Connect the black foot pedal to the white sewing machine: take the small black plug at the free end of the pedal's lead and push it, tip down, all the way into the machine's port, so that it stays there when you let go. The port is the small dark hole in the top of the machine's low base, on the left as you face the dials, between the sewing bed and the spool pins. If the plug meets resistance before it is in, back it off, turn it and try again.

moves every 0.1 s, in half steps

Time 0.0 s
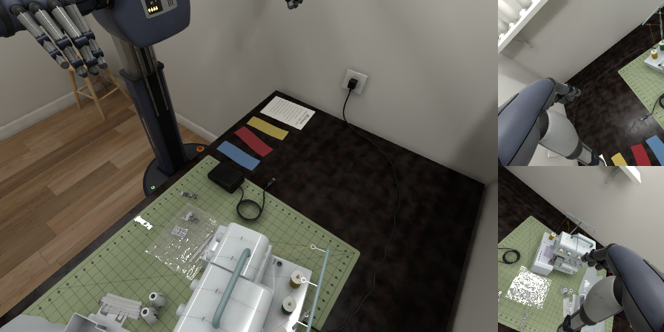C551 R431555353500600500579500439097t515488623i521606624m504606625r487607622l472604602e348555363 L513556418500600500421500561096t515512623i521394624m504394625r487393622l472396602e530526504

hold
Rm500498500
Ri498500500m500481499r500489501l500498501
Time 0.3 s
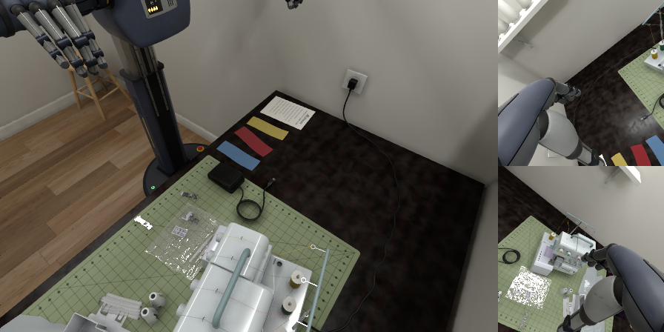C551 R431555353500600500579500439097t515488623i521606624m504605625r487606622l472604602e348555363 L513556418500600500421500561096t515512623i521394624m504394625r487393622l472396602e530526504

Ri496500500m500456485r500458494l502476507
Ri495500500m502444462r502436467l506446496
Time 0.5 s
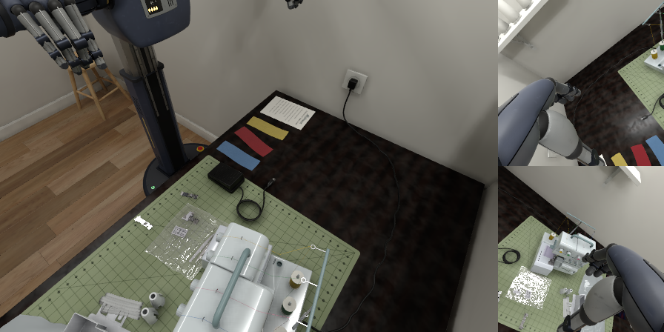C551 R431555353500600500579500439087t515488623i518605624m504573618r487578620l473590608e348555363 L514556418500600500421500561096t515512623i521394624m504394625r487393622l472396602e530526504

Rm502458456r503449447l507439468
Ri498500500m502482468r502476456l504462454
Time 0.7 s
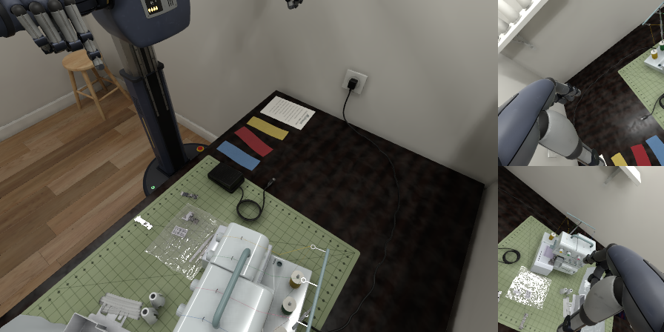C551 R431555353500600500579500439074t515488623i516605624m505548591r489543591l477551598e348555363 L513556418500600500421500561096t515512623i521394624m504394625r487393622l472396602e530526504

Rl502488463
Rm500499494l500500483 L500500500
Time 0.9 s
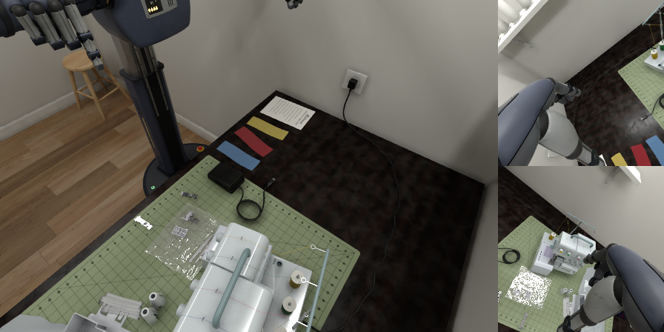C551 R431555353500600500579500439072t515488623i516605624m506544579r490540571l478539565e348555363 L513556418500600500421500561096t515512623i521394624m504394625r487393622l472396602e530526504

Rm500500496r500501495l501500494
R500502500r500500498 L500502500
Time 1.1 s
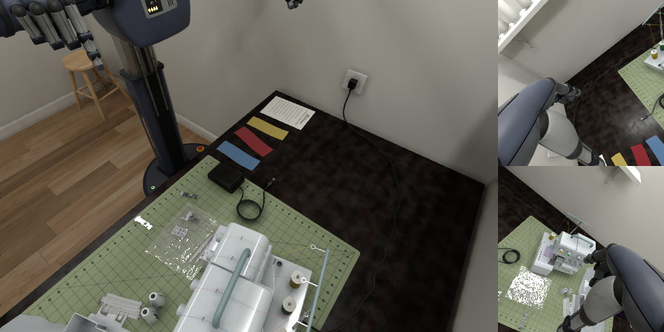C551 R431555353500600500579500439072t515488623i516605624m506544575r490540568l479539560e348555363 L514556418500600500421500561096t515512623i521394624m504394625r487393622l472396602e530526504

R500508500r500500498e500508500 L500508500e500508500
R500516500r500500499e500518500 L500518500e500518500
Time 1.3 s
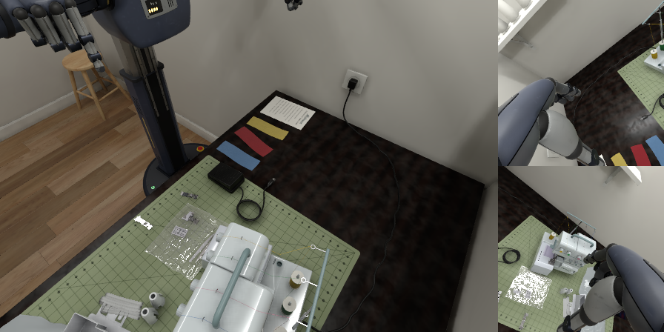C551 R431556353500600500579500439072t515488623i516605624m506544575r490540568l479539560e348556363 L513557418500600500421500561096t515512623i521394624m504394625r487393622l472396602e530527504

R500524500e501528499 L500526500e500526500
R501532501e501534499 L500532500e500534500
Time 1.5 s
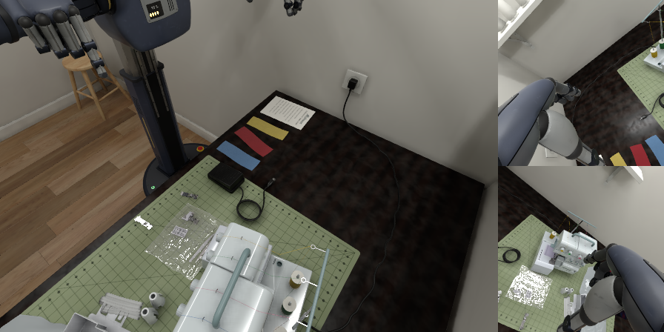C551 R431559353500600500579500439072t515488623i516605624m506544575r490540567l479539559e348559363 L513560418500600500421500561096t515512623i521394624m504394625r487393622l472396602e530529504

R501542501r500500499e499540501 L500540500e500540500
R500546500e496544501 L501546501e501544501
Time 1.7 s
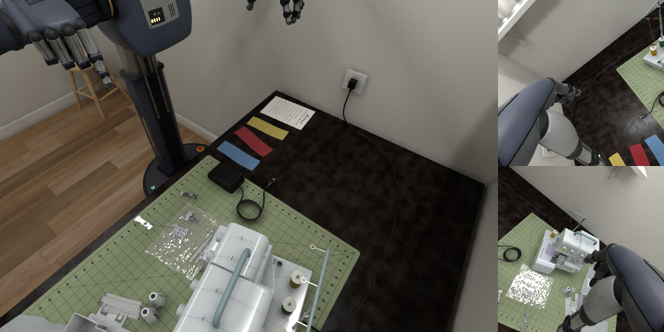C551 R431564353500600500579500439072t515488623i516605624m506544575r490540567l479539559e348563363 L513565418500600500421500561096t515512623i521394624m504394625r487393622l472396602e530534504

R499550501e493544504 L500550503e503546500
R499546501e494540503 L499546501e501544501
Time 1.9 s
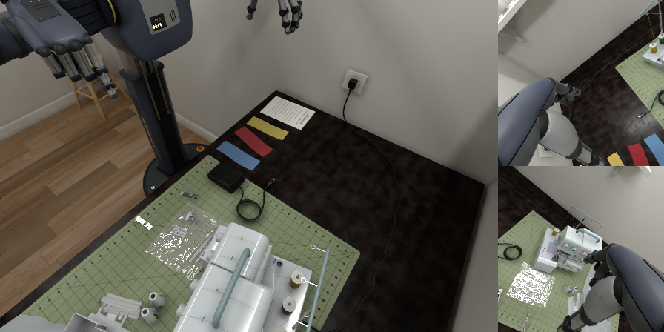C551 R431570353500600500579500439072t515488623i516605624m506544575r490540566l479539559e347568363 L513571418500600500421500561096t515512623i521394624m504394625r487393622l472396602e530539504

R500542500e499542501 L500542500e500542500
R500540500e501542499 L500540500e500540500
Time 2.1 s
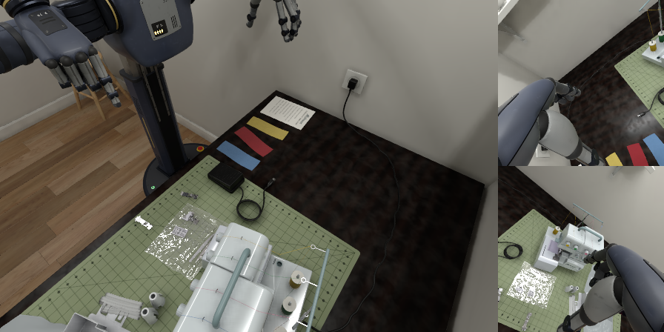C551 R431574353500600500579500439072t515488623i516605624m506544575r490540566l479539559e347572364 L513575418500600500421500561096t515512623i521394624m504394625r487393622l472396602e530543504

R500540500e501540499 L500538500e500538500
R500536500e501538499 L500536500e500538500
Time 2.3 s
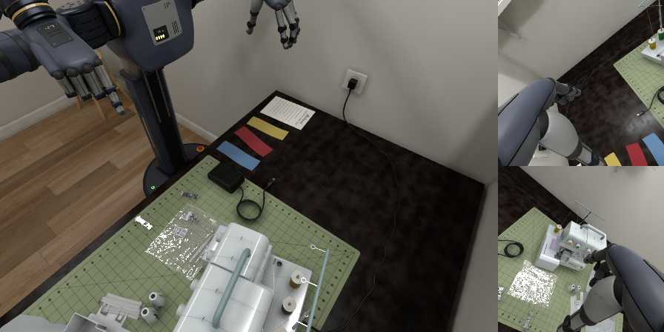C551 R431579353500600500579500439072t515488623i516605624m506544575r490540566l479539559e347577364 L514579418500600500421500561096t515512623i521394624m504394625r487393622l472396602e530548504

R500538500e500538500 L500538500e500540500
R501538501e500540500 L500540500e500540500
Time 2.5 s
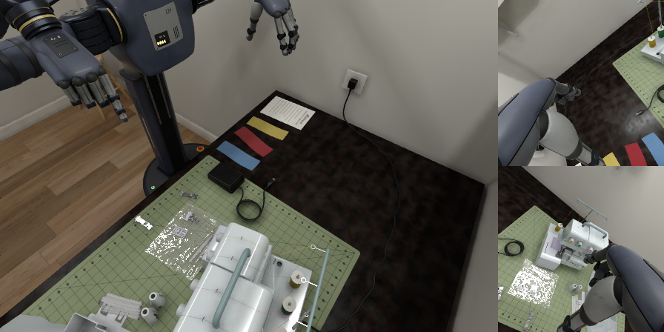C551 R431583353500600500579500439072t515488623i516605624m506544575r490540566l479539559e347581364 L513584418500600500421500561096t515512623i521394624m504394625r487393622l472396602e530552504

R501538501e501540499 L500538500e500538500
R500538500e500538500 L500536500e500538500
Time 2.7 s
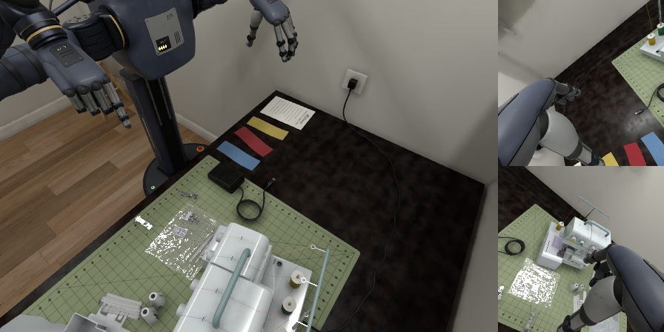C551 R431586353500600500579500439072t515488623i516605624m506544575r490540566l479539559e347585363 L514587418500600500421500561096t515512623i521394624m504394625r487393622l472396602e530556504

R500538500e500538500 L500538500e500538500
R500536500e500538500 L499538501e500538500
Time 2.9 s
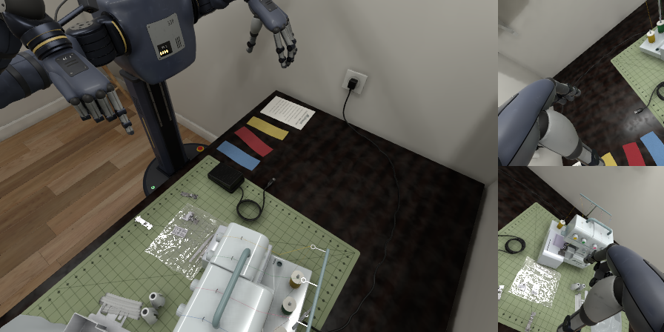C551 R431590353500600500579500439072t515488623i516605624m506544575r490540566l479539559e347589364 L514591418500600500421500561096t515512623i521394624m504394625r487393622l472396602e530560504

R500538500e500538500 L499538501e500538500
R500538500e500538500 L501538501e500538500
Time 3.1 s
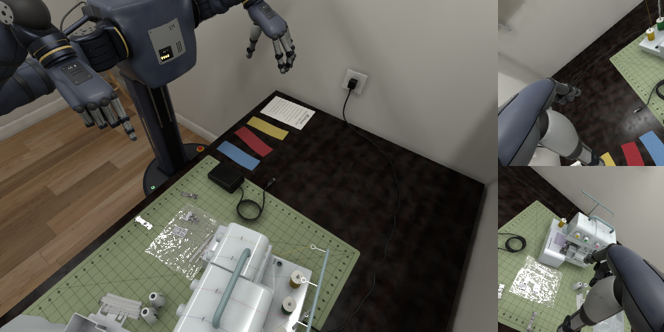C551 R431594353500600500579500439072t515488623i516605624m506544575r490540566l479539559e347593364 L513595418500600500421500561096t515512623i521394624m504394625r487393622l472396602e530564504

R499538501e500538500 L501538501e500538500
R499536501e500538500 L500536500e500538500
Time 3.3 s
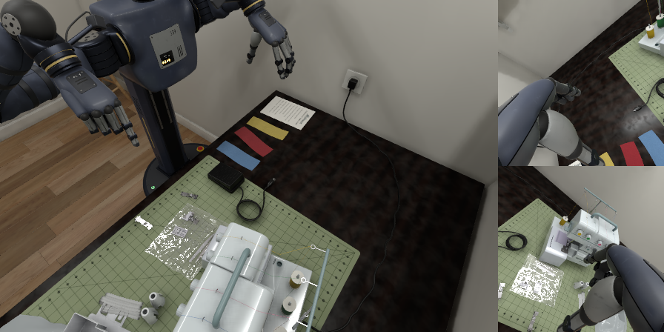C551 R431600353500600500579500439072t515488623i516605624m506544575r490540566l479539559e347597364 L514600418500600500421500561096t515512623i521394624m504394625r487393622l472396602e530569504

R500536500e501538499 L500536500e500538500
R500536500e501536499 L500536500e500536500
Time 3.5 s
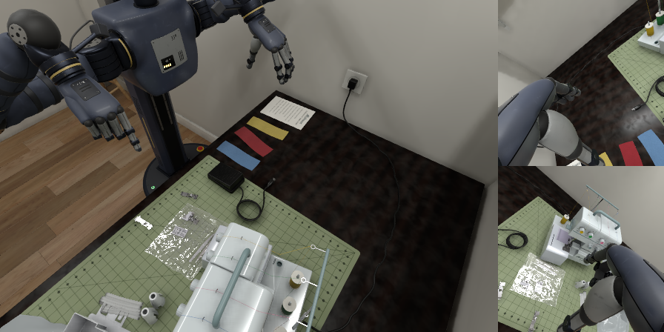C551 R431603353500600500579500439072t515488623i516605624m506544575r490540566l479539559e347602363 L514603418500600500421500561096t515512623i521394624m504394625r487393622l472396602e530573504

R500536500e500534500 L500536500e500536500
R500538500e499536501 L500538500e500538500
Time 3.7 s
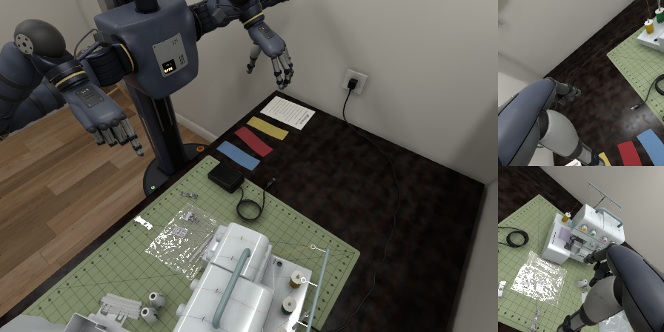C551 R431608353500600500579500439072t515488623i516605624m506544575r490540566l479539559e347605364 L514608418500600500421500561096t515512623i521394624m504394625r487393622l472396602e530577504

R500538500e500538500 L499538501e500538500
R500538500e500538500 L500538500e500538500
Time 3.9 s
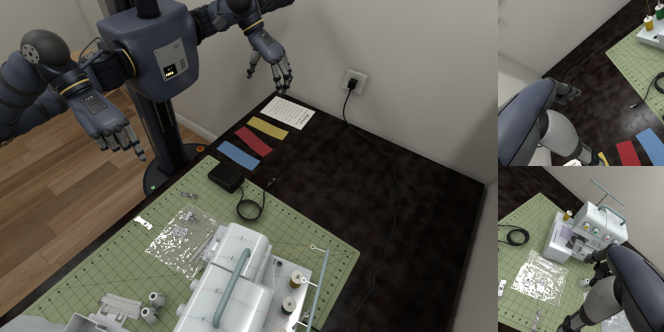C551 R431612353500600500579500439072t515488623i516605624m506544575r490540566l479539559e347610364 L513613418500600500421500561096t515512623i521394624m504394625r487393622l472396602e530581504

R501536501e501538499 L500536500e500536500
R501534501e501536499 L500534500e499536501
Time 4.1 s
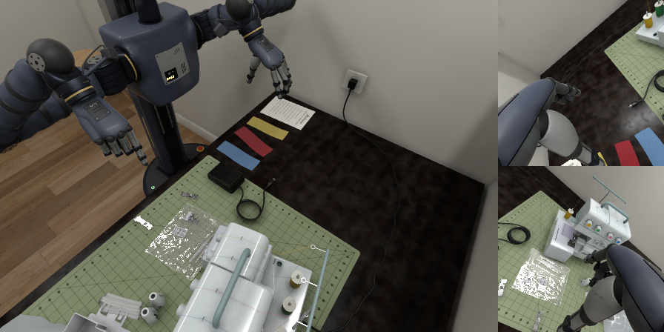C551 R431616353500600500579500439072t515488623i516605624m506544575r490540566l479539559e347614364 L513617418500600500421500561096t515512623i521394624m504394625r487393622l472396602e530585504

R500538500e500540500 L500538500e499540501
R499542501e500544500 L500544500e500544500
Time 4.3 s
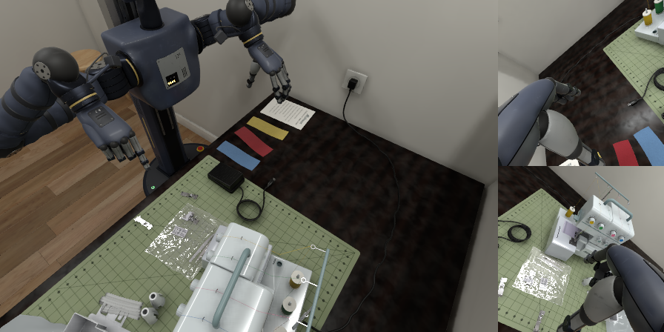C551 R431619353500600500579500439072t515488623i516605624m506544575r490540566l479539559e347618363 L513620418500600500421500561096t515512623i521394624m504394625r487393622l472396602e530589504

R499542501e501544499 L500542500e500542500
R500534500e506540497 L500534500e499538501
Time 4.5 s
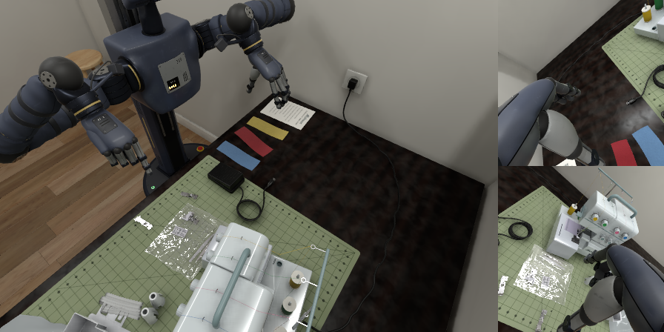C551 R431625353500600500579500439072t515488623i516605624m506544575r490540566l479539559e347623363 L513625418500600500421500561096t515512623i521394624m504394625r487393622l472396602e530594504

R500524500e507534496 L499524501e497532500
R500516500e506522497 L499516501e499520499
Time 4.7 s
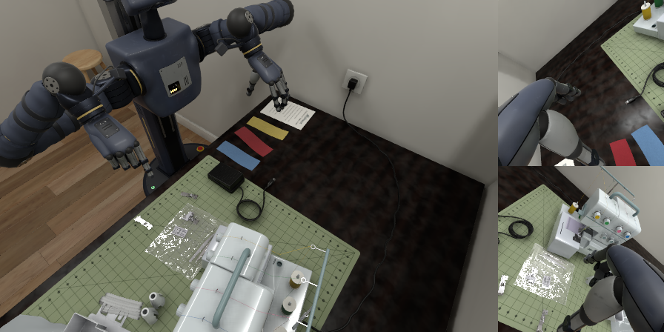C551 R431627353500600500579500439072t515488623i516605624m506544575r490540566l479539559e348627363 L513628418500600500421500561096t515512623i521394624m504394625r487393622l472396602e529597504

R500508500
hold
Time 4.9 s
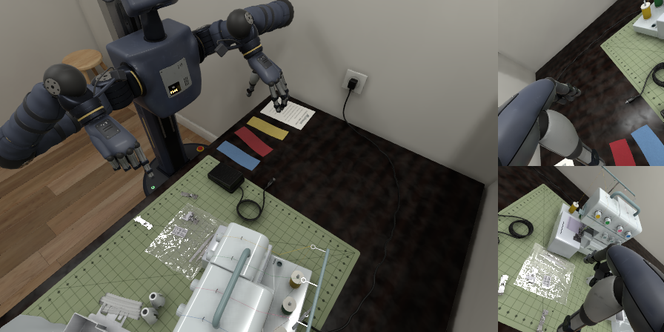C551 R431627353500600500579500439072t515488623i516605624m506544575r490540566l479539559e349628363 L513628418500600500421500561096t515512623i521394624m504394625r487393622l472396602e529598504

L501502501
hold
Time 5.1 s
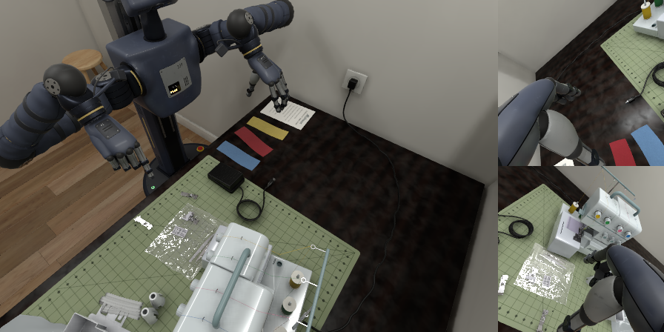C551 R431627353500600500579500439072t515488623i516605624m506544575r490540566l479539559e348628363 L513628418500600500421500561096t515512623i521394624m504394625r487393622l472396602e530598504

hold
R517512508501500499500t500502500i500499500
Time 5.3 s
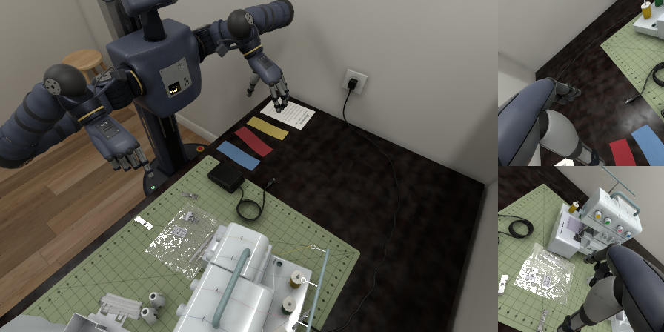C551 R431627353500600500579500439072t515488623i516605624m506544575r490540566l479539559e348628363 L514628418500600500421500561096t515512623i521394624m504394625r487393622l472396602e530598504

R537524517504500496500t500510501i500491501
R557534522507500496500t500513501i500488501
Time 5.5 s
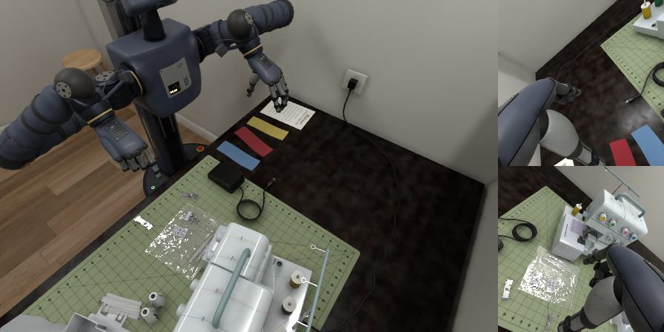C551 R435630354501600501579500439067t515491624i516602624m506544575r490540566l479539559e350628362 L513628418500600500421500561096t515512623i521394624m504394625r487393622l472396602e530598504

R570540526508500494500t500515501i500484501
R575546529510500493500t500513500i500486500
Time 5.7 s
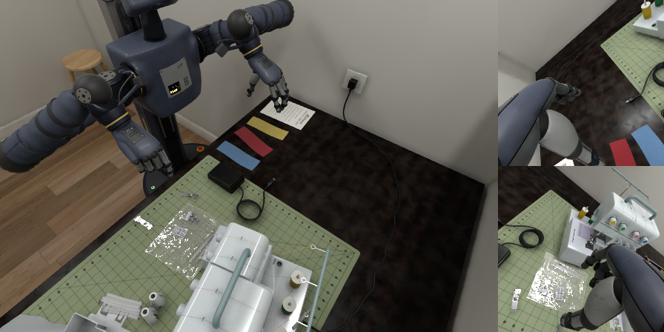C551 R445635358504600505579500439050t515503624i516590625m506544575r490540566l479539559e354628360 L514628418500600500421500561096t515512623i521394624m504394625r487393622l472396602e530598504

R577546530508502491500t500513500i500487500
R575544529508502491500t500514500i500487500
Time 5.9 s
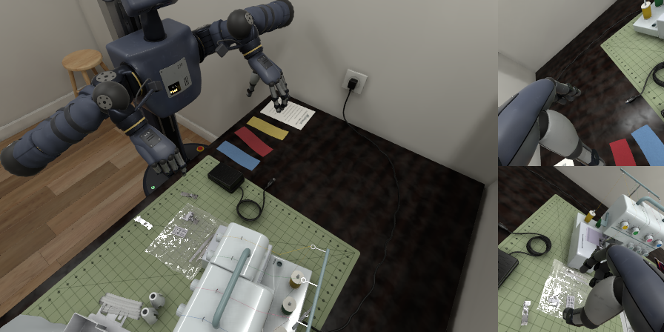C551 R453640361507599509579500438038t515511624i516582625m506544575r490540566l479539559e359629358 L514628418500600500421500561096t515512623i521394624m504394625r487393622l472396602e530598504

R575544529508500491500t500513500i500487500e545506485
R575546529508500491500t500510500i500495500
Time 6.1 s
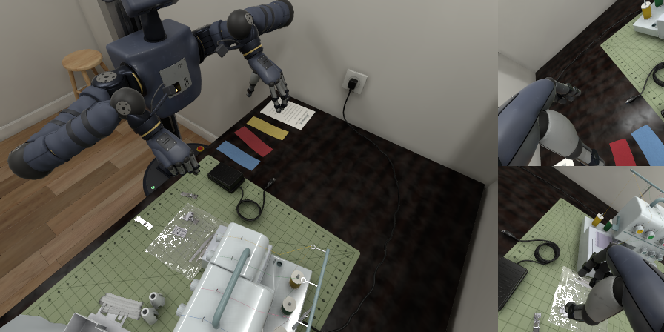C551 R459644364509599511579500438028t515517624i516575625m506544575r490540566l479539559e364630356 L514628418500600500421500561096t515512623i521394624m504394625r487393622l472396602e530598504

R575544529508500491500t500503500i500496500
R577544530511500491500t500501500i499497500
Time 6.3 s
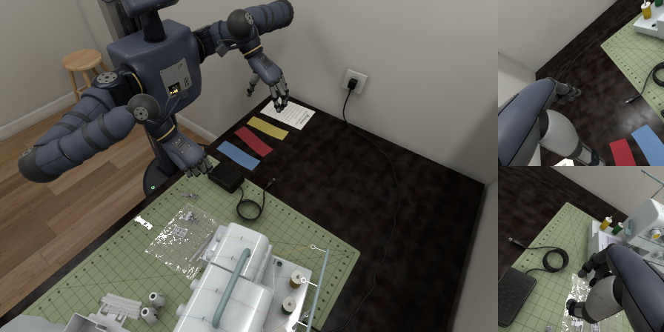C551 R470650368512598516579500438023t515521624i516573625m506544575r490540566l479539559e370631354 L514628418500600500421500561096t515512623i521394624m504394625r487393622l472396602e529599504

R575546529511502491500t500499500i499499500
R575546529508502491500t500509498i500491498m500500498r500501498l500500499
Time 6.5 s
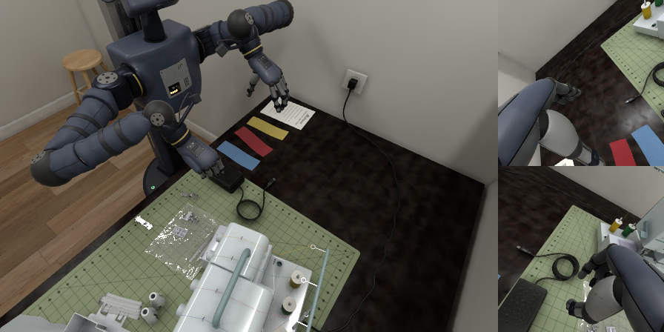C551 R476654370514597519578501438022t515521624i515572625m506544575r490540566l479539559e377634353 L514628418500600500421500561096t515512623i521394624m504394625r487393622l472396602e529599504

R574546530508500491500t500502500i500499500m500500499r500501500l500500501
R574544530508500491500t501507499i501493499r500500499l500501500
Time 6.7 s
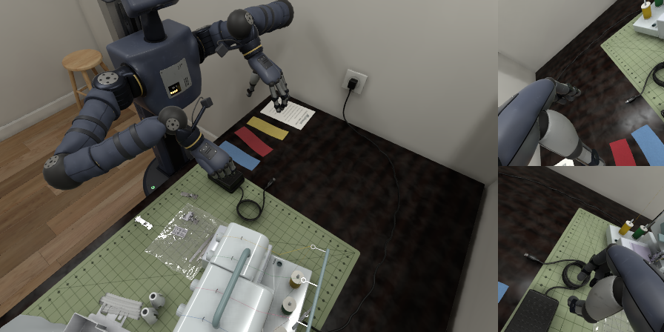C551 R484659374517596522578500438015t515526624i515568624m506544573r490540565l479539559e383636353 L514628418500600500421500561096t515512623i521394624m504394625r487393622l472396602e529599504

R575546529508502491500t500497501i500503501m500500501r500500501l500500501
R575546529508502491500t500498501
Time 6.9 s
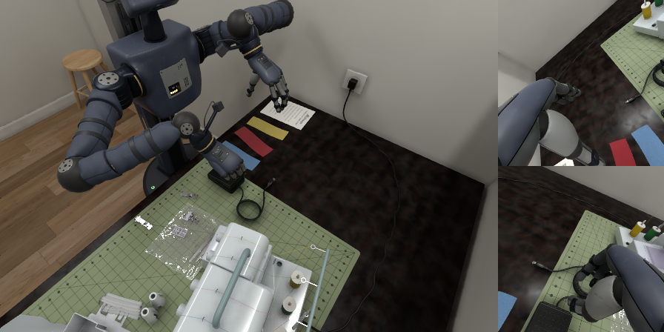C551 R495665378520594526578500437016t515525624i516568625m506544574r490540566l479539560e390639353 L514628418500600500421500561096t515512623i521394624m504394625r487393622l472396602e529599504

R574546530508500491500
R572550529507500493500t500499500e560528511
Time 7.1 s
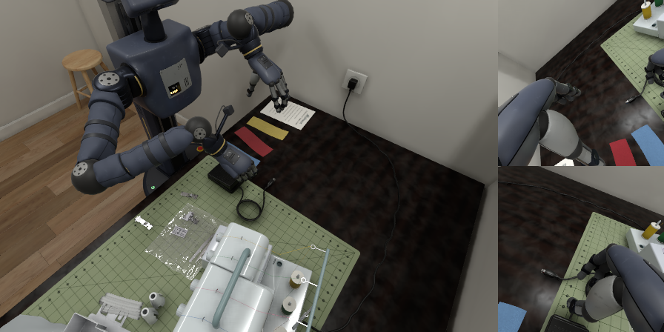C551 R503670381523593529578500438019t515523625i516570625m506544574r490540566l478539560e397643353 L514628418500600500421500561096t515512623i521394624m504394625r487393622l472396602e529599504

R568554528506502494500e555526512
R561554523506502494500
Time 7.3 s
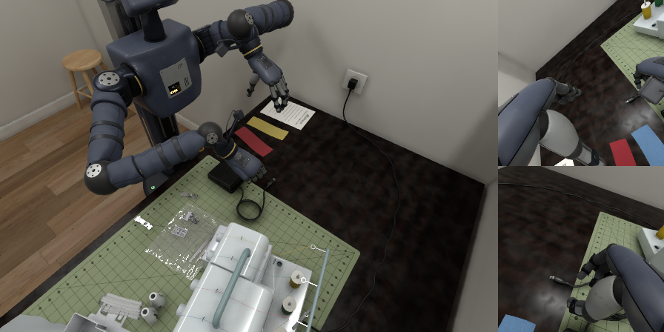C551 R510676384525592531578500437019t515524624i516570625m506544574r490540566l478539560e403646355 L514628418500600500421500561096t515512623i521394624m504394625r487393622l472396602e530598504

R553550521504500496500
R540540517503500497500
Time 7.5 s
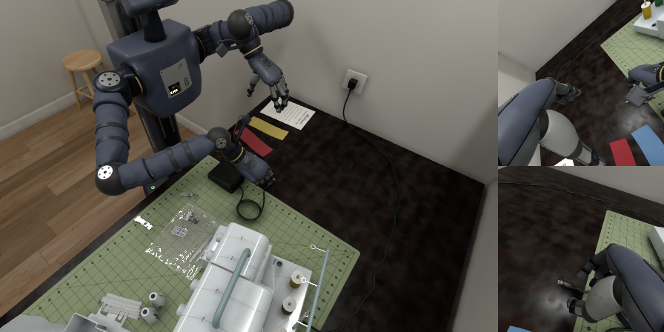C551 R516681386525591532578501437019t515523624i516570625m506544574r490540566l478539560e408649357 L514628418500600500421500561096t515512623i521394624m504394625r487393622l472396602e529599504

R528526511
R514514505
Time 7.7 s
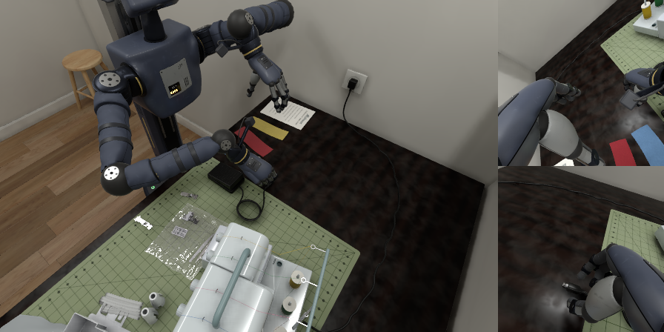C551 R518684387526591533578500437019t515523624i516570625m506544574r490540566l478539560e411651358 L514628418500600500421500561096t515512623i521394624m504394625r487393622l472396602e529599504

hold
hold
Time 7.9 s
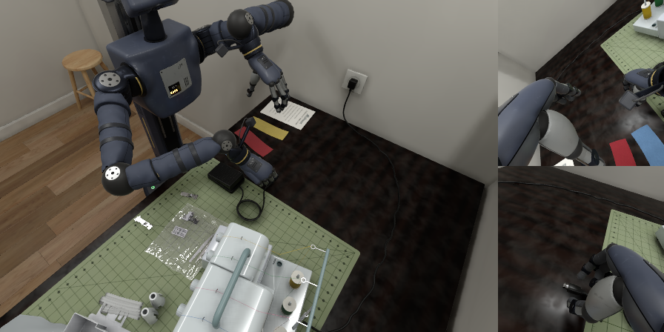C551 R519684387526591533578500437019t515523624i516570625m506544574r490540566l478539560e412651358 L514628418500600500421500561096t515512623i521394624m504394625r487393622l472396602e529599504

R499498501501500499500
hold
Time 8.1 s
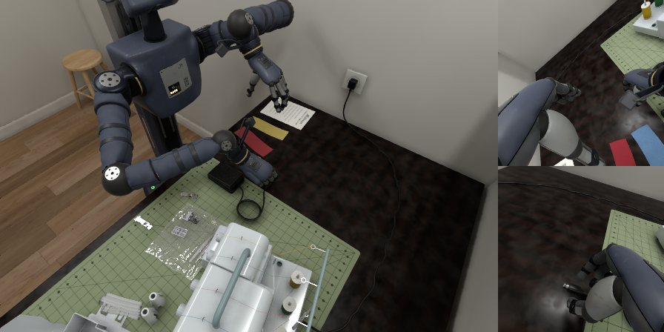C551 R519684388527591533578500437019t515523624i516570625m506544574r490540566l478539560e411652358 L514628418500600500421500561096t515512623i521394624m504394625r487393622l472396602e529599504

hold
R510516493500498500500
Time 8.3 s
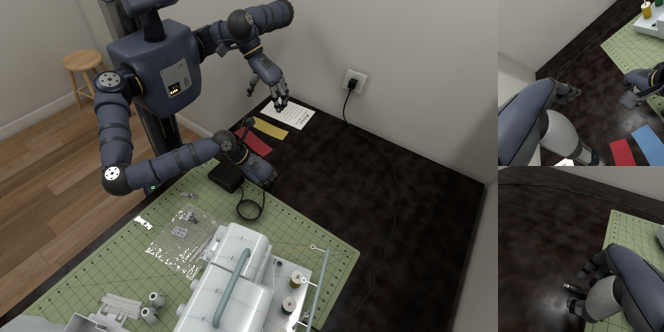C551 R519684387527590533578500437019t515523624i516570625m506544574r490540566l478539560e411652358 L514628418500600500421500561096t515512623i521394624m504394625r487393622l472396602e530599504

R517532486500496500500
R514542489500496500500
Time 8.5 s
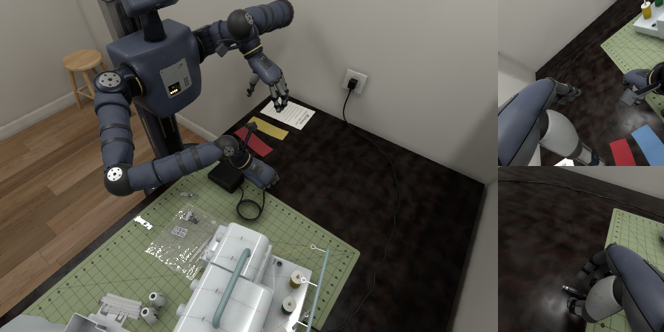C551 R521688386526591534579500439019t515523624i516570625m506544574r490540566l478539560e412653358 L514628418500600500421500561096t515512623i521394624m504394625r487393622l472396602e530599504

R508542494
R501532499
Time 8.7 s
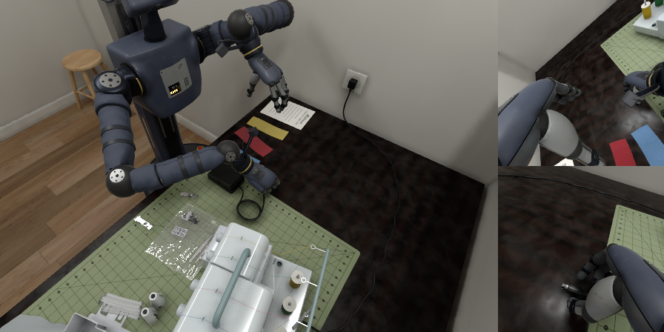C551 R521691385526591534579500439019t515523624i516570625m506544574r490540566l478539560e412655359 L514628418500600500421500561096t515512623i521394624m504394625r487393622l472396602e530599504

R500520500
R500508500
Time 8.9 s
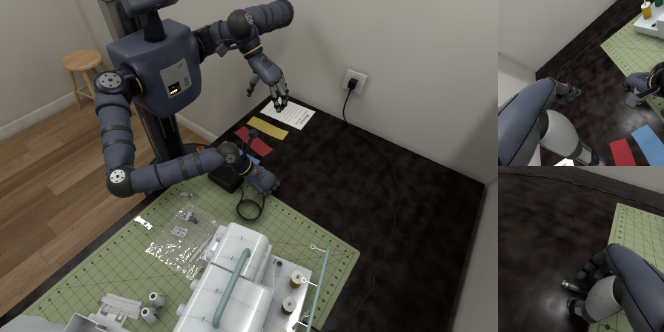C551 R521693385526590534579500439019t515523624i516570625m506544574r490540566l478539560e412656359 L513628418500600500421500561096t515512623i521394624m504394625r487393622l472396602e530599504

R500506500
hold
Rt499500500
Rt499504500i499496500
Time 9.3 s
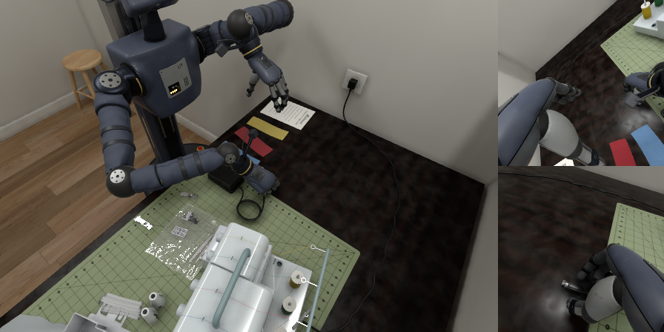C551 R521693385526590534579500439019t516523624i516570625m506544574r490540566l478539560e412656359 L513628418500600500421500561096t515512623i521394624m504394625r487393622l472396602e530599504

R500504500t499505500
R500502500i500495500
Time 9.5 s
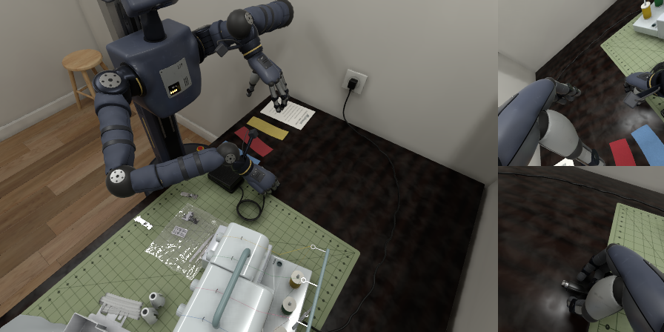C551 R521693385526590534579500439017t516524624i515568626m506544574r490540566l478539560e412656359 L513628418500600500421500561096t515512623i521394624m504394625r487393622l472396602e530599504

Rt499505500i500494500
Rt499504500
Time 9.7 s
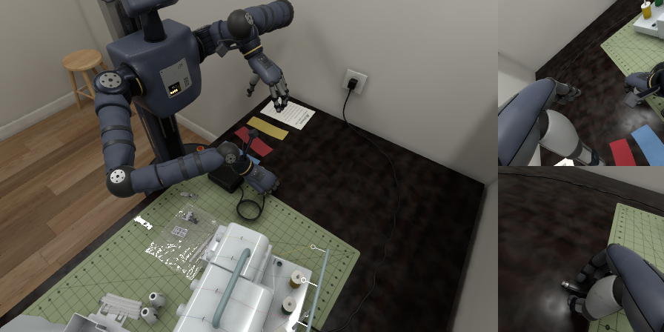C551 R521693385526590534579500439013t515527625i515564626m506544574r490540566l478539560e412656359 L514628418500600500421500561096t515512623i521394624m504394625r487393622l472396602e530599504

Rt499505500i500494500
Rt500505500i501494500
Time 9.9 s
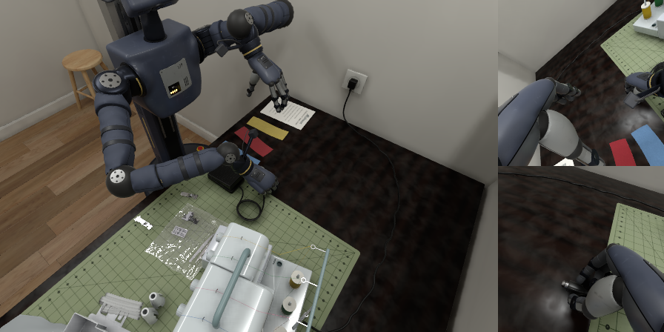C551 R521693385526590534579500439010t516529625i515562626m506544574r490540566l478539560e412656359 L513628418500600500421500561096t515512623i521394624m504394625r487393622l472396602e530599504

Rt500505500i501494500
Rt499506500i501494500
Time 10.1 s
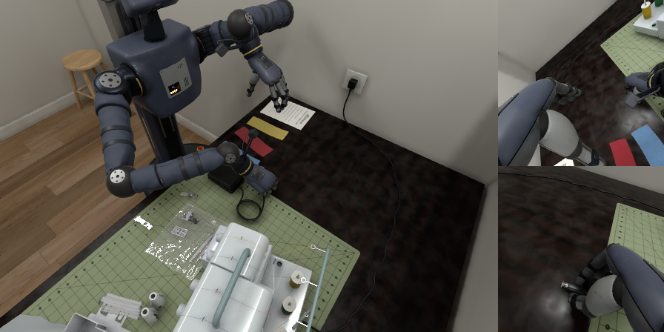C551 R521693385526590534579500439007t516530625i516559626m506544574r490540566l478539560e412656359 L513628418500600500421500561096t515512623i521394624m504394625r487393622l472396602e530599504

Rt499503499i500497499
Rt500509497i501491497m500500499r500500499l500500499
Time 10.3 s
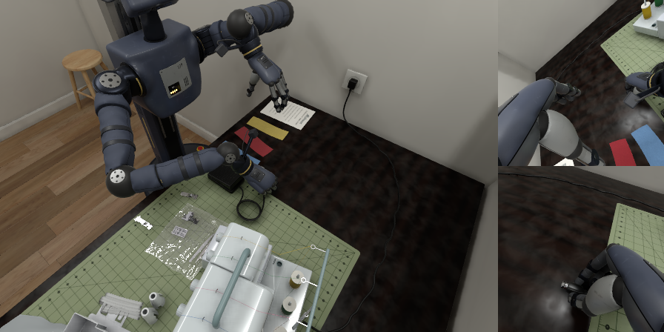C551 R521693385526590534579500439006t516531625i516558626m506544574r490540566l478539560e412656359 L513628418500600500421500561096t515512623i521394624m504394625r487393622l472396602e530599504

Rt501516494i503485493m500500497r500500497l501500497
Rt501521493i503482493
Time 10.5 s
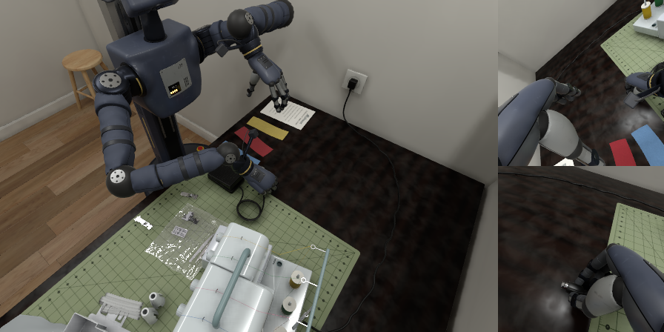C551 R521693385526590534579500439004t516532624i516557625m506544572r490540564l479539558e412656359 L514628418500600500421500561096t515512623i521394624m504394625r487393622l472396602e530599504

R500500500t501523492i504480491m500500497r500500497l501501497
R500490500t502527489i505476488m500500497r500500497l501501497
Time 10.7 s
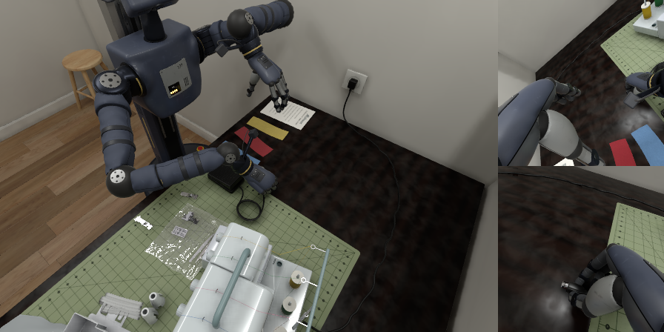C551 R521693385526591534579500439003t516532624i516557625m506544571r490540563l479539556e412656359 L514628418500600500421500561096t515512623i521394624m504394625r487393622l472396602e530599504

R500478500500498500500t501524491i504478490m500500497e501482496
R500462497497498500500t501516495i503485494m500500497r500500497l500500498
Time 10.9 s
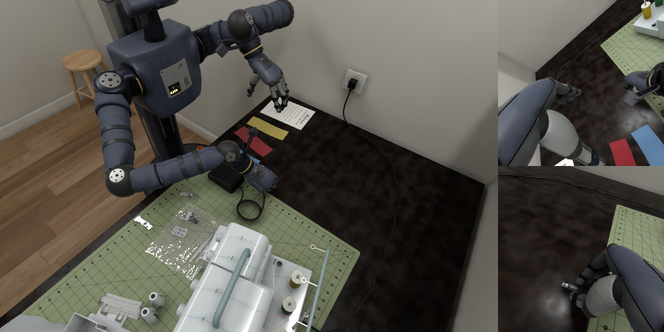C551 R521692385525591534580500439003t516533624i516557625m506544569r490540561l479540555e412655359 L514628418500600500421500561096t515512623i521394624m504394625r487393622l472396602e530598504

R501452493494500503500t501512496i502488496m500500497r500500497l500500498
R504446476487500510500m500500497l500500498
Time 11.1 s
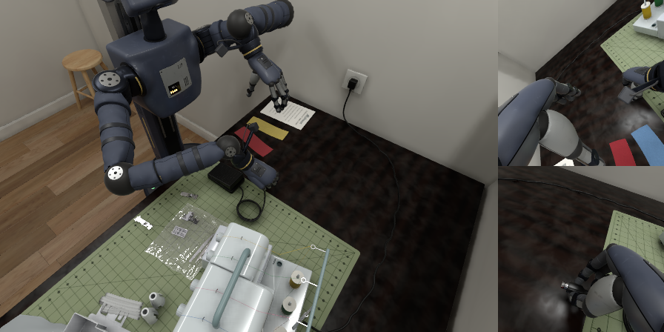C551 R521686385525591532580500439004t515532624i517557625m506544568r490540560l479540554e413652359 L513628418500600500421500561096t515512623i521394624m504394625r487393622l472396602e530598504

R509446459479498516500m500500497r500501497l500501498
R511448449473498519500m500500497l500501498
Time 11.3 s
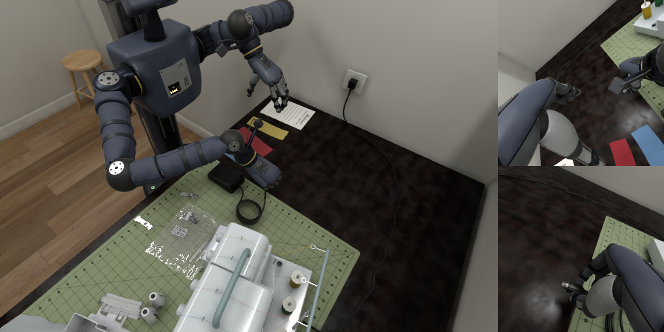C551 R522679378518596523580500440004t516532624i516557626m506544565r490541558l479540552e416647359 L514628418500600500421500561096t515512623i521394624m504394625r487393622l472396602e530598504

R511452446471498519500
R511452446471498519500m500501498r500501499l500501499
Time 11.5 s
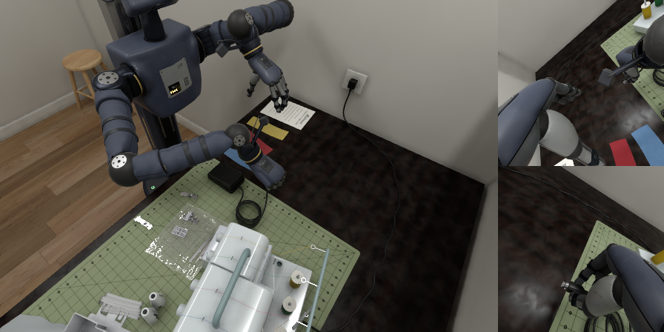C551 R523674372511599512581499441004t516532624i516557626m506544564r490541557l478541551e420642359 L514628418500600500421500561096t515512623i521394624m504394625r487393622l472396602e530598504

R509458448471498519500t501514496i502486495
R511472449471498519500t501513496i502488495r499501499
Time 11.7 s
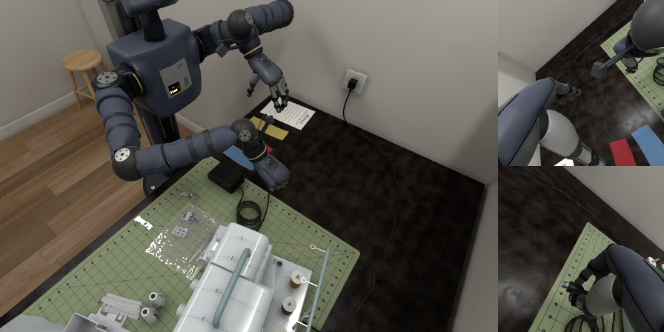C551 R524670366504600502581498442004t516532624i516557626m506545563r490542557l478542551e423637360 L514628418500600500421500561096t515512623i521394624m504394625r487393622l472396602e530598504

R511484452469496517500r499501499
R511492452469496517500t501514496i502486495e526470514 Le500500500
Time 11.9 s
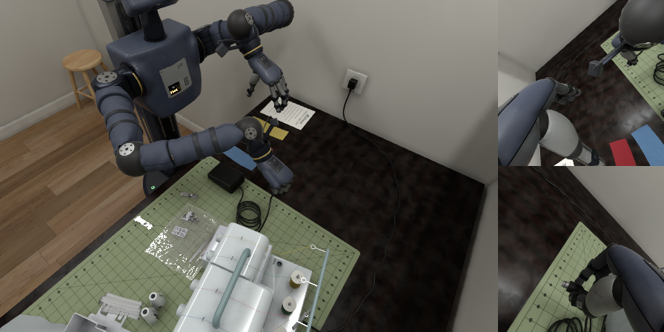C551 R525669360497600491582497443005t516532624i516557625m506545563r490542556l478542551e427634362 L514628418500600500421500561096t515512623i521394624m504394625r487393622l472396602e530598504

R509494453469496517500t502517495i503484494
R509494453469496517500t501515496i502486495r500501499
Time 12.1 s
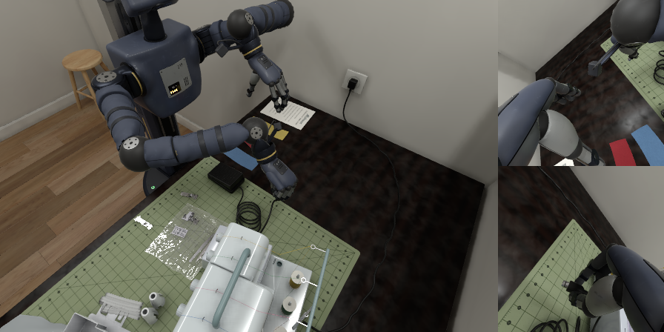C551 R526668354490597479583496445004t516533624i516558625m506545563r490542556l478542551e430631364 L514628418500600500421500561096t515512623i521394624m504394625r487393622l472396602e530598504

R509494453469496517500t501516495i503483494
R509494453470494516500t500513496i502486495
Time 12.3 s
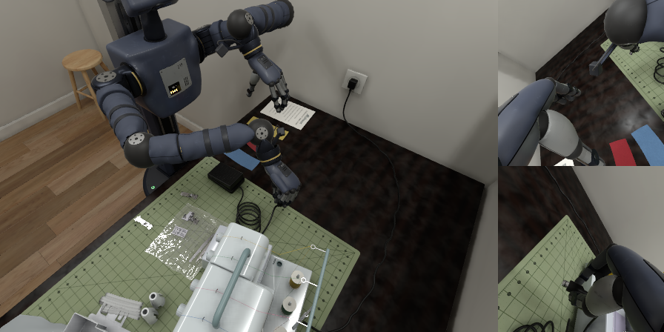C551 R526668350486595471584496446004t516533624i516558626m506545563r490543556l478542551e433629365 L514628418500600500421500561096t515512623i521394624m504394625r487393622l472396602e530598504

R508496452470494516500
R508496452469496517500t500512496i502487495
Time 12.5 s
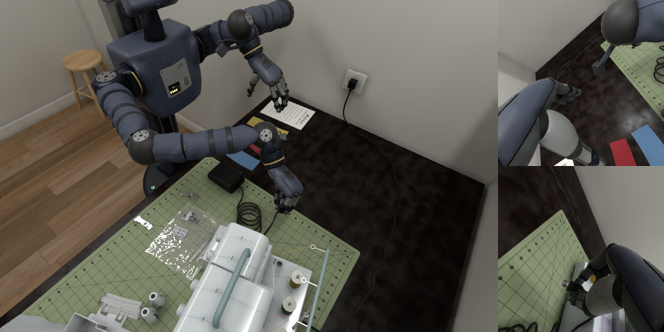C551 R527667344481590461586495448004t516533624i516558626m506545563r490543556l478542551e435628367 L514628418500600500421500561096t515512623i521394624m504394625r487393622l472396602e530598504

R509494453469496517500t500513496i502486495
R509496453469496517500t501516494i503483493
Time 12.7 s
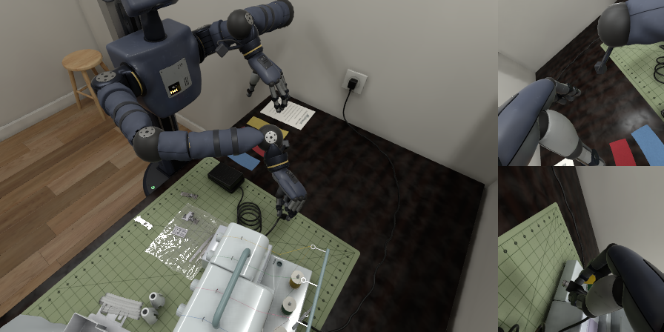C551 R528666338475582448587496451004t516532624i516557626m506545563r490543555l478542551e438627369 L514628418500600500421500561096t515512623i521394624m504394625r487393622l472396602e530598504

R508496452469494517500t500514496i502486495
R508496452469494517500t500512496i502487495
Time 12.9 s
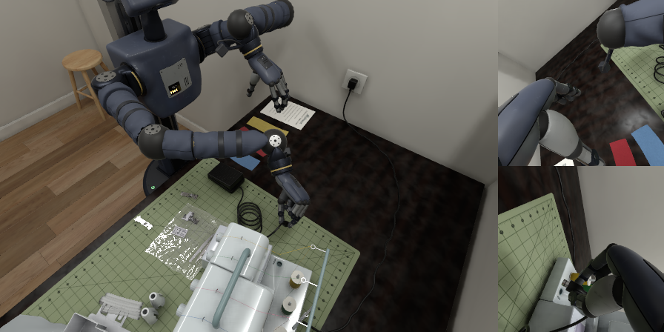C551 R529666333471575441588496452004t517533624i516557626m506545563r490543555l478542551e440627371 L514628418500600500421500561096t515512623i521394624m504394625r487393622l472396602e530598504

R507498450470496516500
R505504452470498516500t500515495i503485494
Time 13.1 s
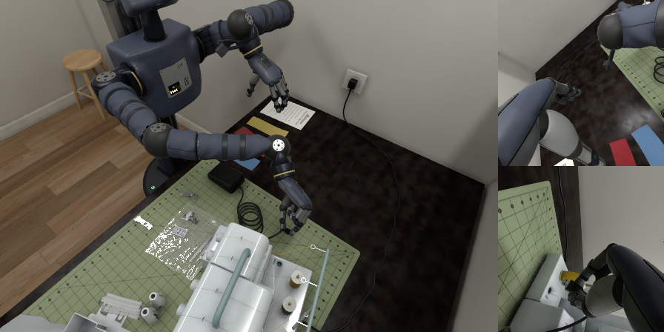C551 R529665326467564431589496454004t517532624i516557625m506545563r490543555l478542551e443628373 L514628418500600500421500561096t515512623i521394624m504394625r487393622l472396602e530598504

R501510450472500517500t498513496i502487495
R494520452475506517500t499515495i503485494
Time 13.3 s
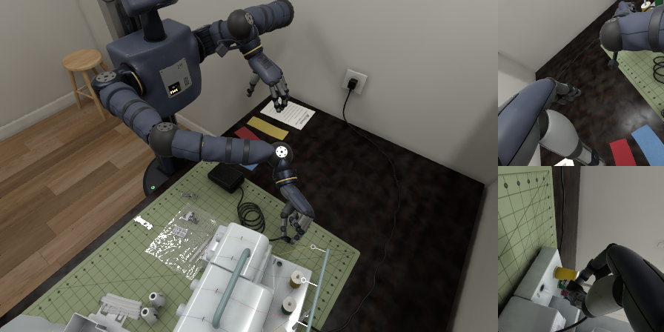C551 R529666320462555425589498454004t518533624i516558625m506545563r490543555l478542551e446630376 L514628418500600500421500561096t515512623i521394624m504394625r487393622l472396602e530598504

R488526458479510513500t498512496i502487495
R487526468485510510500
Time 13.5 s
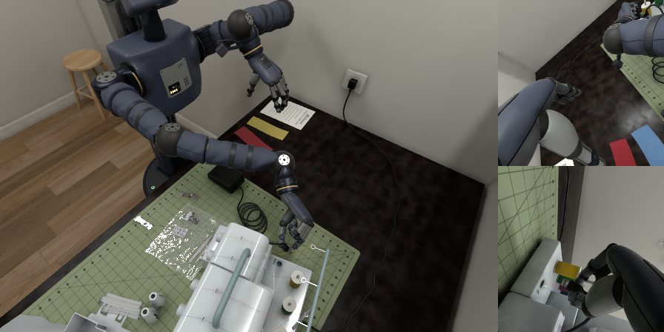C551 R528669316457547423587498450004t517533624i516558625m506545563r490543555l478542551e449633379 L514628418500600500421500561096t515512623i521394624m504394625r487393622l472396602e530598504

R490518476489508506500
R494510486493504504500
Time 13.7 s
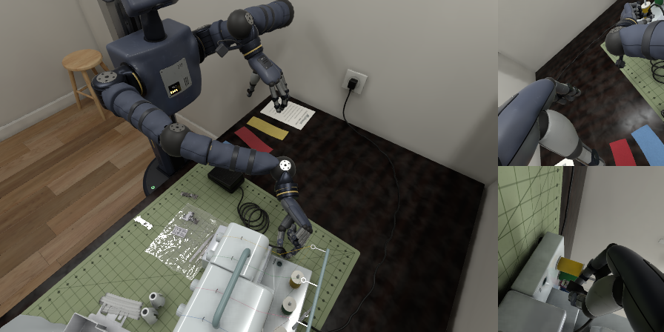C551 R527670314454544423585498448004t517532624i516558625m506545563r490543555l478542551e451635381 L514628418500600500421500561096t515512623i521394624m504394625r487393622l472396602e530598504

hold
hold
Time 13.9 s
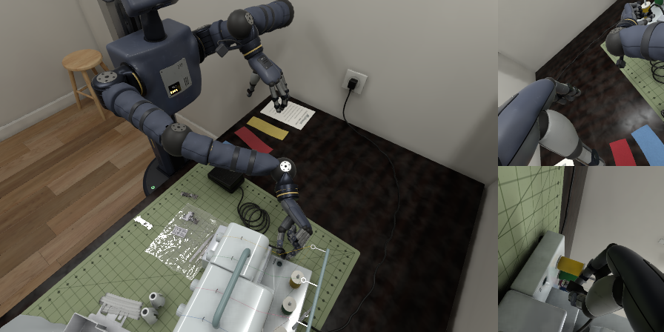C551 R527671314453543423585498448004t517532624i516558625m506545563r490543555l478542551e451636382 L514628418500600500421500561096t515512623i521394624m504394625r487393622l472396602e530598504

hold
hold
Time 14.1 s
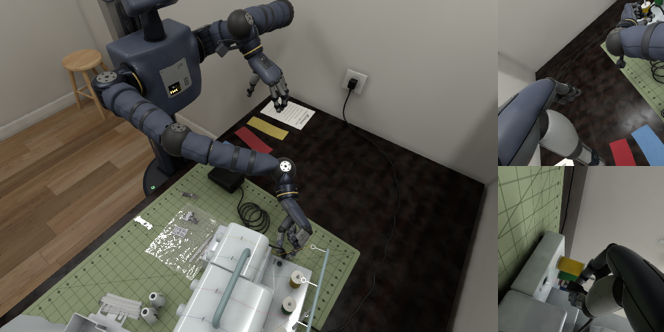C551 R526671314453543423585498448004t517532624i516558625m506545563r490543555l478542551e451636382 L514628418500600500421500561096t515512623i521394624m504394625r487393622l472396602e530598504

hold
hold
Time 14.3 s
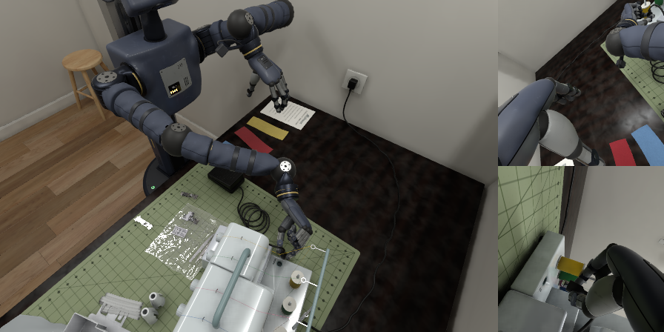C551 R526670314453543423585498448004t517532624i516558625m506545563r490543555l478542551e451636382 L514628418500600500421500561096t515512623i521394624m504394625r487393622l472396602e530598504

hold
hold
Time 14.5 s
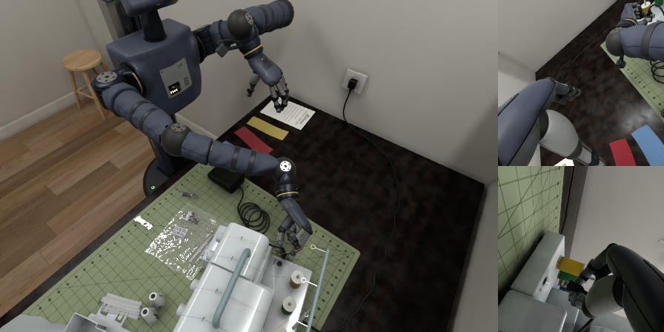C551 R526670314453543423585498448004t517532624i516558625m506545563r490543555l478542551e451636382 L514628418500600500421500561096t515512623i521394624m504394625r487393622l472396602e530598504

hold
hold
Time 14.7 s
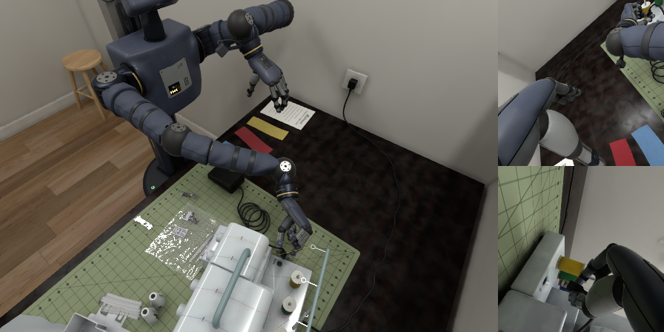C551 R526670314453543423585498448004t517532624i516558625m506545563r490543555l478542551e451636382 L514628418500600500421500561096t515512623i521394624m504394625r487393622l472396602e530598504

R497508497503498503500t498514496i503485494
R494516494506496508500t498516495i503483493
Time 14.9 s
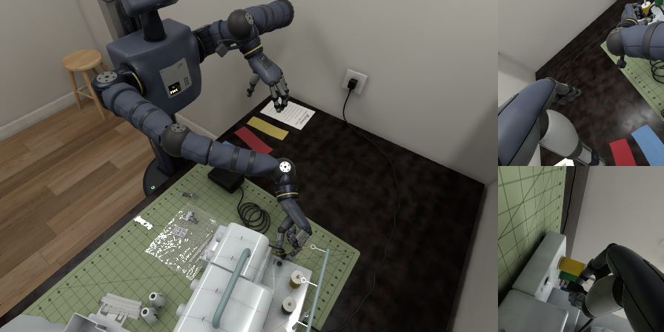C551 R526671313453543423586499448004t517532624i516557625m506545563r490543555l478542551e451636381 L514628418500600500421500561096t515512623i521394624m504394625r487393622l472396602e530598504

R493522493507494510500i503482493
R494522494506494508500
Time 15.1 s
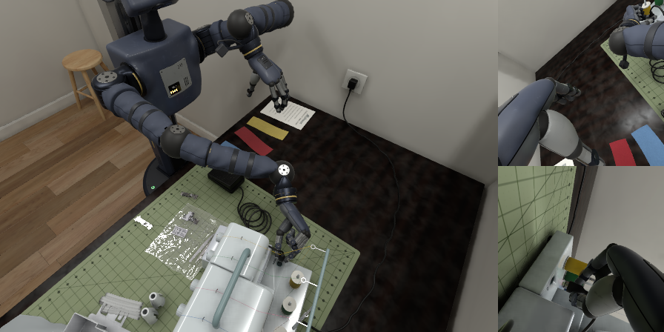C551 R525674312453543423587505450004t515532624i516557625m506545563r490543555l478542551e451637381 L514628418500600500421500561096t515512623i521394624m504394625r487393622l472396602e530598504

R496520496504496507500t500517495
R497514500503498506500
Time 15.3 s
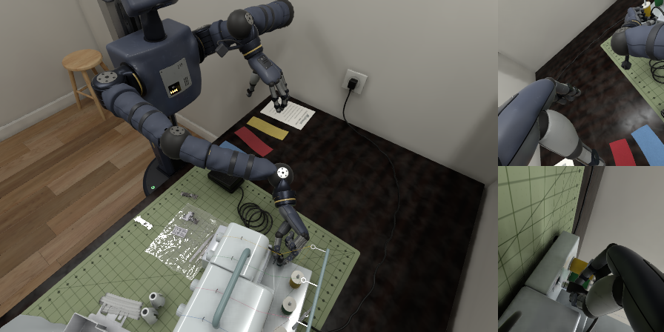C551 R525676312453543423587508451004t515532624i516557625m506545563r490543555l478542551e450638381 L514628418500600500421500561096t515512623i521394624m504394625r487393622l472396602e530598504

hold
R500502500
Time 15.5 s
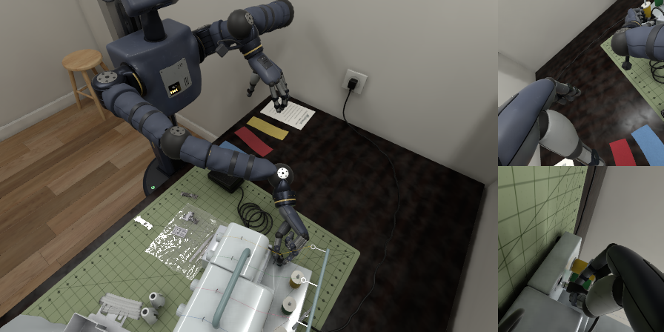C551 R525677312453543423587509452004t515532624i516557625m506545563r490543555l478542551e450638381 L514628418500600500421500561096t515512623i521394624m504394625r487393622l472396602e530598504

hold
hold
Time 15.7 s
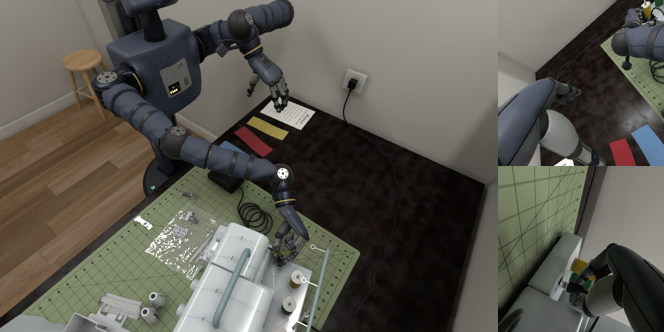C551 R525677312453543423587508452004t515532624i516557625m506545563r490543555l478542551e451638381 L514628418500600500421500561096t515512623i521394624m504394625r487393622l472396602e530598504

hold
hold
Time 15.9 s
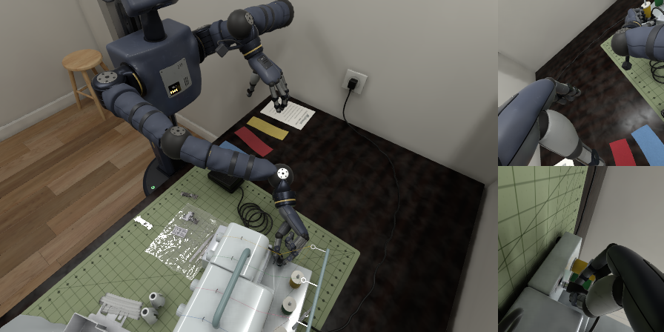C551 R525677312453543423587508452004t515532624i516557625m506545563r490543555l478542551e450638381 L514628418500600500421500561096t515512623i521394624m504394625r487393622l472396602e530598504

Rt502521493i504479491
Rt501517494i503483493
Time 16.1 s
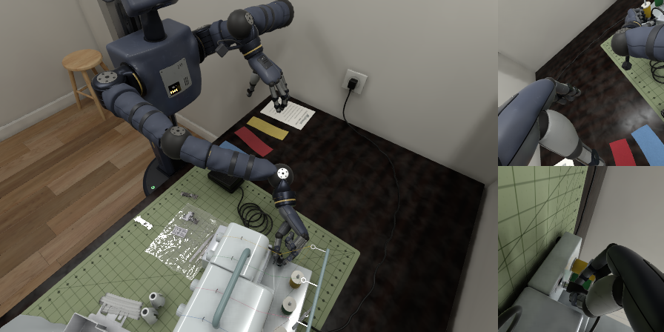C551 R525677312453543423587508452004t516533624i516557625m506545563r490543555l478542551e450638381 L514628418500600500421500561096t515512623i521394624m504394625r487393622l472396602e530598504

hold
hold
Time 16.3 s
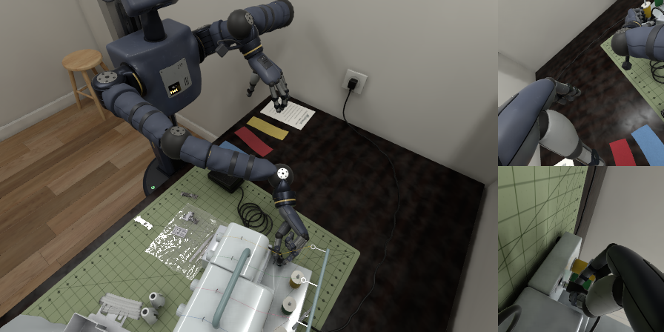C551 R525677312453543423587508452004t516533624i516557625m506545563r490543555l478542551e450638381 L514628418500600500421500561096t515512623i521394624m504394625r487393622l472396602e530598504

hold
hold
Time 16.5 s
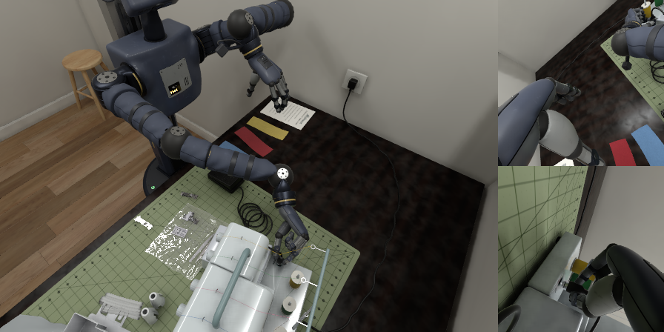C551 R525677312453543423587508452004t516533624i516557625m506545563r490543555l478542551e450638381 L514628418500600500421500561096t515512623i521394624m504394625r487393622l472396602e530598504

hold
hold
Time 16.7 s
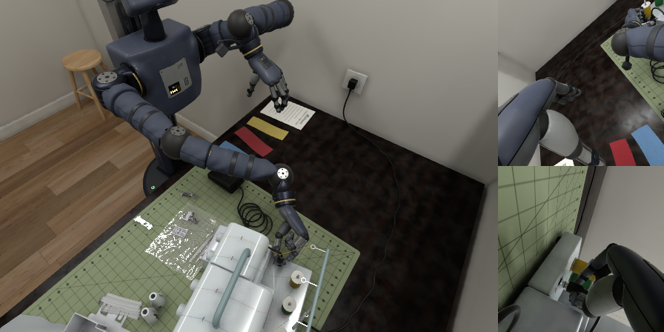C551 R525677312453543423587508452004t516533624i516557625m506545563r490543555l478542551e450638381 L514628418500600500421500561096t515512623i521394624m504394625r487393622l472396602e530598504

hold
hold
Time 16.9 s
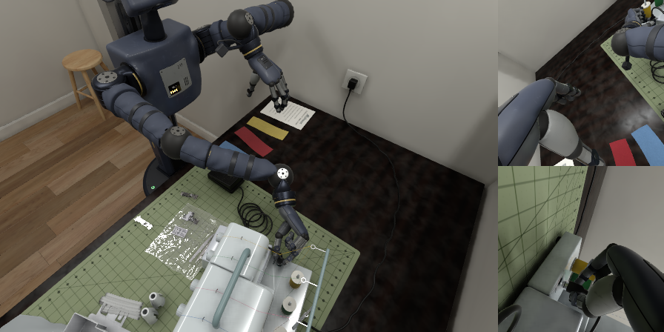C551 R525677312453543423587508452004t516533624i516557625m506545563r490543555l478542551e450638381 L514628418500600500421500561096t515512623i521394624m504394625r487393622l472396602e530598504

hold
hold
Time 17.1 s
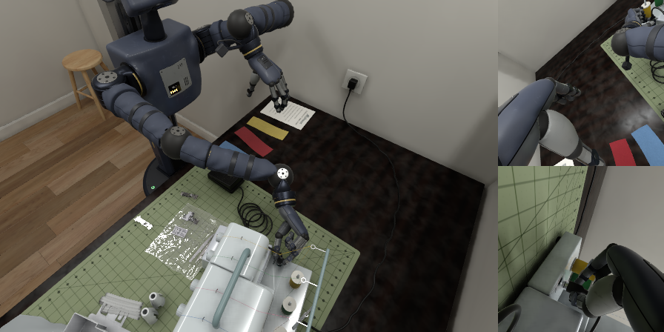C551 R525677312453543423587508452004t516533624i516557625m506545563r490543555l478542551e450638381 L514628418500600500421500561096t515512623i521394624m504394625r487393622l472396602e530598504

hold
hold
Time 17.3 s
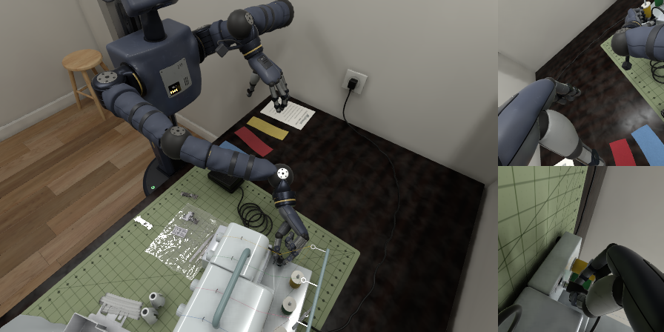C551 R525677312453543423587508452004t516533624i516557625m506545563r490543555l478542551e450638381 L514628418500600500421500561096t515512623i521394624m504394625r487393622l472396602e530598504

hold
hold
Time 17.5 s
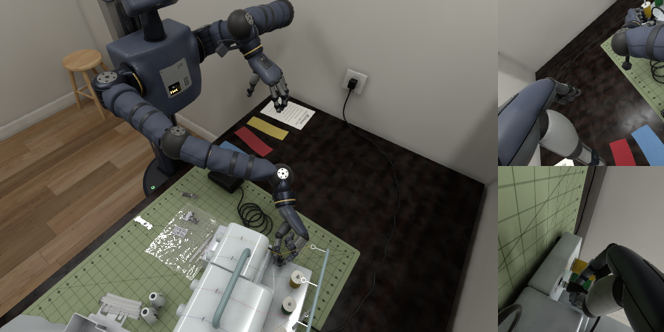C551 R525677312453543423587508452004t516533624i516557625m506545563r490543555l478542551e450638381 L514628418500600500421500561096t515512623i521394624m504394625r487393622l472396602e530598504

hold
hold
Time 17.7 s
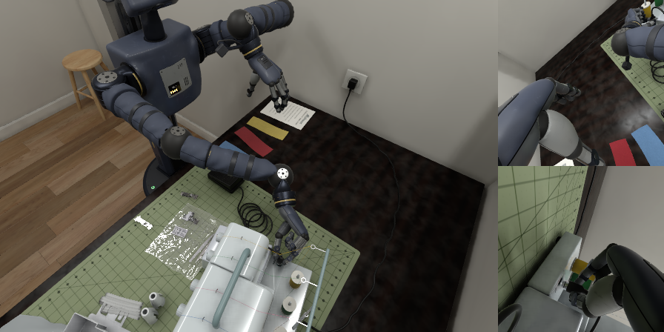C551 R525677312453543423587508452004t516533624i516557625m506545563r490543555l478542551e450638381 L514628418500600500421500561096t515512623i521394624m504394625r487393622l472396602e530598504

hold
hold
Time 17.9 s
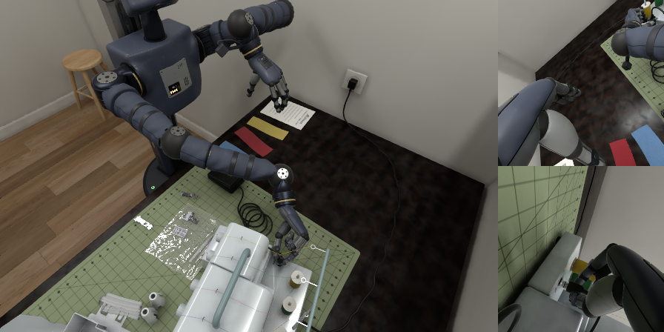C551 R525677312453543423587508452004t516533624i516557625m506545563r490543555l478542551e450638381 L514628418500600500421500561096t515512623i521394624m504394625r487393622l472396602e530598504

hold
hold
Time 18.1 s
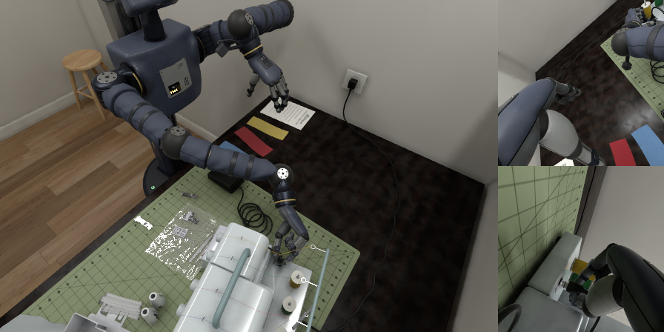C551 R525677312453543423587508452004t516533624i516557625m506545563r490543555l478542551e450638381 L514628418500600500421500561096t515512623i521394624m504394625r487393622l472396602e530598504

hold
hold
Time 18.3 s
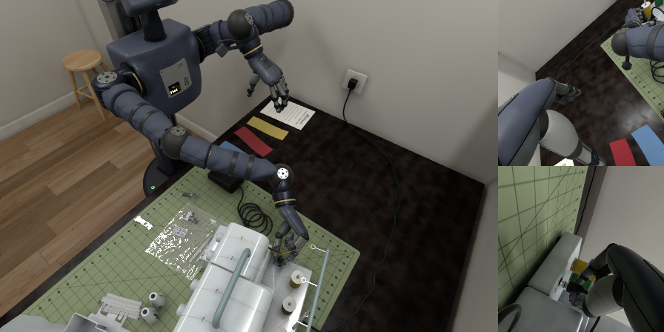C551 R525677312453543423587508452004t516533624i516557625m506545563r490543555l478542551e450638381 L514628418500600500421500561096t515512623i521394624m504394625r487393622l472396602e530598504

hold
hold
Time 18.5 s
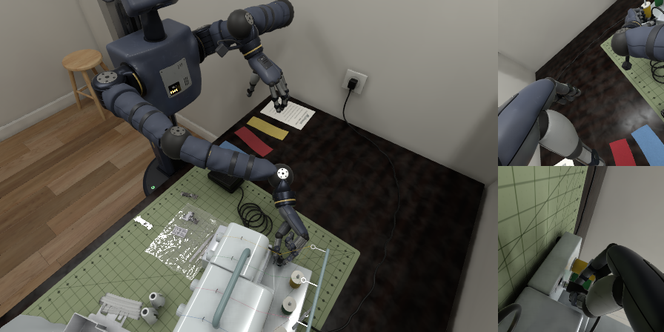C551 R525677312453543423587508452004t516533624i516557625m506545563r490543555l478542551e450638381 L514628418500600500421500561096t515512623i521394624m504394625r487393622l472396602e530598504

hold
hold
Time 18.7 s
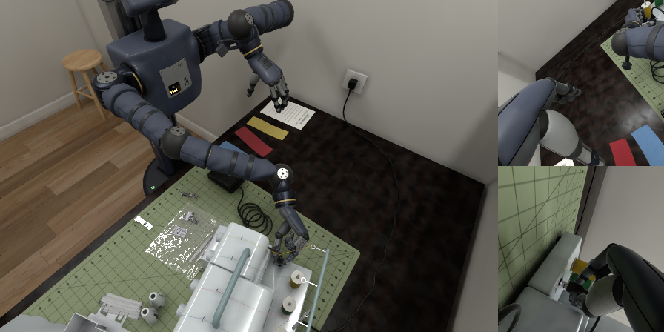C551 R525677312453543423587508452004t516533624i516557625m506545563r490543555l478542551e450638381 L514628418500600500421500561096t515512623i521394624m504394625r487393622l472396602e530598504

hold
hold
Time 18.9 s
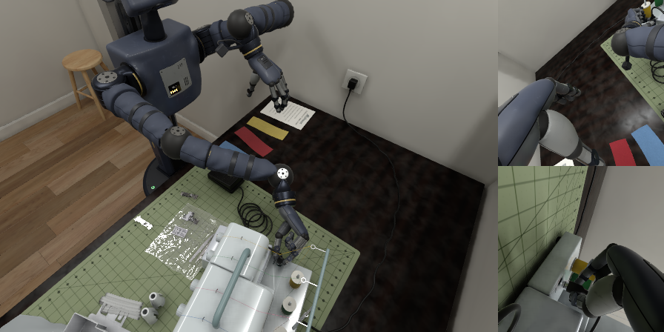C551 R525677312453543423587508452004t516533624i516557625m506545563r490543555l478542551e450638381 L514628418500600500421500561096t515512623i521394624m504394625r487393622l472396602e530598504

hold
hold
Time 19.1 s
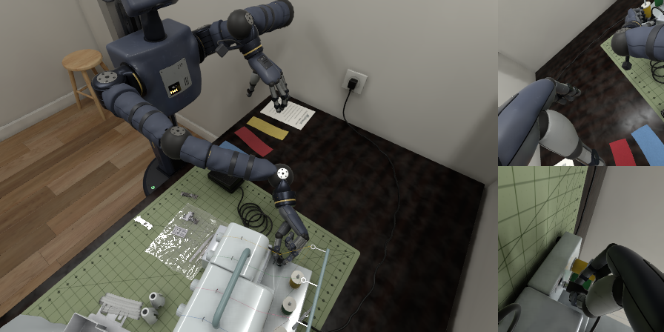C551 R525677312453543423587508452004t516533624i516557625m506545563r490543555l478542551e450638381 L514628418500600500421500561096t515512623i521394624m504394625r487393622l472396602e530598504

hold
hold
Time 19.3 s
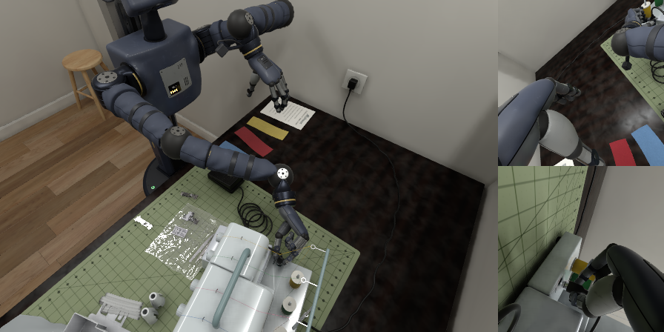C551 R525677312453543423587508452004t516533624i516557625m506545563r490543555l478542551e450638381 L514628418500600500421500561096t515512623i521394624m504394625r487393622l472396602e530598504

hold
hold
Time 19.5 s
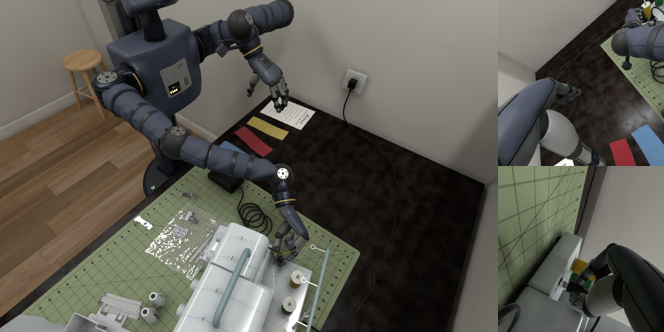C551 R525677312453543423587508452004t516533624i516557625m506545563r490543555l478542551e450638381 L514628418500600500421500561096t515512623i521394624m504394625r487393622l472396602e530598504

hold
hold
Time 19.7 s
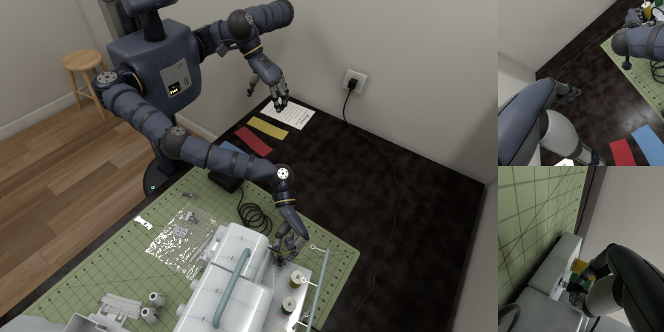C551 R525677312453543423587508452004t516533624i516557625m506545563r490543555l478542551e450638381 L514628418500600500421500561096t515512623i521394624m504394625r487393622l472396602e530598504

hold
hold
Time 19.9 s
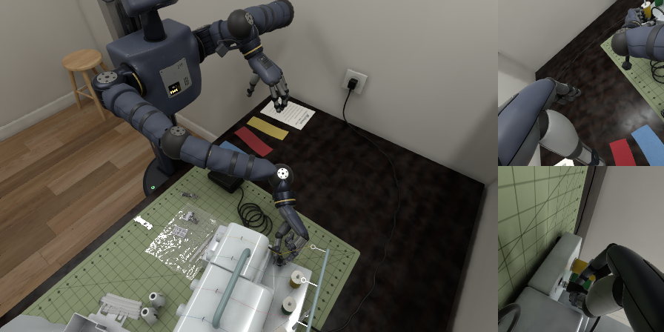C551 R525677312453543423587508452004t516533624i516557625m506545563r490543555l478542551e450638381 L514628418500600500421500561096t515512623i521394624m504394625r487393622l472396602e530598504

hold
hold
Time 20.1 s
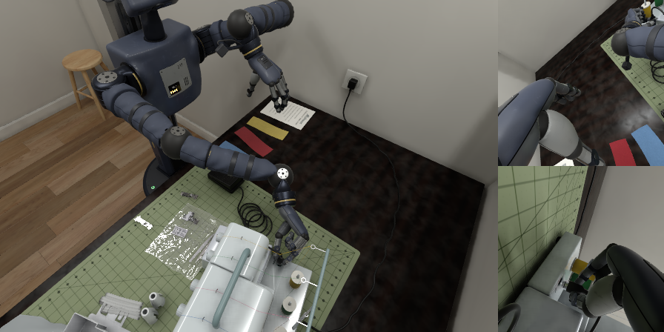C551 R525677312453543423587508452004t516533624i516557625m506545563r490543555l478542551e450638381 L514628418500600500421500561096t515512623i521394624m504394625r487393622l472396602e530598504

hold
hold
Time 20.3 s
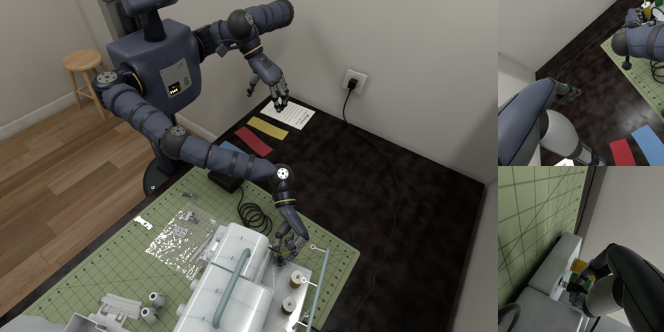C551 R525677312453543423587508452004t516533624i516557625m506545563r490543555l478542551e450638381 L514628418500600500421500561096t515512623i521394624m504394625r487393622l472396602e530598504

hold
hold
hold
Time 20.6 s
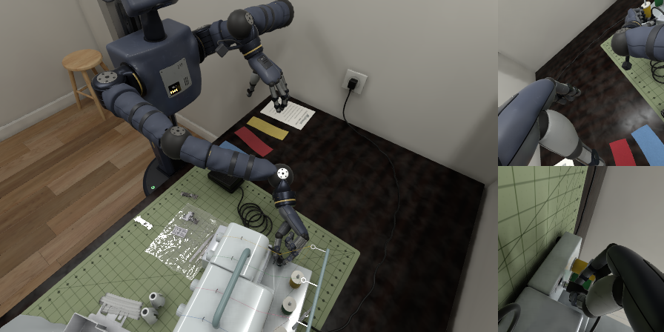C551 R525677312453543423587508452004t516533624i516557625m506545563r490543555l478542551e450638381 L514628418500600500421500561096t515512623i521394624m504394625r487393622l472396602e530598504

hold
hold
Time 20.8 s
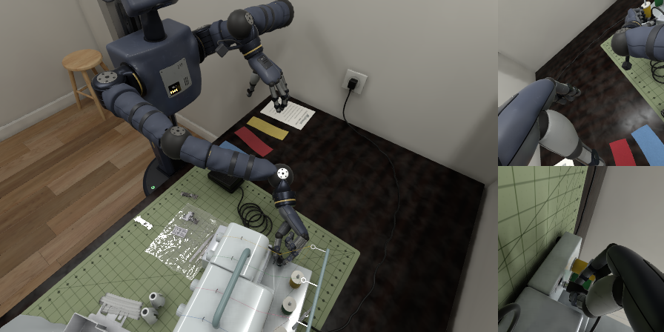C551 R525677312453543423587508452004t516533624i516557625m506545563r490543555l478542551e450638381 L514628418500600500421500561096t515512623i521394624m504394625r487393622l472396602e530598504

hold
hold
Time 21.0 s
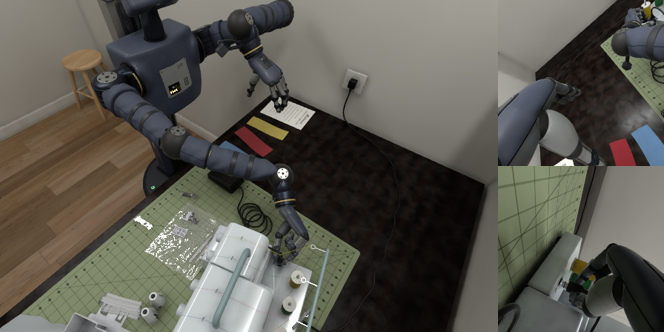C551 R525677312453543423587508452004t516533624i516557625m506545563r490543555l478542551e450638381 L514628418500600500421500561096t515512623i521394624m504394625r487393622l472396602e530598504

hold
hold
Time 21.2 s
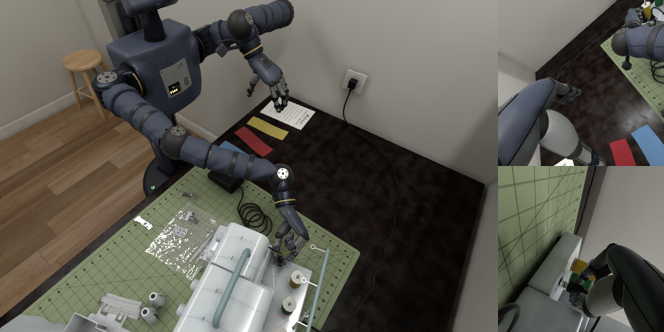C551 R525677312453543423587508452004t516533624i516557625m506545563r490543555l478542551e450638381 L514628418500600500421500561096t515512623i521394624m504394625r487393622l472396602e530598504

hold
hold
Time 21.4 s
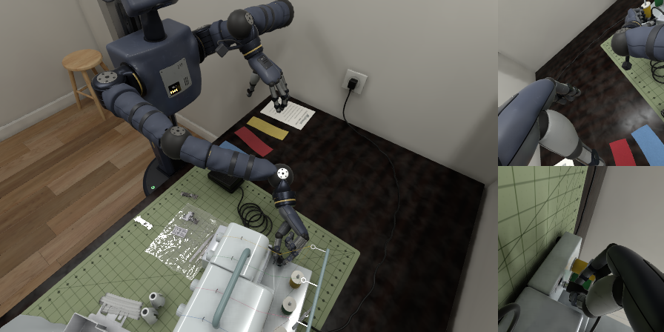C551 R525677312453543423587508452004t516533624i516557625m506545563r490543555l478542551e450638381 L514628418500600500421500561096t515512623i521394624m504394625r487393622l472396602e530598504

Rt502516495
hold
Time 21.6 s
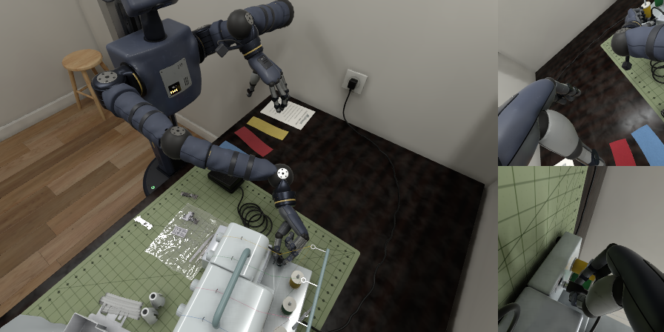C551 R525677312453543423587508452004t516532624i516557625m506545563r490543555l478542551e450638381 L514628418500600500421500561096t515512623i521394624m504394625r487393622l472396602e530598504

hold
hold
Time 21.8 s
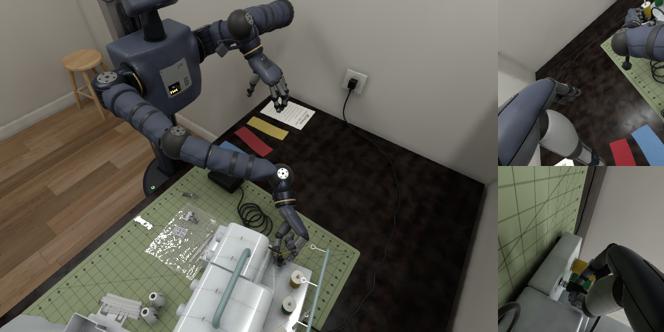C551 R525677312453543423587508452004t517532624i516557625m506545563r490543555l478542551e450638381 L514628418500600500421500561096t515512623i521394624m504394625r487393622l472396602e530598504

hold
hold
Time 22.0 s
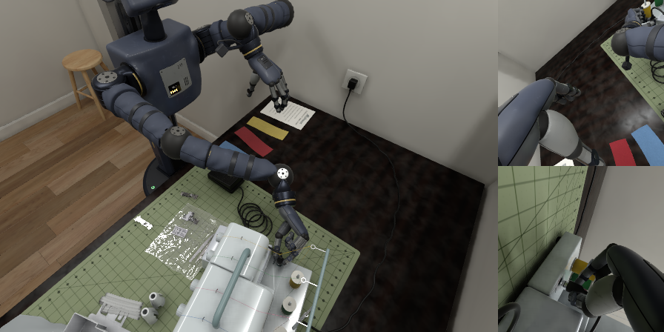C551 R525677312453543423587508452004t517532624i516557625m506545563r490543555l478542551e450638381 L514628418500600500421500561096t515512623i521394624m504394625r487393622l472396602e530598504

hold
hold
hold
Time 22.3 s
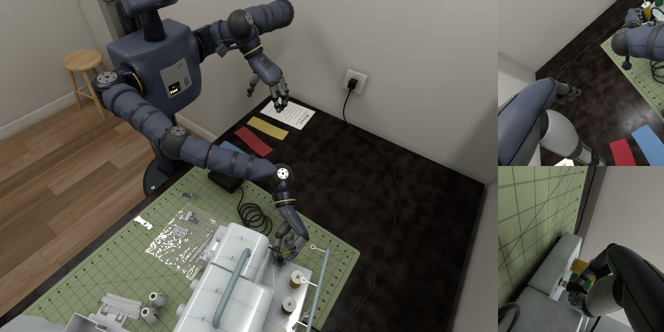C551 R525677312453543423587508452004t517532624i516557625m506545563r490543555l478542551e450638381 L514628418500600500421500561096t515512623i521394624m504394625r487393622l472396602e530598504

Rt499517495
hold
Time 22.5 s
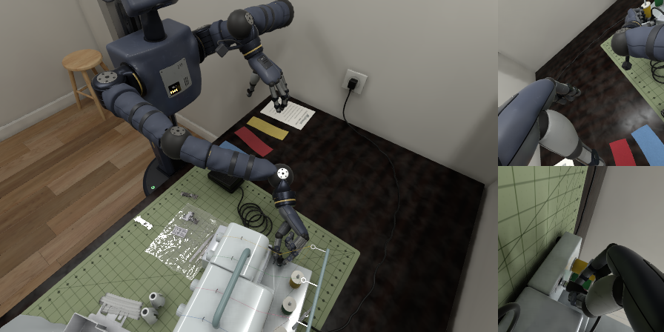C551 R525677312453543423587508452004t517532624i516557625m506545563r490543555l478542551e450638381 L514628418500600500421500561096t515512623i521394624m504394625r487393622l472396602e530598504

hold
hold
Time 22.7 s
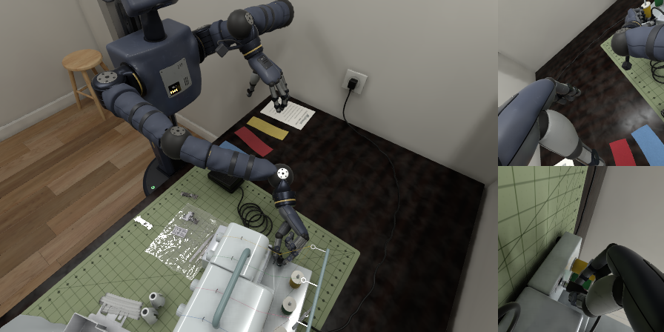C551 R525677312453543423587508452004t516532625i516557625m506545563r490543555l478542551e450638381 L514628418500600500421500561096t515512623i521394624m504394625r487393622l472396602e530598504

hold
R500500500497502494500e496494499
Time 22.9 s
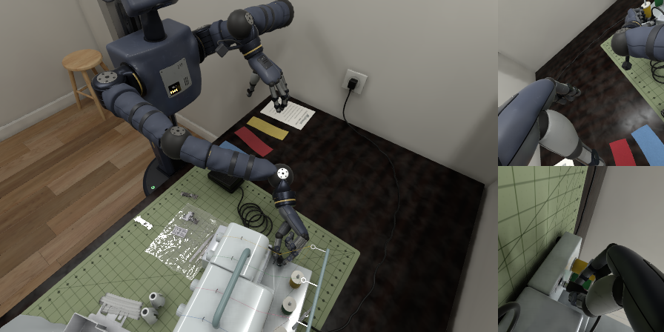C551 R525677312453543423587508452004t516532625i516557625m506545563r490543555l478542551e450638381 L514628418500600500421500561096t515512623i521394624m504394625r487393622l472396602e530598504

R500502500494504489500
hold
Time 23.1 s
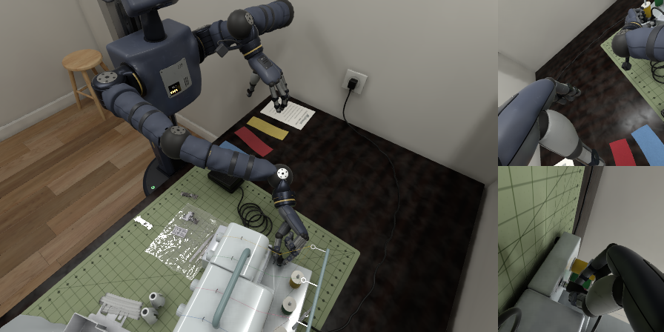C551 R525677312454543423587504450004t516532625i516557625m506545563r490543555l478542551e450638381 L514628418500600500421500561096t515512623i521394624m504394625r487393622l472396602e530598504

R500504500t500517494
R500508500
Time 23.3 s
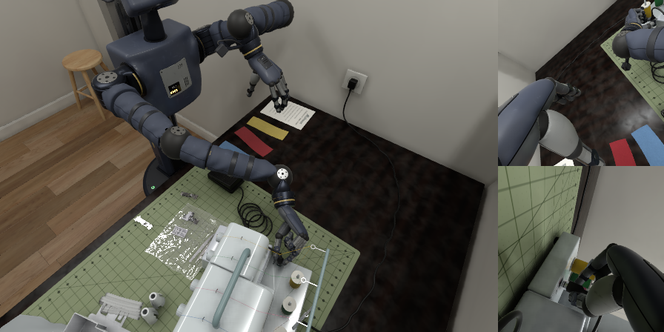C551 R525677312454543423586503450004t516532625i516557625m506545563r490543555l478542551e450638381 L514628418500600500421500561096t515512623i521394624m504394625r487393622l472396602e530598504

R500512500
R500508500499500499500
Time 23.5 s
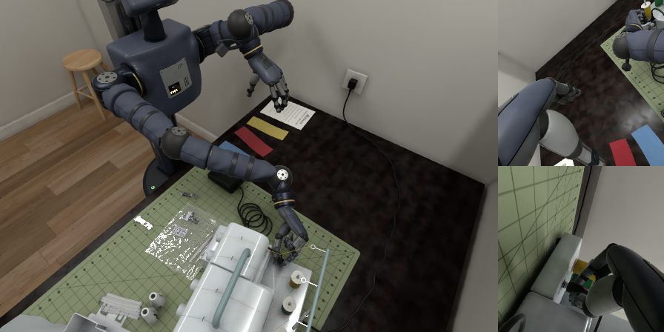C551 R525678312454543423587503450004t516532624i516557625m506545563r490543555l478542551e451639381 L514628418500600500421500561096t515512623i521394624m504394625r487393622l472396602e530598504

hold
R499504499t502520493i504479491
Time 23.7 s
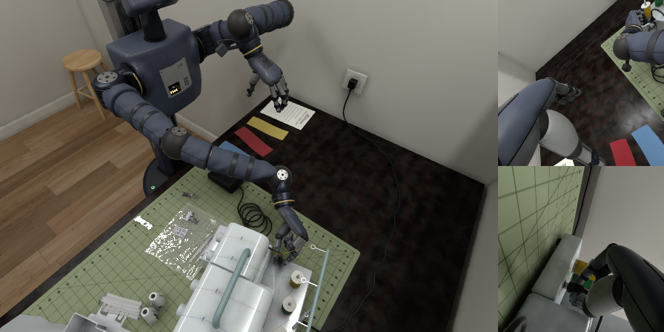C551 R525679312454543422587502450004t515532624i516557625m506545563r490543555l478542551e451639381 L514628418500600500421500561096t515512623i521394624m504394625r487393622l472396602e530598504

Rt503524491i505476489
Rt503528489i506472486
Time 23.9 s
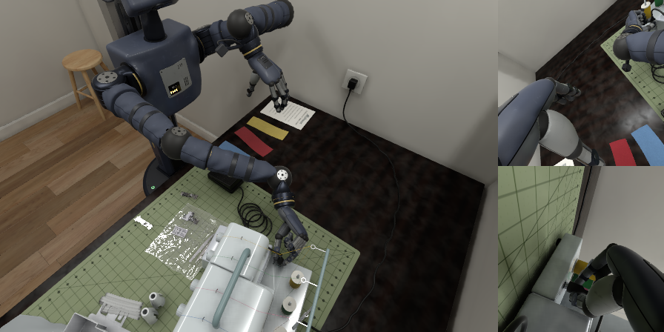C551 R525679312454543422586502450004t515533624i516557625m506545563r490543555l478542551e450639381 L514628418500600500421500561096t515512623i521394624m504394625r487393622l472396602e530598504

R499504499t504533485i507467482
R497508497t505536482i508464479
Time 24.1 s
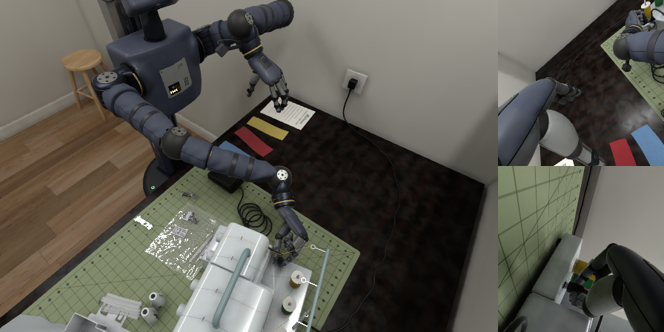C551 R525679312454543422586502450004t515533624i516557625m506545563r490543555l478542551e450639381 L514628418500600500421500561096t515512623i521394624m504394625r487393622l472396602e530598504

R497512497t505536482
R496514496i508464478
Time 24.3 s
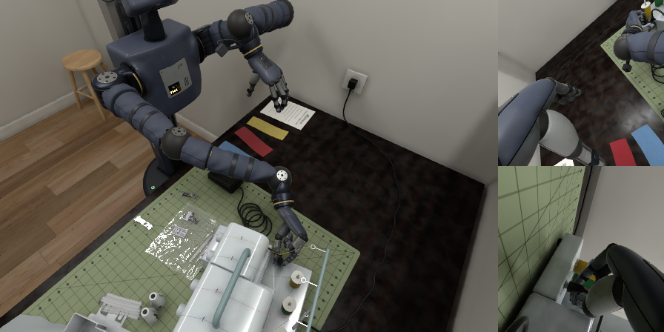C551 R525679312454543422586502450003t515534624i516557625m506545563r490543555l478542551e450639381 L513628418500600500421500561096t515512623i521394624m504394625r487393622l472396602e530598504

R496518496
R496520496
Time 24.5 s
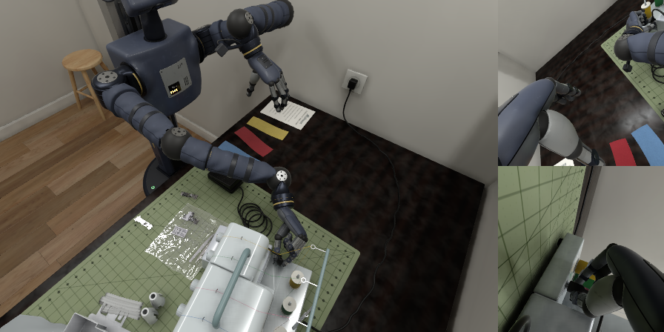C551 R525679312454543422587501450003t515534624i516557625m506545563r490543555l478542551e450640381 L513628418500600500421500561096t515512623i521394624m504394625r487393622l472396602e530598504

R497522497
hold
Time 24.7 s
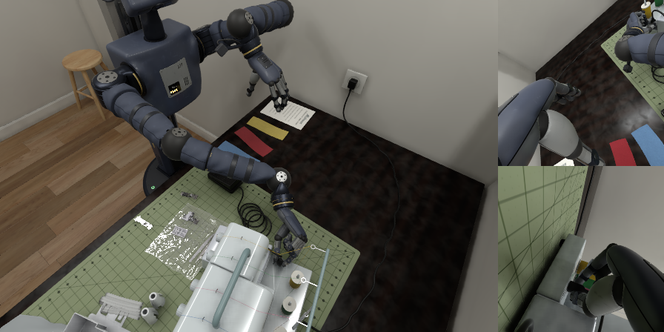C551 R525680312454543422587501450003t515534624i516557625m506545563r490543555l478542551e450640381 L513628418500600500421500561096t515512623i521394624m504394625r487393622l472396602e530598504

hold
hold
R499510496t503519493i504480491
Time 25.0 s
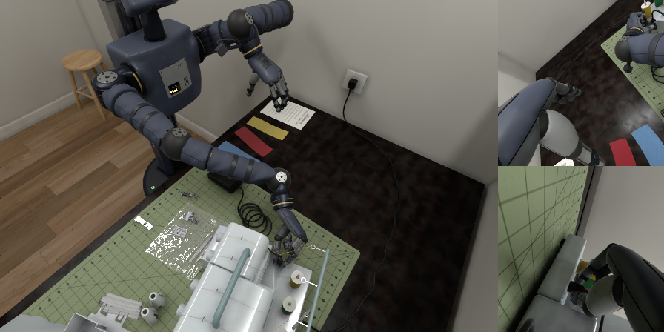C551 R525681312454543422587501450003t515534624i516557625m506545563r490543555l478542551e451640381 L513628418500600500421500561096t515512623i521394624m504394625r487393622l472396602e530598504

R500504494t500501500i500499500
R500502494t500499500i499502500
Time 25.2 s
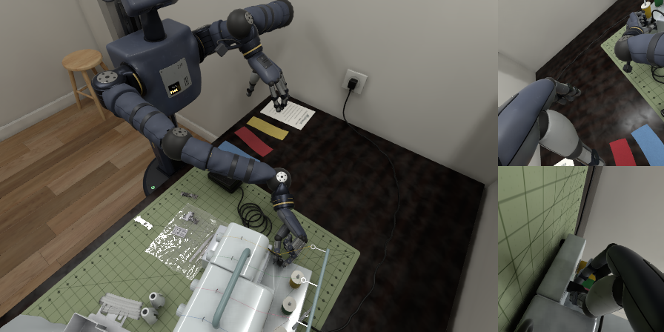C551 R525681312454543422587501450004t515533624i517557626m506545563r490543555l478542551e451640382 L513628418500600500421500561096t515512623i521394624m504394625r487393622l472396602e530598504

R500500497t499498500i498503500
R507496507t500498499i499504499
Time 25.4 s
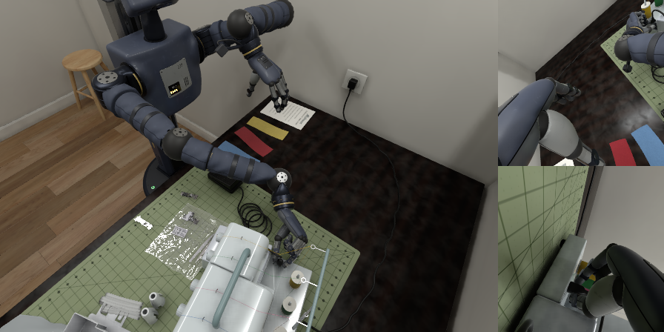C551 R525681312454543422586502450007t515531624i516559626m506545563r490543555l478542551e451640382 L514628418500600500421500561096t515512623i521394624m504394625r487393622l472396602e530599504

R516488524t500495500i499507500m500500502r500499502l500499501
R524476541500494500500t500495500m500501504r500498506l501497503
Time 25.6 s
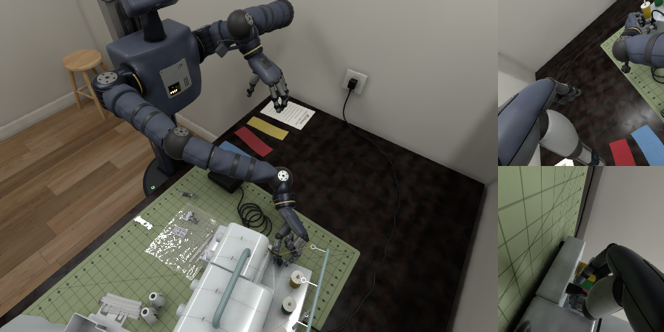C551 R526680314454543423586502450010t515529624i515562625m506545563r490543556l478542551e452640383 L513628418500600500421500561096t515512623i521394624m504394625r487393622l472396602e530598504

R526462548500486500500t500497500m500499504r500499504l501498505
R517454545500482500500m500498507r500498504
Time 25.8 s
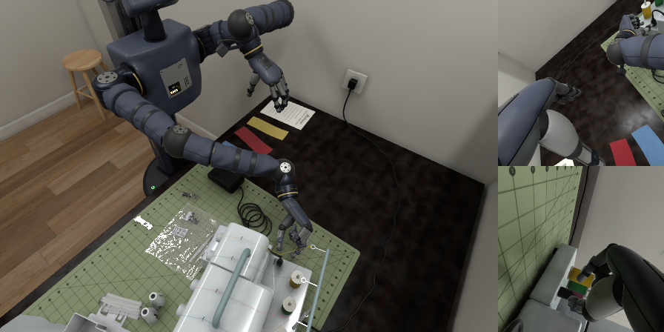C551 R530676319458543420589502454015t515526624i515566626m506545566r490541560l479539554e451637381 L514628418500600500421500561096t515512623i521394624m504394625r487393622l472396602e530598504

R510450541500480500500t500501500m500499506r500499505l500500502e471454466 Le500500500
R505450535500480500500m500501504r500499505l500500502e467456468
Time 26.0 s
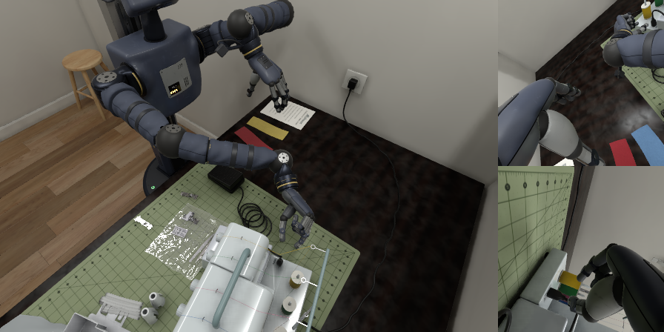C551 R531671323464543417592502461014t515526624i515567626m506543570r490540562l479539556e448632378 L514628418500600500421500561096t515512623i521394624m504394625r487393622l472396602e530598504

R503454531501482501500m500500502r500501503e471462475
R500464523501486501500m500500502r500500502l500500502
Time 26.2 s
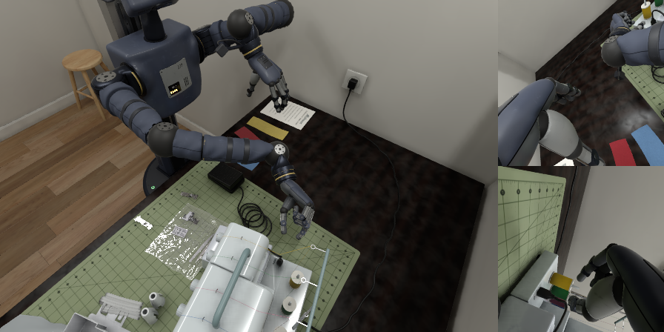C551 R532667326469543415594502466014t515526624i515567626m506544572r490540565l478539557e445628375 L514628418500600500421500561096t515512623i521394624m504394625r487393622l472396602e530598504

R499474516500490500500
R500486508m500500502l501500502
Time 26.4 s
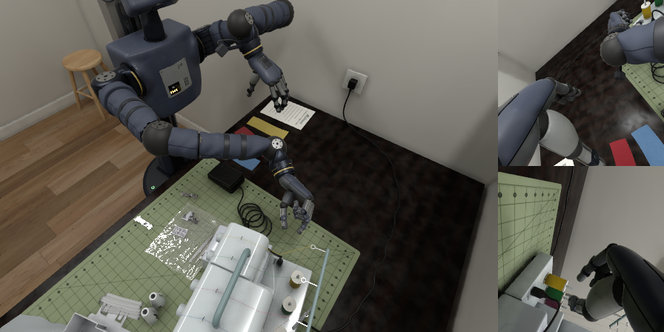C551 R532663328473543414596502471014t515527624i515567626m507544573r490540565l478539558e443626373 L514628418500600500421500561096t515512623i521394624m504394625r487393622l472396602e530598504

R500494503500498500500
hold
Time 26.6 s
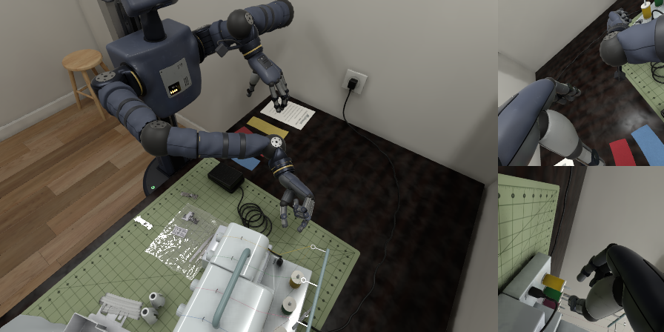C551 R532662329474543413596502473014t515527624i515567626m507544574r490540566l479539559e442626373 L514628418500600500421500561096t515512623i521394624m504394625r487393622l472396602e530598504

R500500500
hold
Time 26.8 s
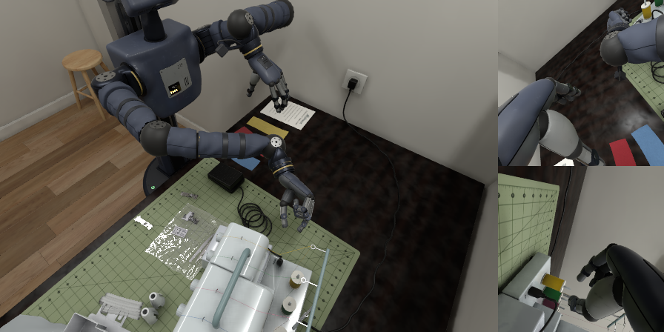C551 R532662329474543413596502473014t515527624i515567626m507544574r490540566l479539559e442626373 L514628418500600500421500561096t515512623i521394624m504394625r487393622l472396602e530598504

hold
hold
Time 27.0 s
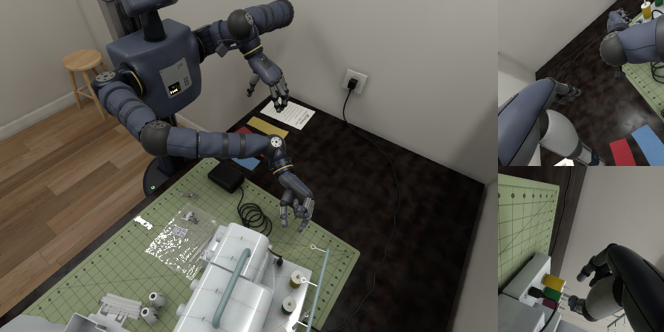C551 R532662329474543413596502473014t515527624i515567626m507544574r490540566l479539559e442626373 L514628418500600500421500561096t515512623i521394624m504394625r487393622l472396602e530598504

hold
hold
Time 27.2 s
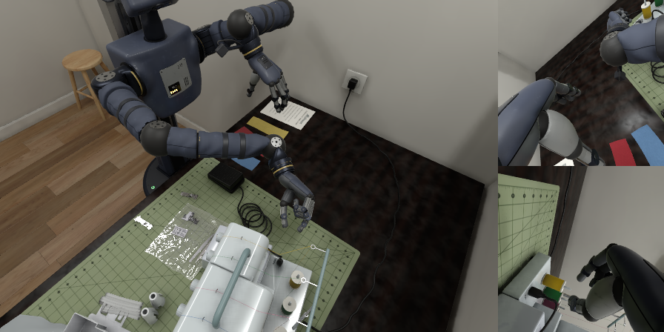C551 R532662329474543413596502473014t515527624i515567626m507544574r490540566l479539559e442626373 L514628418500600500421500561096t515512623i521394624m504394625r487393622l472396602e530598504

hold
hold
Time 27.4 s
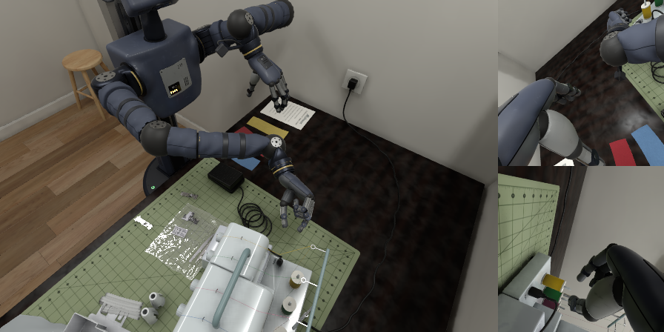C551 R532662329474543413596502473014t515527624i515567626m507544574r490540566l479539559e442626373 L514628418500600500421500561096t515512623i521394624m504394625r487393622l472396602e530598504

done
